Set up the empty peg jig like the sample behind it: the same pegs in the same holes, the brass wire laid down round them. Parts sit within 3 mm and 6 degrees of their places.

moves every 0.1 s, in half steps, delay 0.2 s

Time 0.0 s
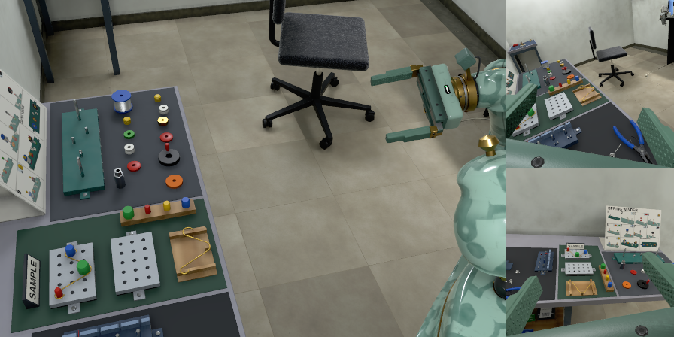C545 R560650439403522492484466593110e648699460 L475690328510514598589543485110e522724247

hold
B500498502
B501493508
R502500501 B501486516
B502479524
B503472532
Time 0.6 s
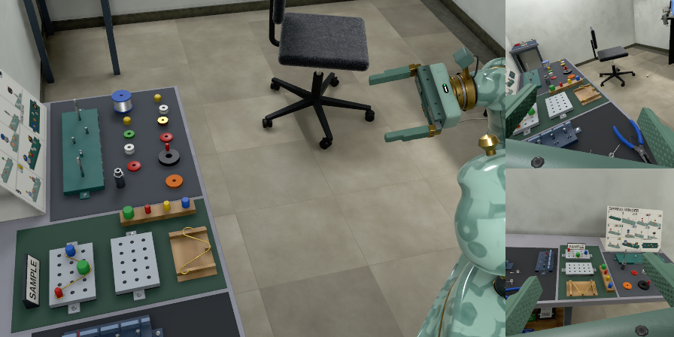C545 R559649440403522490483466592110e647699462 L476690327509514599589543486110e524724248

L502498501 B503465539
B504460546
B505455552
B506451556
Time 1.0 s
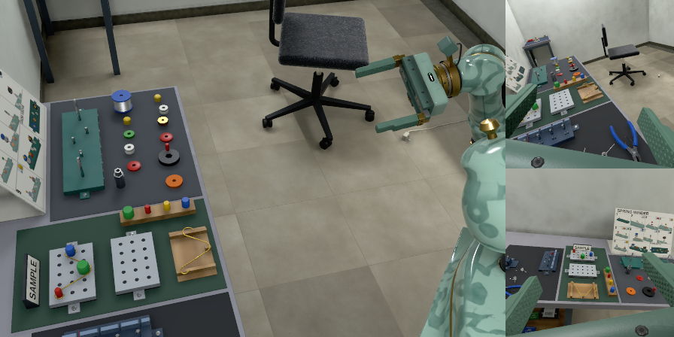C545 R555650446405522480473466590110e641699476 L484691325498514599590543496110e538724251

B507447561
B507444565
B507441567
B508440569
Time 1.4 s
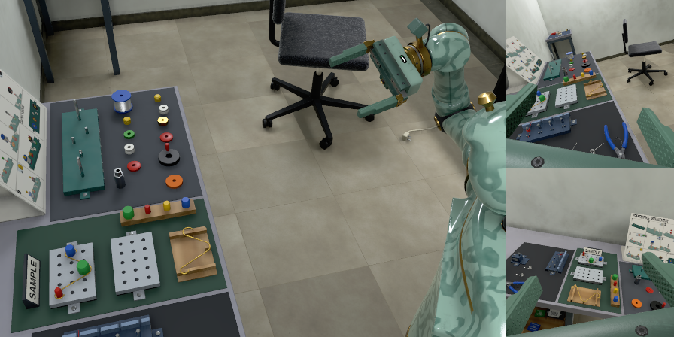C545 R545650456410522463458466584110e625699499 L497690324481514597590543512110e562724260

B508440569
B508440569
B508441568
B507443565
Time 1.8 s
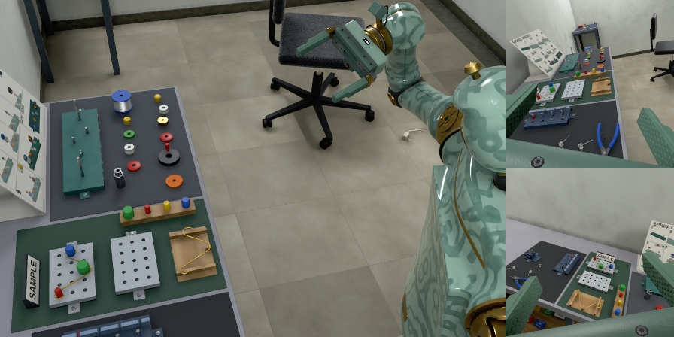C545 R532650465419522445441466573110e601699523 L513690326461514591585543530110e590724276

B507445562
B506449558
B505454554
B505459548
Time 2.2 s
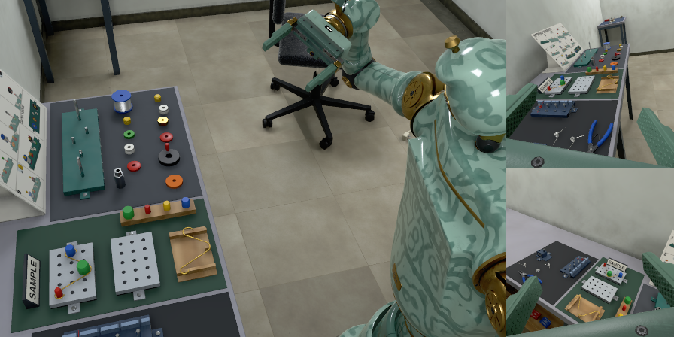C545 R518650470432522430428466560110e574699542 L527690331443514581577543547110e612724298

B504464541
B503469534
B502476527
B501483520
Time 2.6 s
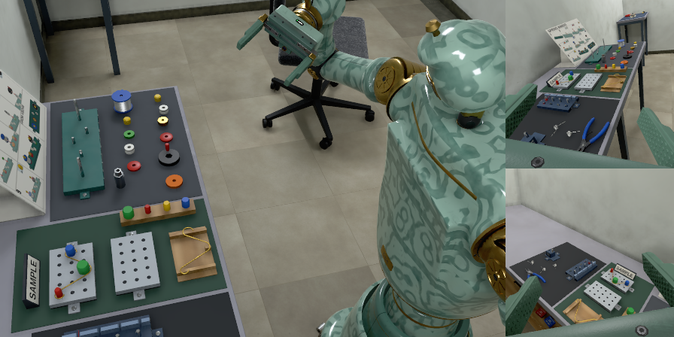C545 R508650472442522421420466549110e552699551 L536690335433514573570543557110e626724316

B501490512
hold
hold
hold
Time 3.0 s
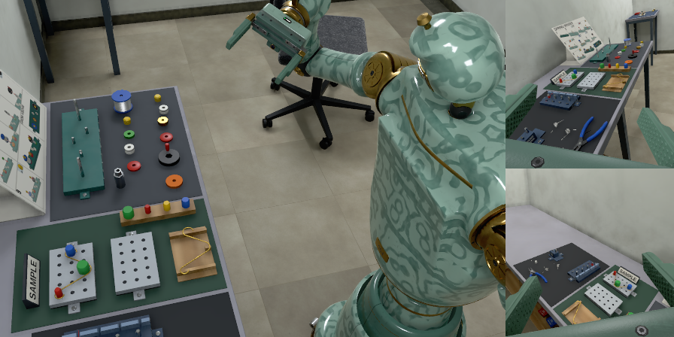C545 R504650473447522418417466545110e542699555 L539690337429514569567543561110e631724324

hold
hold
hold
hold
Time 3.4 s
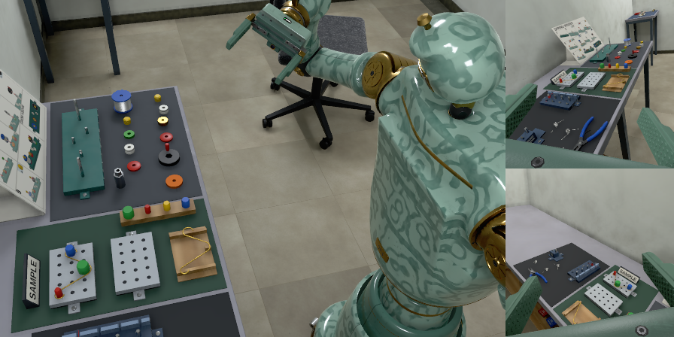C545 R504650473446522419418466545110e542699555 L539690337429514569567543560110e631724324

hold
R502498496500498500500
R507496489498492502500
R512494479496484504500e496502496
R516492471496478504500e494498496
R521486464494472504500e490496495
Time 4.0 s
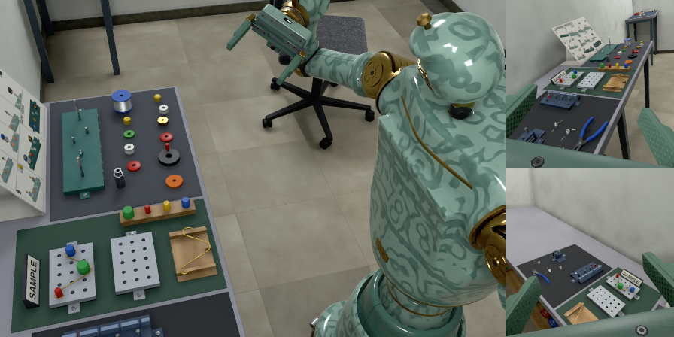C545 R505649471450521416416465542110e541699554 L539690337429514569567543560110e631724324

R527480458489466507500e487498493
R528474454483462507500e485500491
R530466455478462506500e483498489
R531456457472462504500e481498488
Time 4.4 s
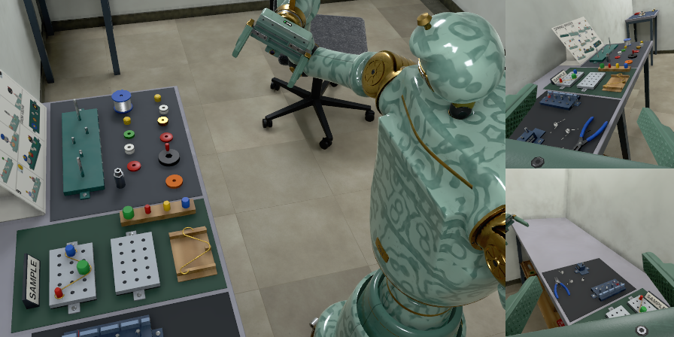C545 R510646462470513406410464524110e539698553 L539690337429514569567543561110e631724324

R525448462464462501500e479498486
R511442467459466495500e477496484
R492438475455474490500e479494484
R472436480453484484500e479494484
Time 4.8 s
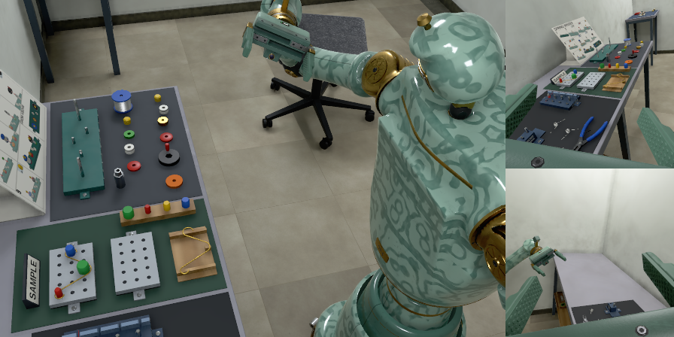C545 R515636453498491400406465505110e535697551 L539690337429514569567543561110e631724324

R447444484452494476500e479494486
R416460485457506469500e477492484
R390482483465516461500e479490486
R370508480474526456500e479488484
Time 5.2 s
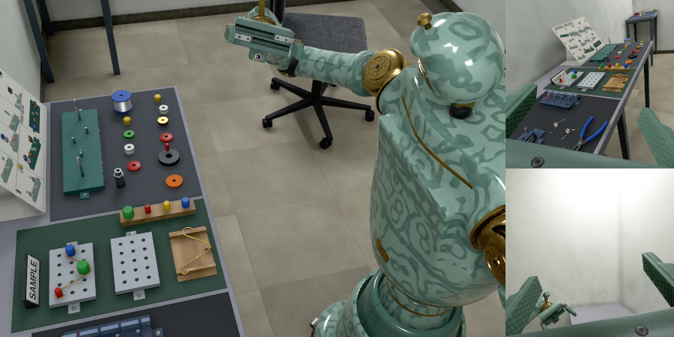C545 R507623449503457410402481505110e530694548 L539690337429514569567543561110e631724324

R356542478486536451500
R350578476500542448500e481484486
R354612478514544447500e483480487
R366644483530544447500e483480489
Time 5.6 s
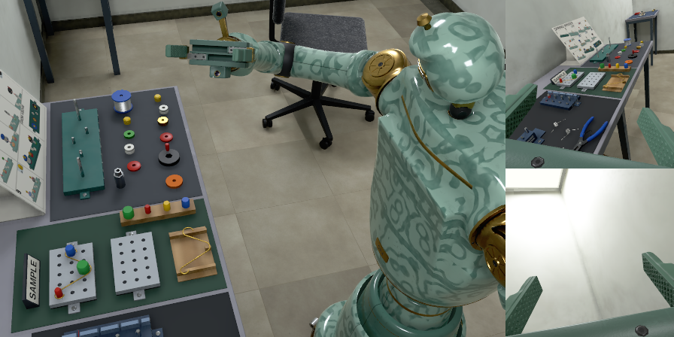C545 R478628444469448420405517526110e525692544 L539690337429514569567543560110e631724324

R385666493540542449500e485480491
R408680503548538450500e485480491
R435684515554532451500e487478491
R458680527558526453500e487480493
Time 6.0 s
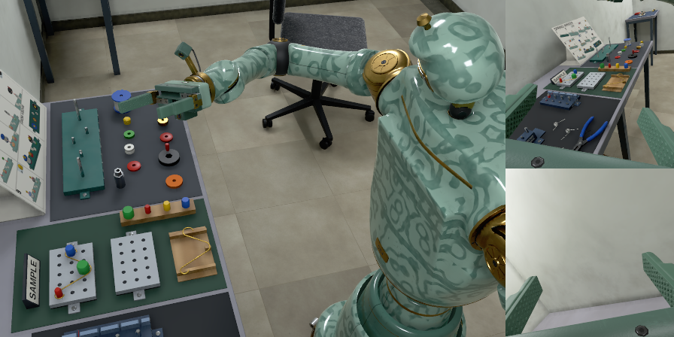C545 R450660440431486429430538560110e521689541 L539690337429514569567543561110e631724324

R479666538557520457500e489480493
R496652545555514461500
R508628550551508466500
R516608549544506468500
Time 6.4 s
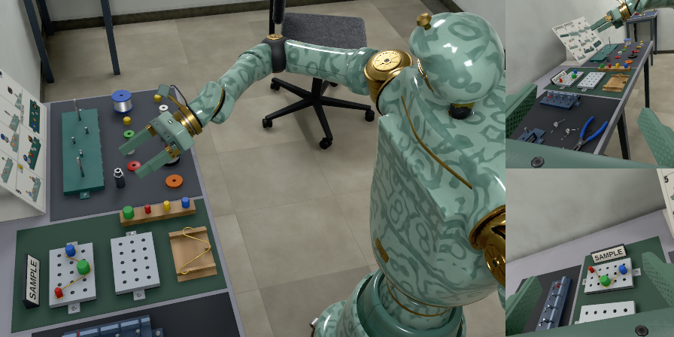C545 R442698446424537447454526585110e518685539 L539690337429514569567543560110e631724324

R518586545538504473500e494486496
R519566537530502477500e494486496
R516546529523500484500e496492496
R512530519515500489500e498496498
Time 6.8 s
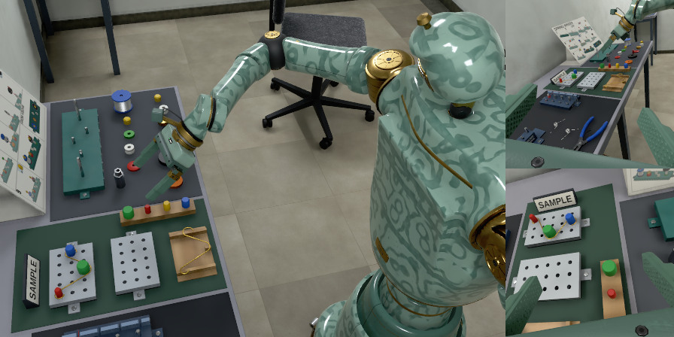C545 R445720456433566467460506592110e517682538 L539690337429514569567543561110e631724324

R507512509507500493500
hold
R500500500
hold
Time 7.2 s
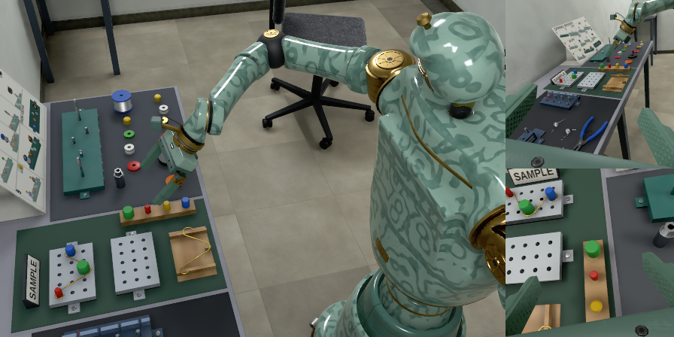C545 R447726460438574473460500592110e517681538 L539690337429514569567543560110e631724324

hold
R500508498500500500482
R498520498500500500460
R494536496500500500460
R491548493498500502460
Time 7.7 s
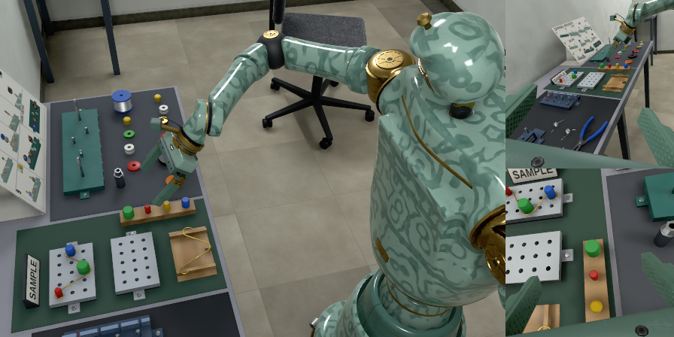C545 R447728460438574473460500592092e516682538 L539690337429514569567543560110e631724324

R489552493498500502466
R489548493500498500489
R490542495
R492534497500500500496
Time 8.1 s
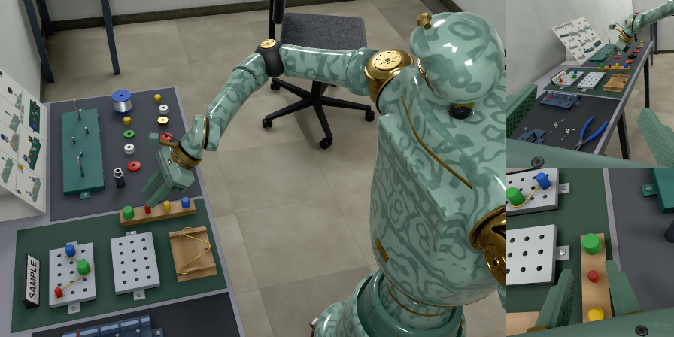C545 R444738458438574473460500592028e516686535 L539690337429514569567543560110e631724324

R496524498
R498516500
hold
hold
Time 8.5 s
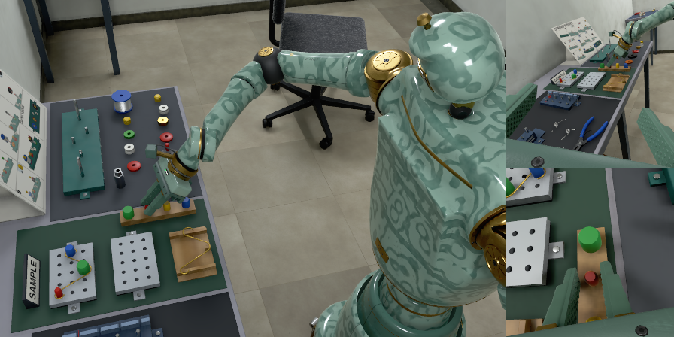C545 R443745457438574473460501592024e515690533 L539690337429514569567543560110e631724324

R502500500500500500476
hold
hold
hold
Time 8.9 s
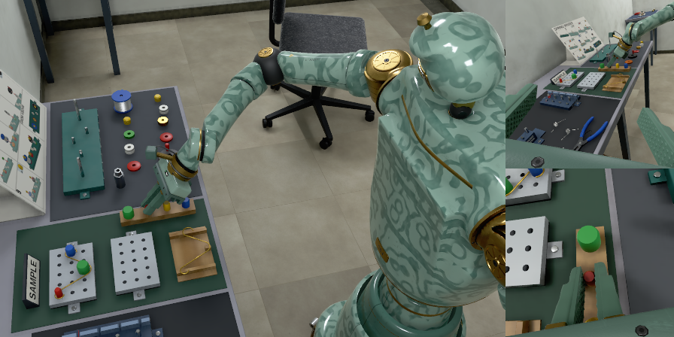C545 R443746457438574473460501592013e515690532 L539690337429514569567543560110e631724324

R500498500
R500488500
R500476500
R502462500
R500452494
R498450470
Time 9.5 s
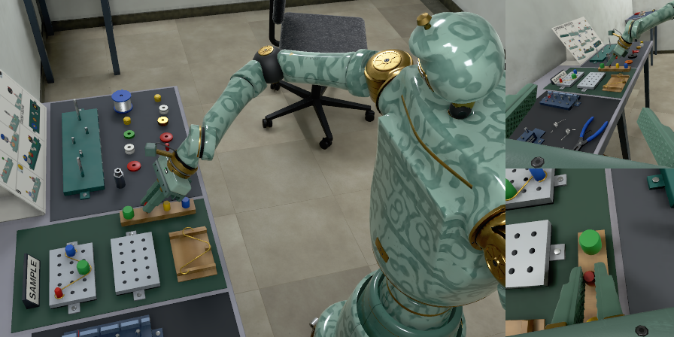C545 R443742457438574473460501592013e515689533 L539690337429514569567543560110e631724324

R495454442
R491472416
R490490400
R491498392
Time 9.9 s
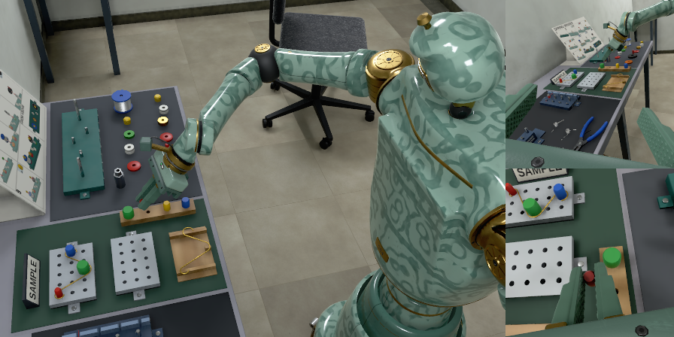C545 R442733449439574473460500592013e512686529 L539690337429514569567543560110e631724324

R491498392
R491496394
R492500398
R493512414
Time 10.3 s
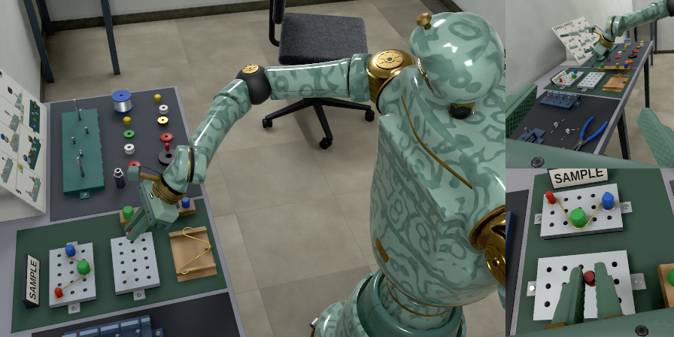C545 R440732425439574473460500592013e505687509 L539690337429514569567543560110e631724324

R495524438
R499530466
R501530488
R500524500
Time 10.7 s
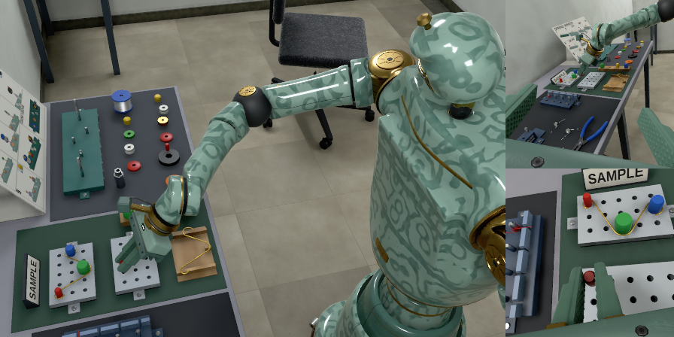C545 R438736408439574473460500592013e504689490 L539690337429514569567543560110e631724324

R500516502
hold
R502502500
hold
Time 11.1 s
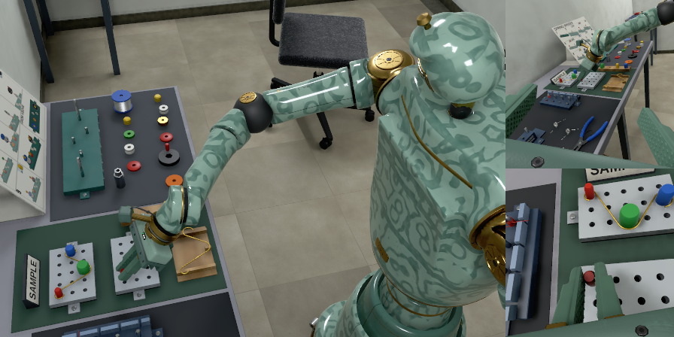C545 R438740408439574473460501592013e505691487 L539690337429514569567543560110e631724324

hold
R500498502
hold
hold
R500496502
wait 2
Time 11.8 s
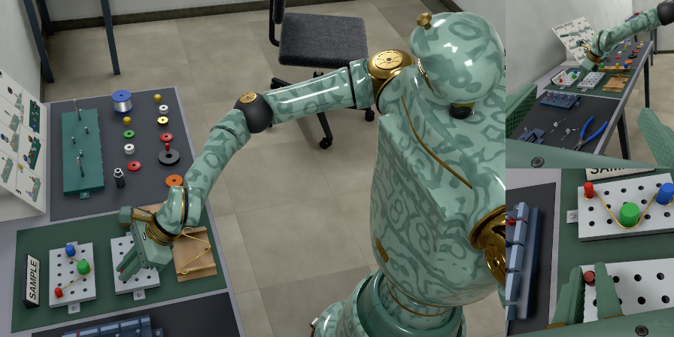C545 R438741408439574473460501592013e505691487 L539690337429514569567543560110e631724324

hold
R498506500
R498512500
R498512500
R500510500
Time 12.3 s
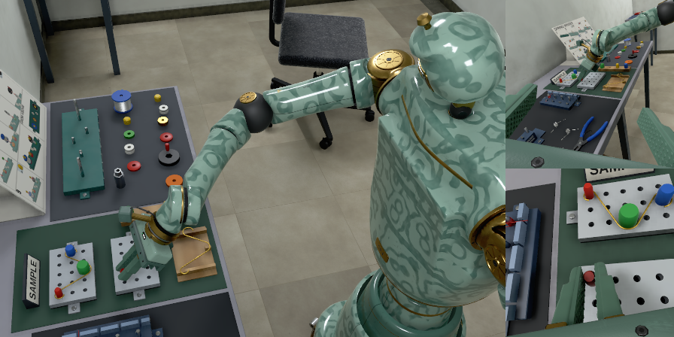C545 R438741408439574473460501592013e505692487 L539690337429514569567543560110e631724324

R500510500500500502500
R500512500
R502512500
R502512502
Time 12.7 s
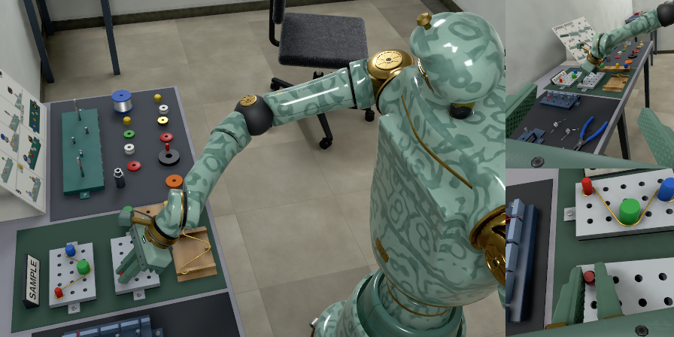C545 R438744408438574473460500592013e505693487 L539690337429514569567543560110e631724324

R500506502
hold
hold
R500502500500500500512
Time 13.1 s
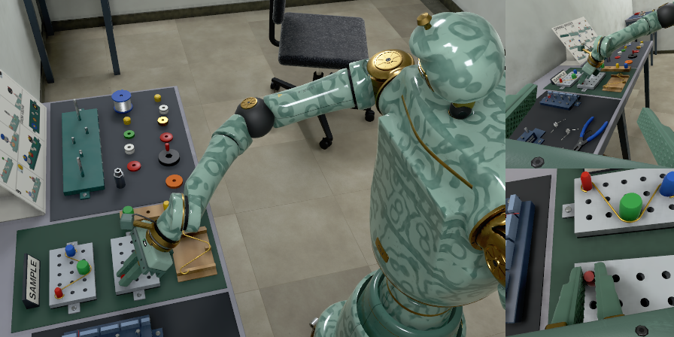C545 R438746408438573472460500592013e506694486 L539690337429514569567543560110e631724324

hold
hold
hold
R502496502
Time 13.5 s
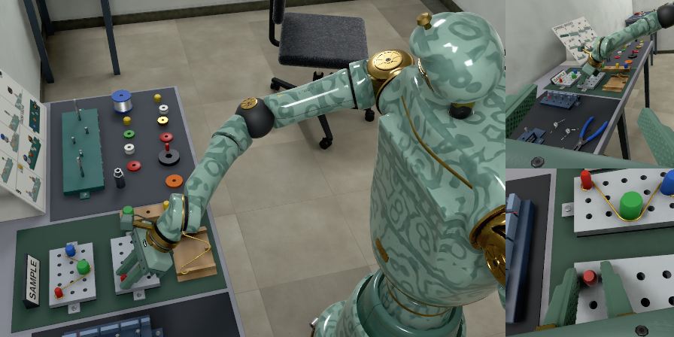C545 R438746408438573473460500592025e506694486 L539690337429514569567543560110e631724324

R504486502
R506474504500500500505
R511458507e489474519
R515448517500502498505e488470529
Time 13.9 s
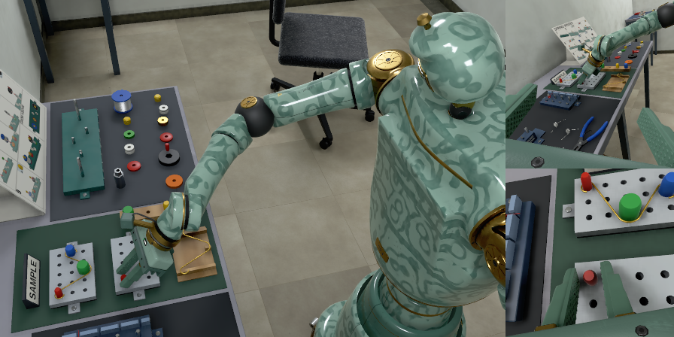C545 R438744408438573473460500592027e506694487 L539690337429514569567543560110e631724324

R510452543
R500466572500502500504
R491482589500502500500
R488496595500502500505
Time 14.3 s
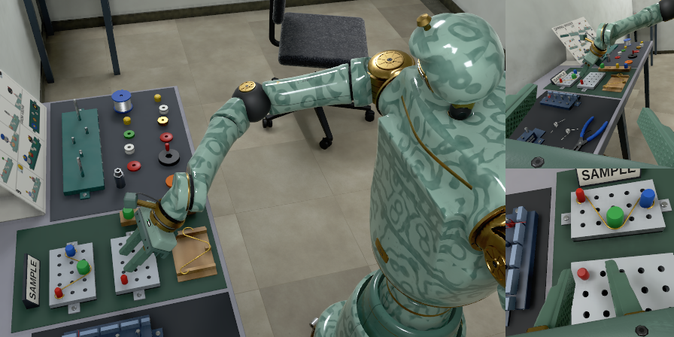C545 R440735415438574473461501592039e504689494 L539690337429514569567543561110e631724324

R488500595500502498500
R486500595500502498504
R486500593500502500500
R487500589502502500500
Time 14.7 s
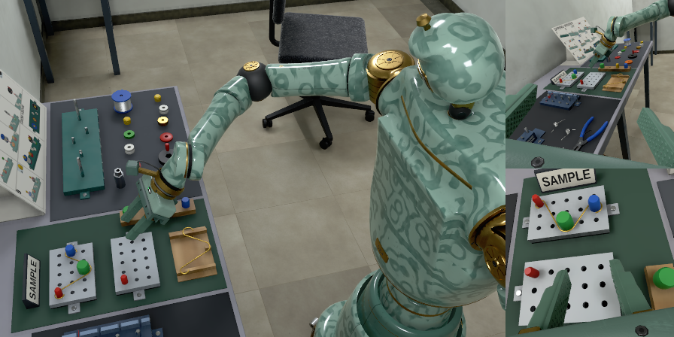C545 R438733433438574474462501593044e506687512 L539690337429514569567543560110e631724324

R490504573502502500500
R492512555500502500500
R496514530
R499512512500502500503
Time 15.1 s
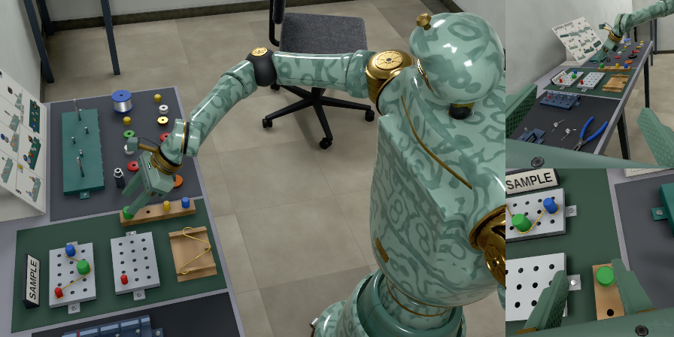C545 R435734453437574475464500593048e510686525 L539690337429514569567543560110e631724324

R500508502
hold
hold
hold
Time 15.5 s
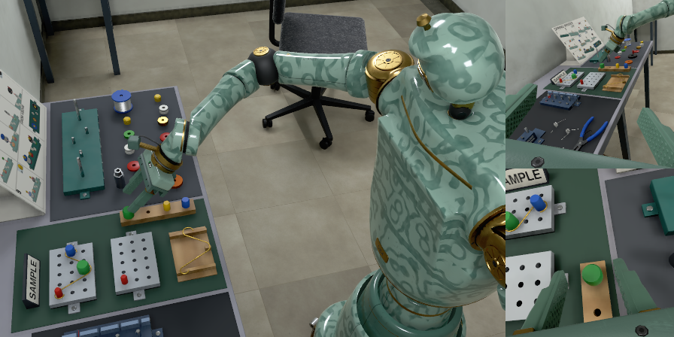C545 R434737456437574476464501593051e511687527 L539690337429514569567543560110e631724324

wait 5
R500500498
hold
hold
hold
R498510500500500500496
R494522498500498500490
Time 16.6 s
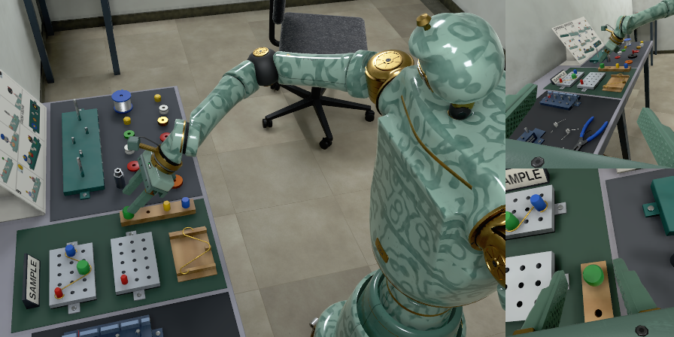C545 R434737455437574476464500593051e511687527 L539690337429514569567543560110e631724324

R492530497
R492532499500500500495
R494526498
R498518498
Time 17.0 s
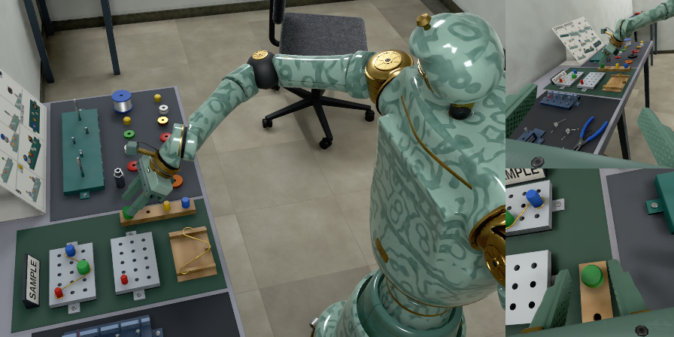C545 R433741455437574475464500593041e511689525 L539690337429514569567543560110e631724324

R500510500
hold
hold
R500498500500500500464
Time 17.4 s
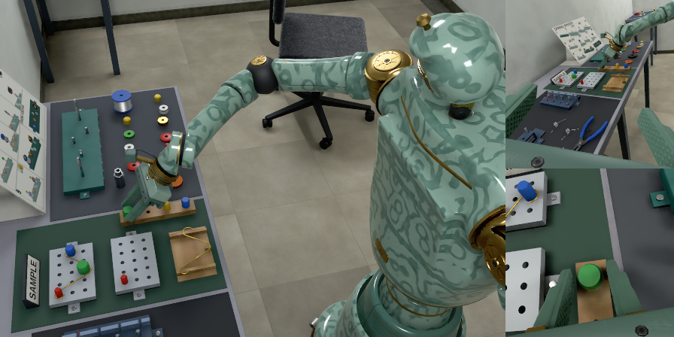C545 R432746454437574475464501593036e511691524 L539690337429514569567543560110e631724324

hold
hold
hold
R502496500
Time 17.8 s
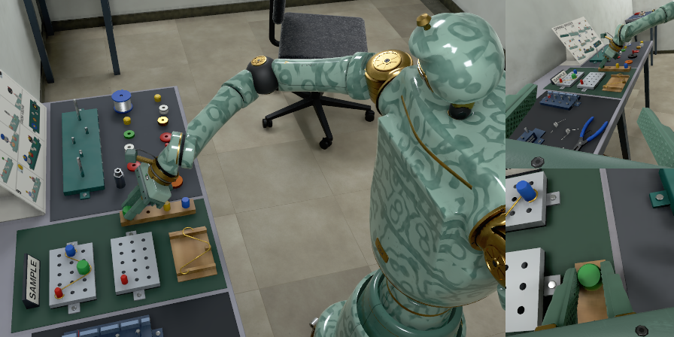C545 R432746455437574475464501593025e511691524 L539690337429514569567543560110e631724324

R502488500
R500476500
R500464500
R504456496
R512452479
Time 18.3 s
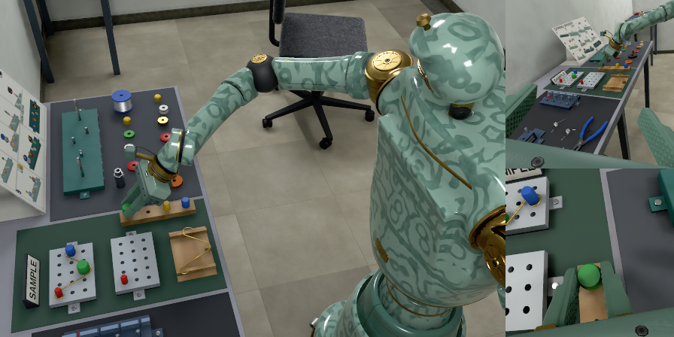C545 R432742454437574475464501593025e511690524 L539690337429514569567543560110e631724324

R521454456
R533472431
R541490414
R545500410
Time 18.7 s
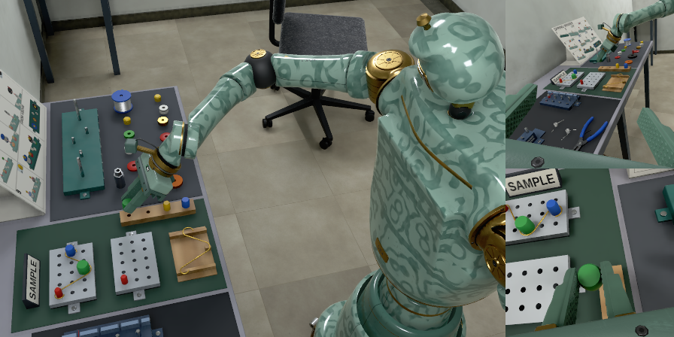C545 R434734450437574475464501593025e509686523 L539690337429514569567543560110e631724324

R543502412e485502441
R533514431
R524528452
R514534475
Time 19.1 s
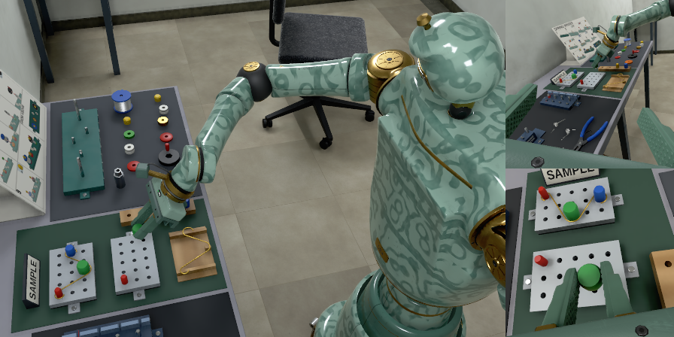C545 R444733429437574475464500593025e506687511 L539690337429514569567543560110e631724324

R505528492
R502520498
R502514500
R500506502
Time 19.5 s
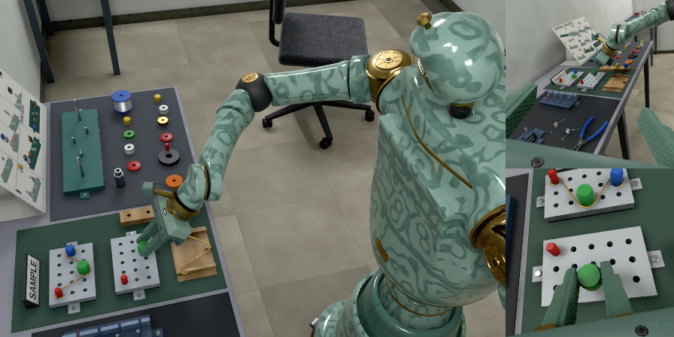C545 R447740424438574475464501593025e506691506 L539690337429514569567543560110e631724324

hold
hold
hold
R502504500
R504508502
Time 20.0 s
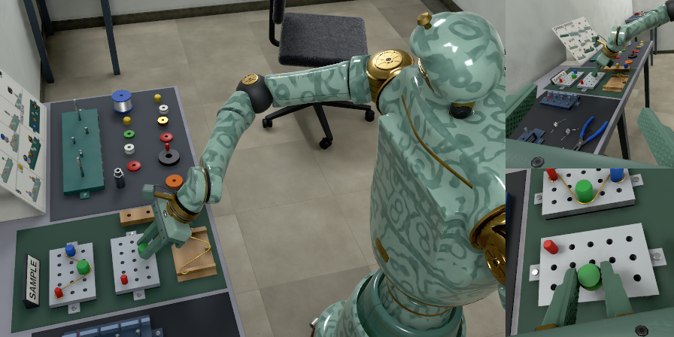C545 R447741424438574475464501593025e506692505 L539690337429514569567543560110e631724324

R504510502
R502508502
R500510500
R500512500
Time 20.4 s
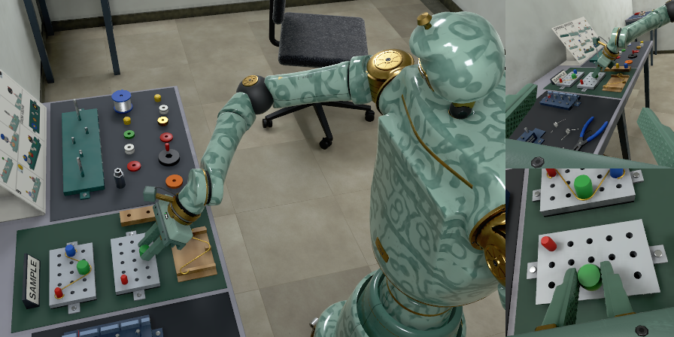C545 R447743424438574475464501593025e506692506 L539690337429514569567543560110e631724324

R500512500
R500510500
hold
hold
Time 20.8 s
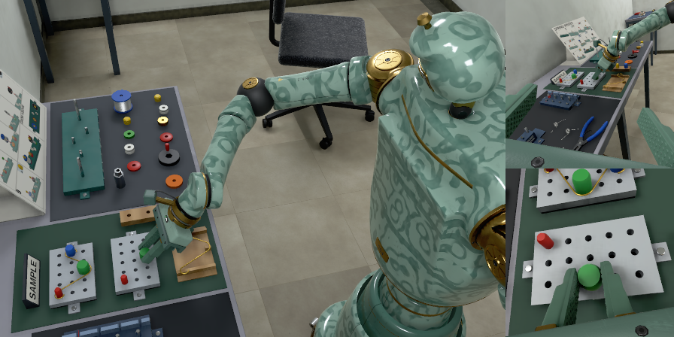C545 R447746424438574475464501593025e506694505 L539690337429514569567543560110e631724324

R502500500500500500513
hold
hold
hold
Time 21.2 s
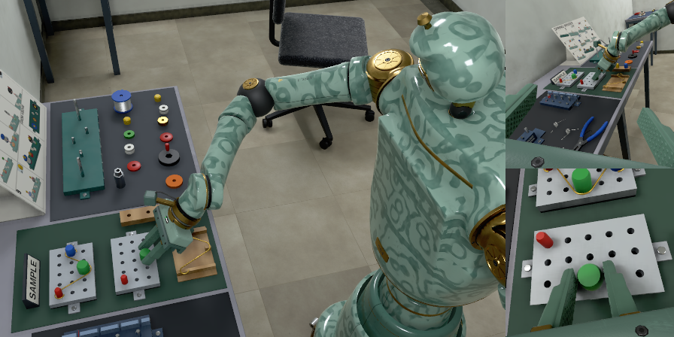C545 R447746424437574475464501593030e506694505 L539690337429514569567543560110e631724324

R500496502
R504486502
R508472503500500500504
R515452511
R524440522
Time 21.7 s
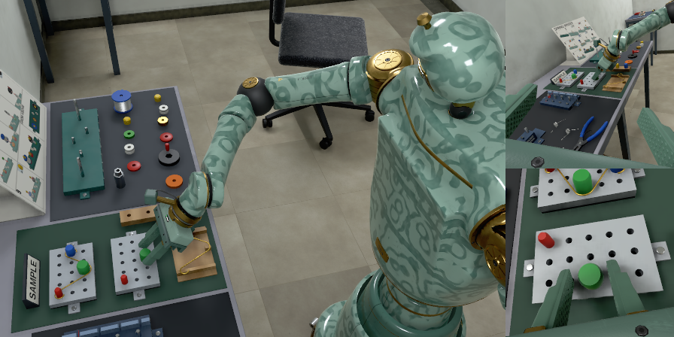C545 R448744424437574475464501593038e506694505 L539690337429514569567543560110e631724324

R534454551
R541476579500502498500
R542490595502504496500
R542498599502504496503
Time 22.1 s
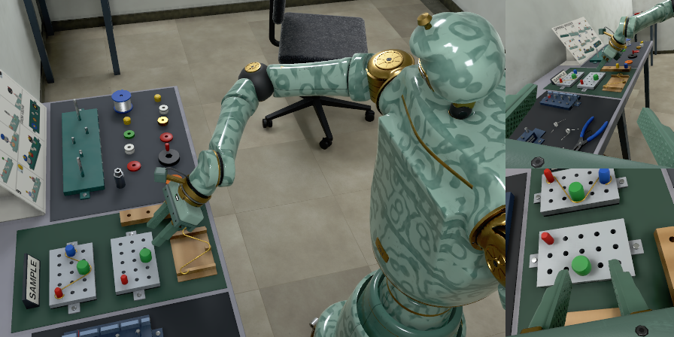C545 R453735430437574475464500593042e507689514 L539690337429514569567543560110e631724324

R542500597502504496500
R540502595
R535506583502502498500
R527512564502502498500
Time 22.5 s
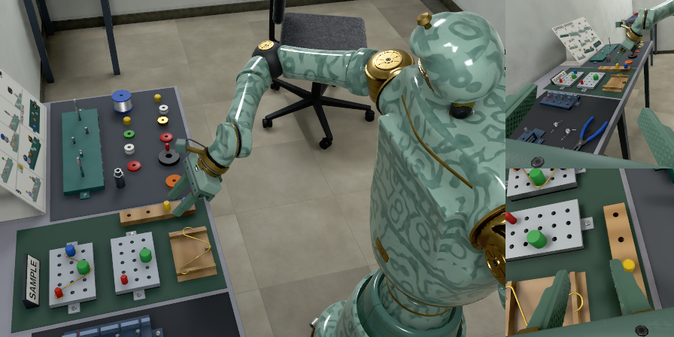C545 R462733453438576478467501594045e515686533 L539690337429514569567543560110e631724324

R517516537
R507516515
R502510506
hold
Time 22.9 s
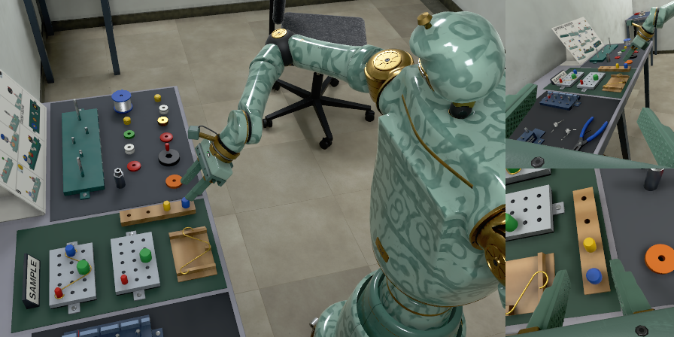C545 R467736465439576479467500595045e523684545 L539690337429514569567543560110e631724324

hold
hold
R496512496500500500497
R494524495500500500490
R492532495
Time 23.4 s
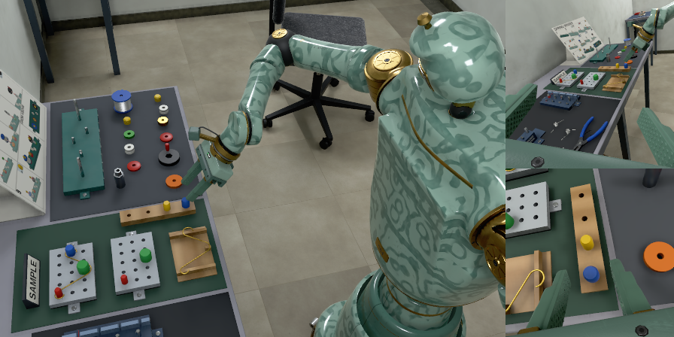C545 R467737465439576479468500595045e523685545 L539690337429514569567543560110e631724324

R492534495500500500496
R494530496
R498520500
R500510500
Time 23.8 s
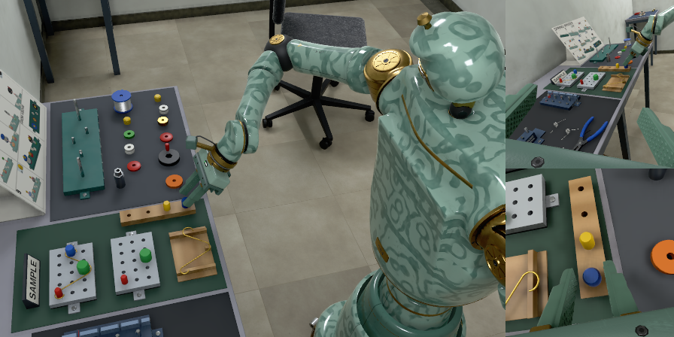C545 R465743464439577479468500595031e522688543 L539690337429514569567543560110e631724324

R500502500
hold
R500498500500500500470
hold
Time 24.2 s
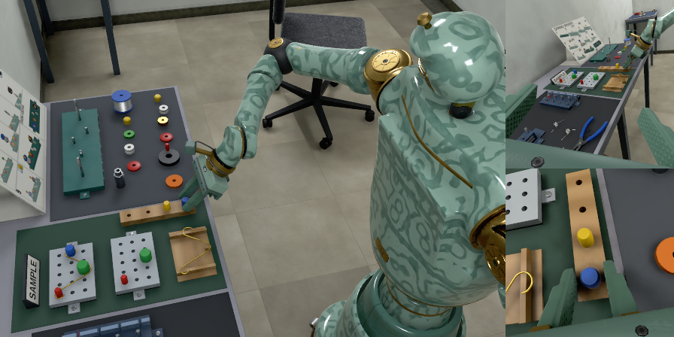C545 R465746464439577479468500595031e522689542 L539690337429514569567543560110e631724324

hold
hold
hold
R502490502
R502478502
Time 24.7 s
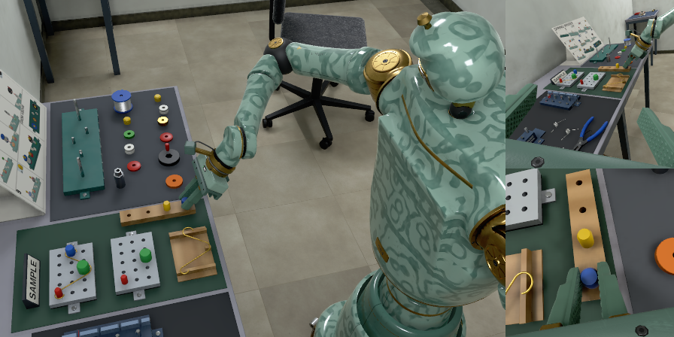C545 R465746464439577479468500595018e522689542 L539690337429514569567543560110e631724324

R500468500
R498460496
R487452487
R474450472
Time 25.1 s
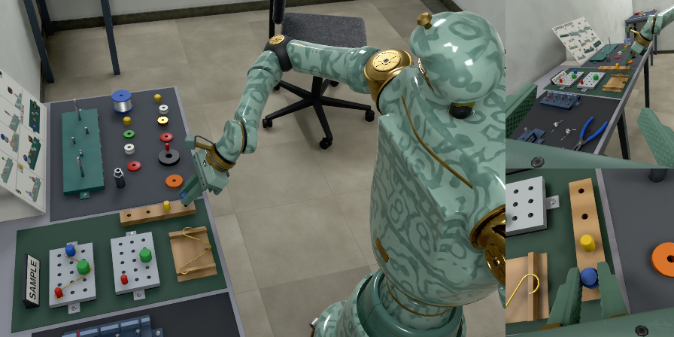C545 R465741464439577479468500595018e522687543 L539690337429514569567543560110e631724324

R456466453e460488453
R441486439
R432496431
R432496431
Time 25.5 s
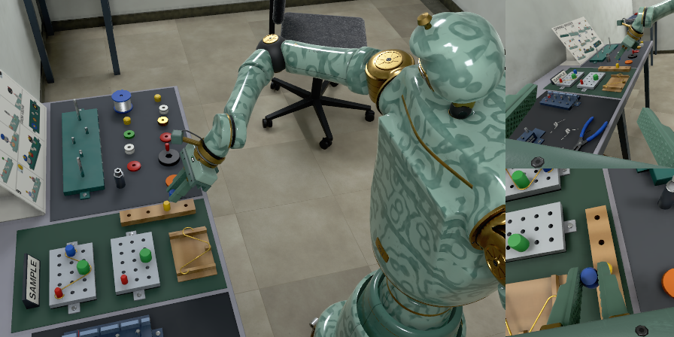C545 R457733456439577479468500595018e517684537 L539690337429514569567543561110e631724324

R436498433
R441502437
R454516452
R469530468
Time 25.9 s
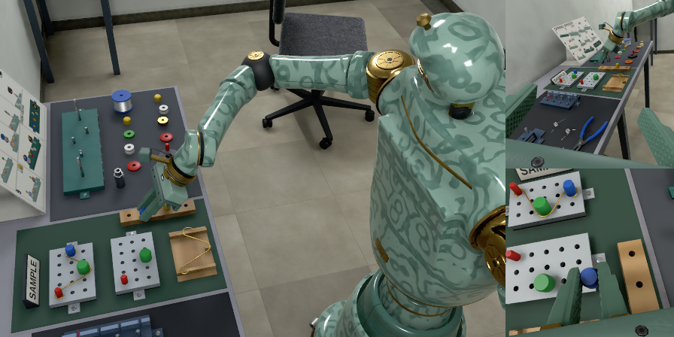C545 R443733441440577479468500595018e508685520 L539690337429514569567543560110e631724324

R485532485
R498526496
R502520502
R502514502
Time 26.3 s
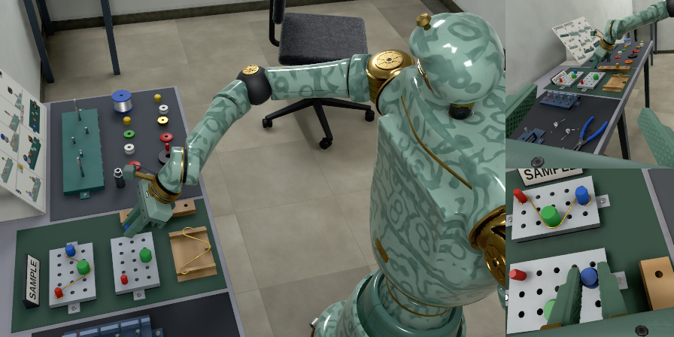C545 R437738435439577479468500595018e505688509 L539690337429514569567543560110e631724324

R500506500
R500502500
hold
hold
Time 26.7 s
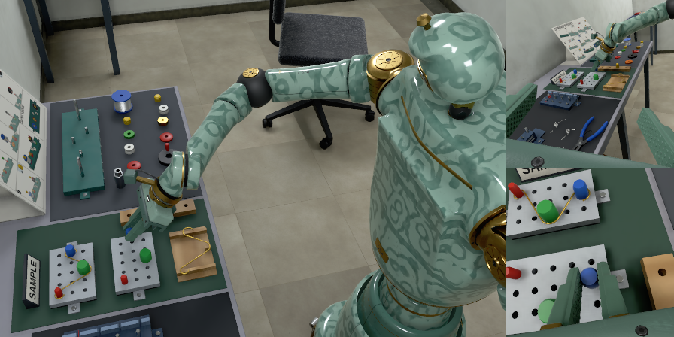C545 R437741435439577479468500595018e506690509 L539690337429514569567543560110e631724324

R502504502
R502508502
R500510502
R500510500
R502510500
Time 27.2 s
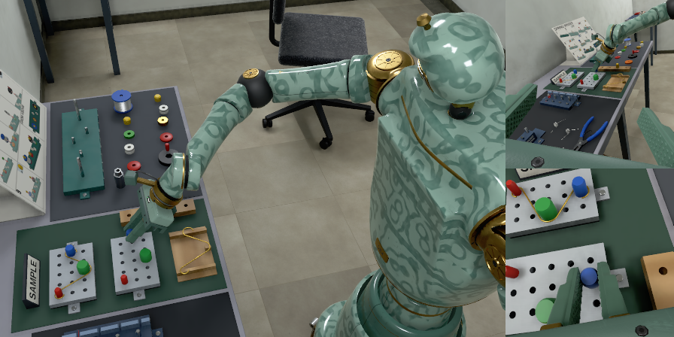C545 R437742435439577479468500595018e506690509 L539690337429514569567543560110e631724324

R502510500
R500510500
R500512500
hold
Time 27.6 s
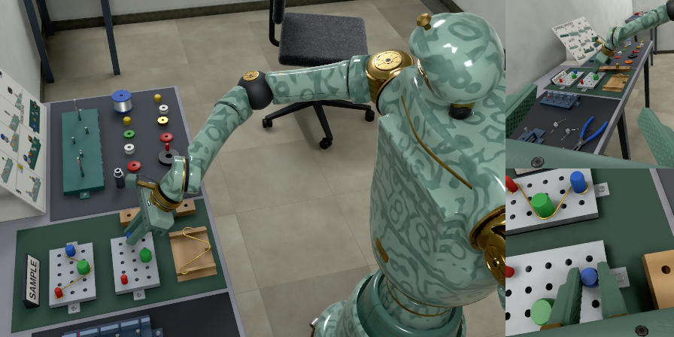C545 R437745435439576479468500595018e506692509 L539690337429514569567543560110e631724324

hold
hold
R502498502500502500513
hold
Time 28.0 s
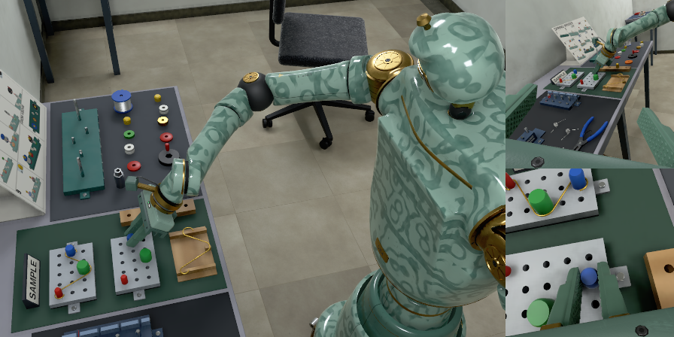C545 R437746435439577479468500595018e506692508 L539690337429514569567543560110e631724324

R500500500
R500500500
R502492500
R504482502
R510466503498500500504
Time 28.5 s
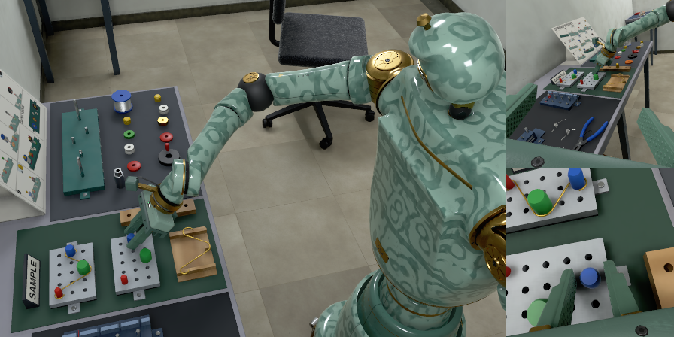C545 R437746435439577479468500595031e506692508 L539690337429514569567543560110e631724324

R518450505
R536450499500494500500
R561464487500482500500
R578480478500474500495
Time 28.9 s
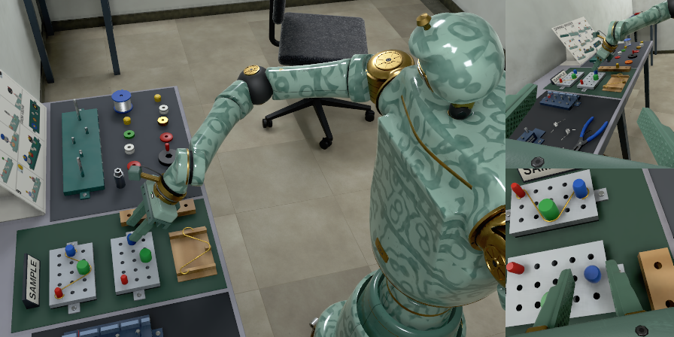C545 R440738435439576478468501595035e506690511 L539690337429514569567543560110e631724324

R590496471502470500500
R592508466502468498497
R592510466500468498500
R582510469500470500500
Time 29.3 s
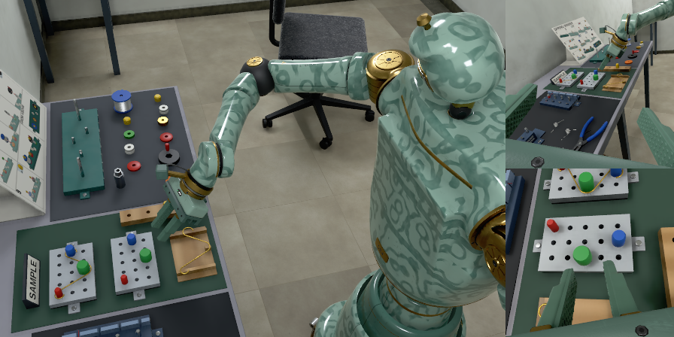C545 R458734430444576468450500587028e508688518 L539690337429514569567543560110e631724324

R562514477500476500500
R541518485500484498500
R520516494
R506512500
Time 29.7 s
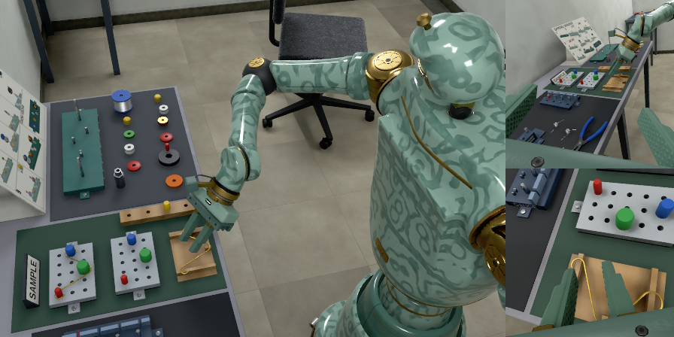C545 R473737425451576457434500575028e509690520 L539690337429514569567543560110e631724324

R502506500
hold
hold
hold
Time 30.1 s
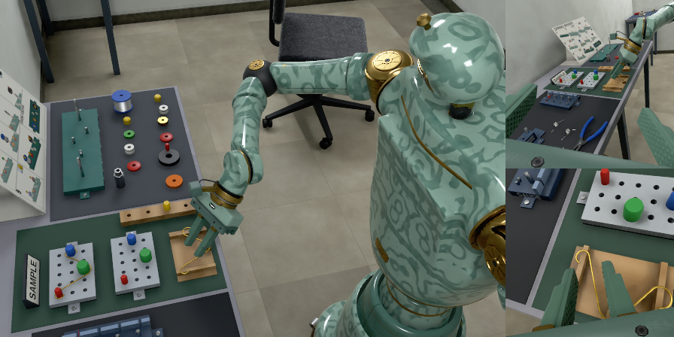C545 R475739424453576456433501574028e510691520 L539690337429514569567543560110e631724324

R496510496500500500495
R494520495500500500490
R494526495
R496526494500500502496
R498522496
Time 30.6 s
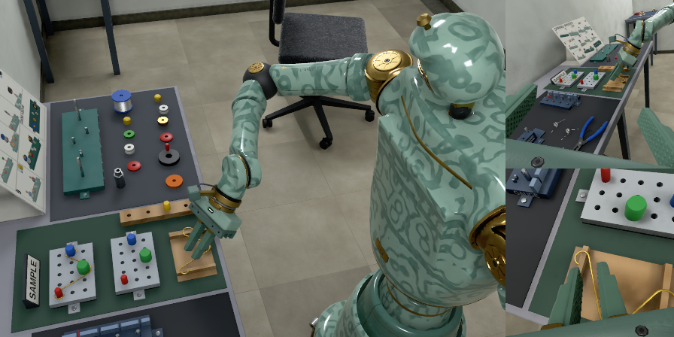C545 R474741423453577456433501574018e510693519 L539690337429514569567543560110e631724324

R500516498
hold
hold
R500500502
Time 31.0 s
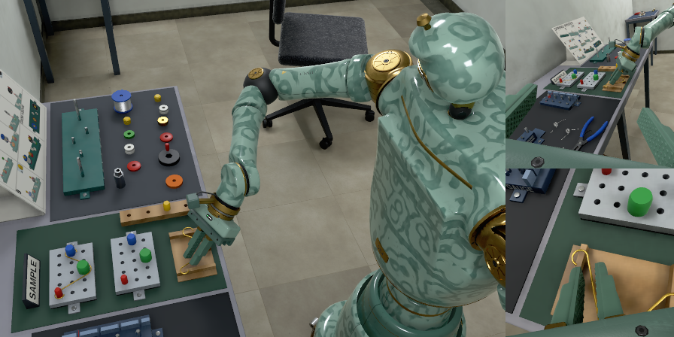C545 R473747422452576456433500574014e510695518 L539690337429514569567543560110e631724324

R500500502500500500487
hold
hold
hold
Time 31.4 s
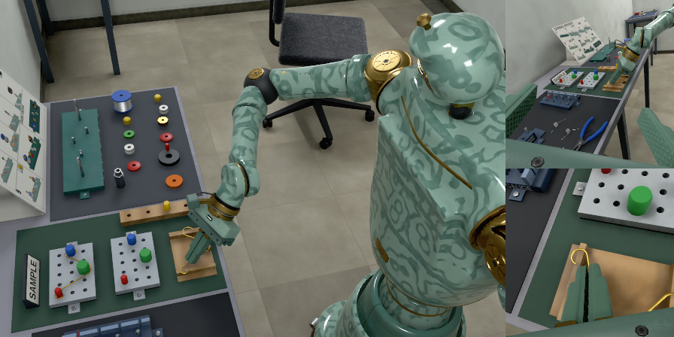C545 R473747423452576456433500574001e510696518 L539690337429514569567543560110e631724324

R500492500
R502482500
R500468500
R494454498
R477452494
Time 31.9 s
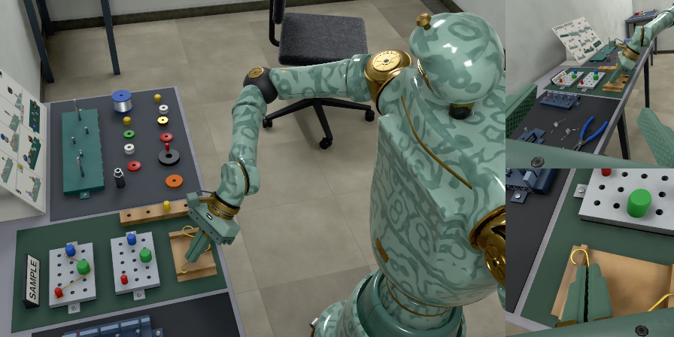C545 R473745423452576456433500574001e510695518 L539690337429514569567543560110e631724324

R451462486
R426476480
R414488477
R412494475
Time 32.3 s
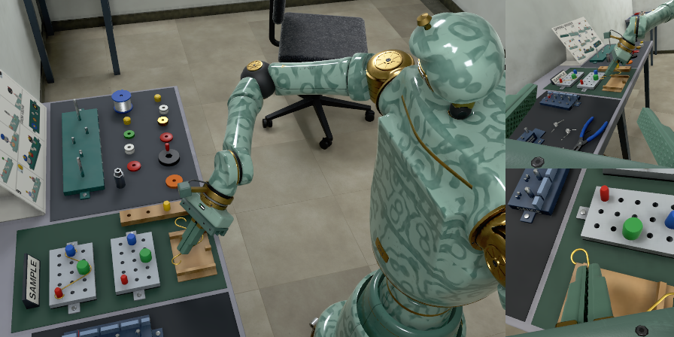C545 R468736421452576456433500574001e508690516 L539690337429514569567543560110e631724324

R414496477
R432504481
R457516487
R480522496
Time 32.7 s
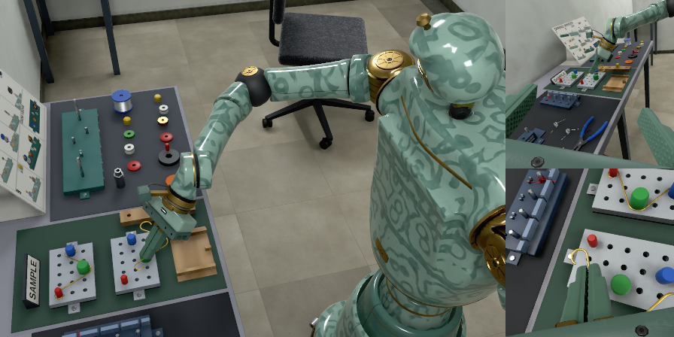C545 R448735416453577457433500574001e504687506 L539690337429514569567543561110e631724324

R492518501
R498512500
R502506500500500500500
hold
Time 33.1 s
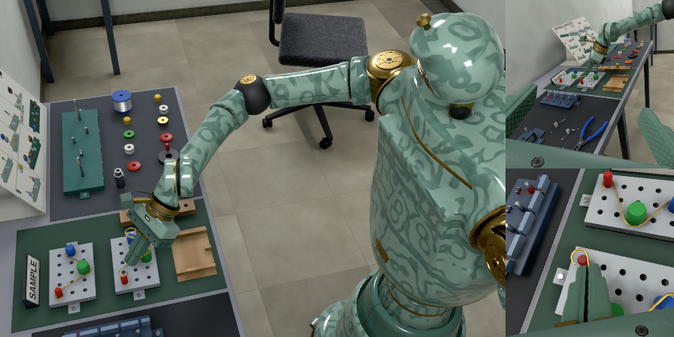C545 R442738414452576456433500574001e504689501 L539690337429514569567543560110e631724324

hold
R498506502
R498512502
R500514500
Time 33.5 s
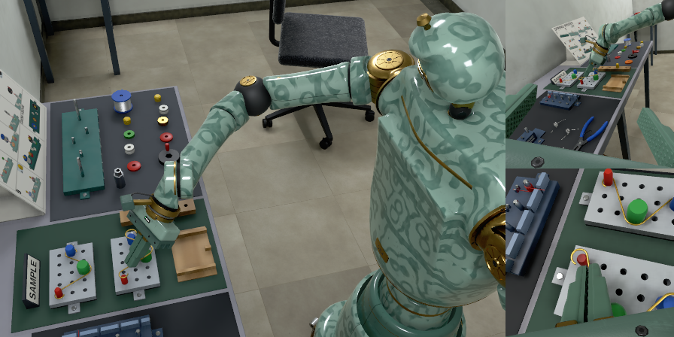C545 R442739414452576456433500574001e504690500 L539690337429514569567543560110e631724324

R500516500
R500518500
R502520500
R502516502
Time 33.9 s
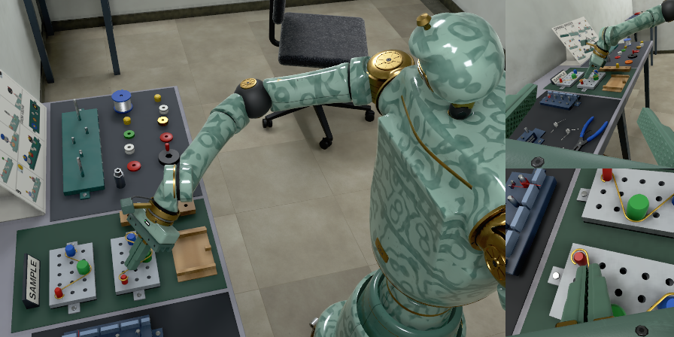C545 R442743414452576457433500574001e505691500 L539690337429514569567543560110e631724324

R500512502
hold
hold
hold
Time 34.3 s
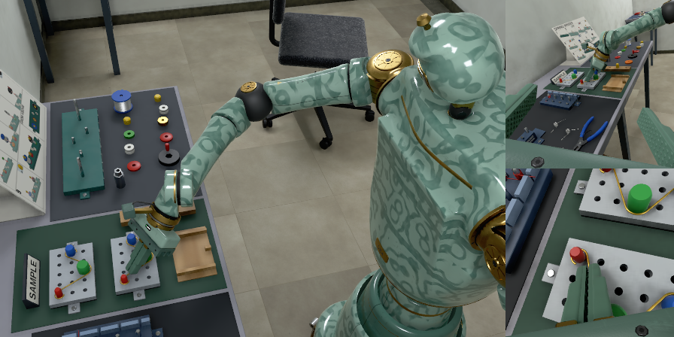C545 R442746414452576456433500574001e505693499 L539690337429514569567543560110e631724324

R502498500500500500511
hold
hold
hold
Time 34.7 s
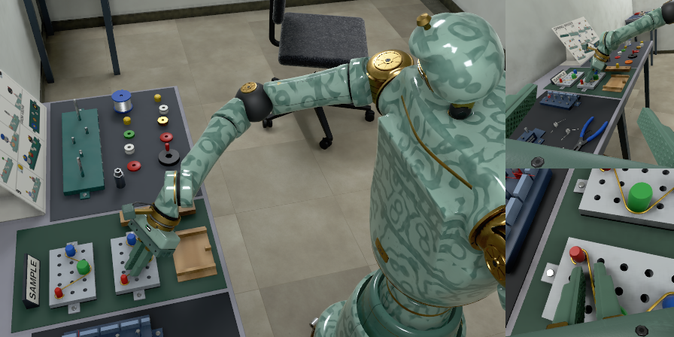C545 R442747414452576456433500574012e505693499 L539690337429514569567543560110e631724324

R500492500
R500480500
R500464502500500500503
R502448502e493468509
R505436516500502500511
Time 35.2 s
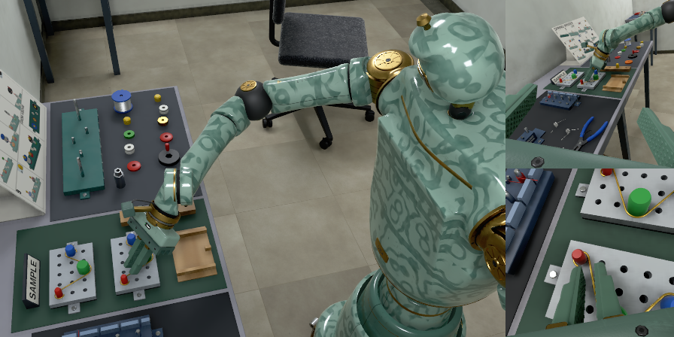C545 R442744414452576456433500574014e505692500 L539690337429514569567543560110e631724324

R511430541500506500500
R519436565498508500515
R523448580498508502500
R525458588498510502514
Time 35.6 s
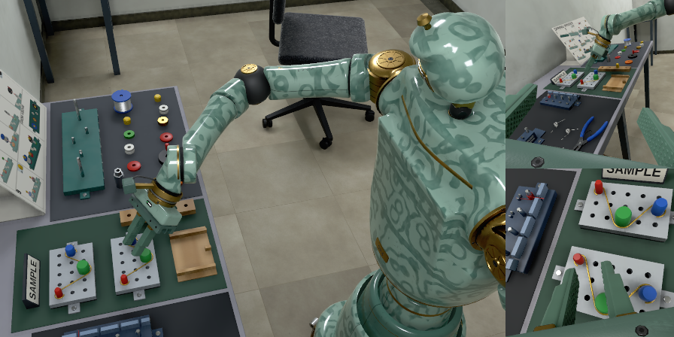C545 R444730420451576458435500576039e504685506 L539690337429514569567543560110e631724324

R525460590498510500500
R525460590498510500514
R525462588500510500500
R523466580500510500508
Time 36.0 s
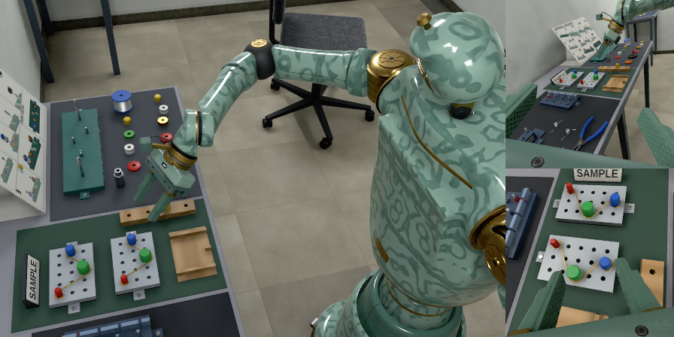C545 R449720439447575460441501580068e509680524 L539690337429514569567543560110e631724324

R519472567500508500500
R514478549500506500503
R509486531
R503494518
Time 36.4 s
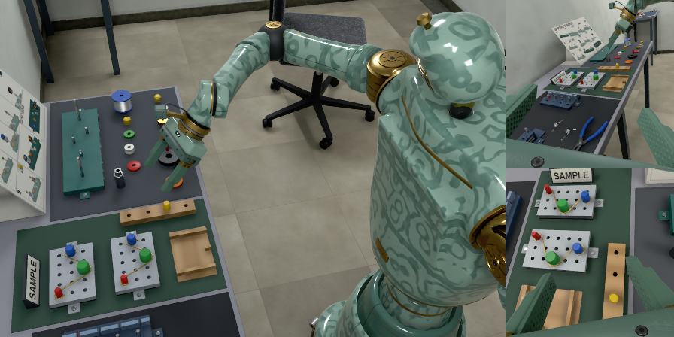C545 R453713455444574464446500584080e516676539 L539690337429514569567543560110e631724324

R500498506500500500500
hold
R502500500
hold
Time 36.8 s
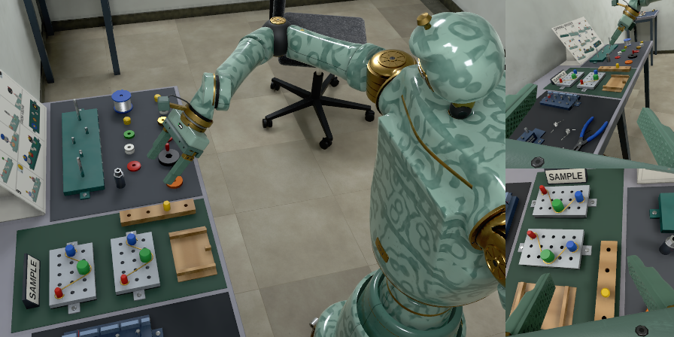C545 R454712458443574464447500585080e519675542 L539690337429514569567543560110e631724324

hold
hold
hold
hold
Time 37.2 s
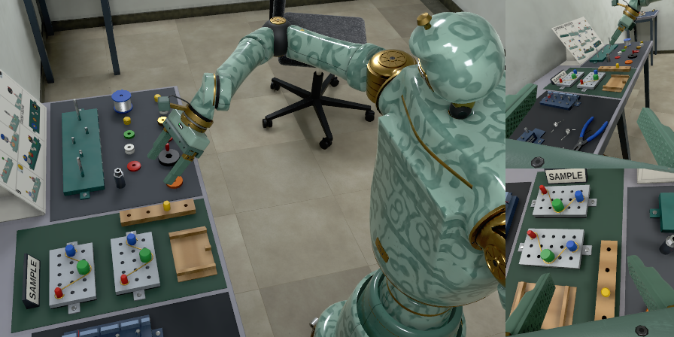C545 R454712458443574464447500585080e519675542 L539690337429514569567543560110e631724324

hold
hold
hold
hold
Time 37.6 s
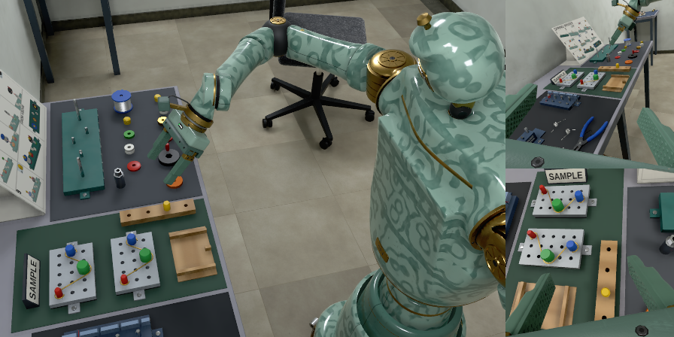C545 R454712458443574464447500585080e519675542 L539690337429514569567543560110e631724324

done
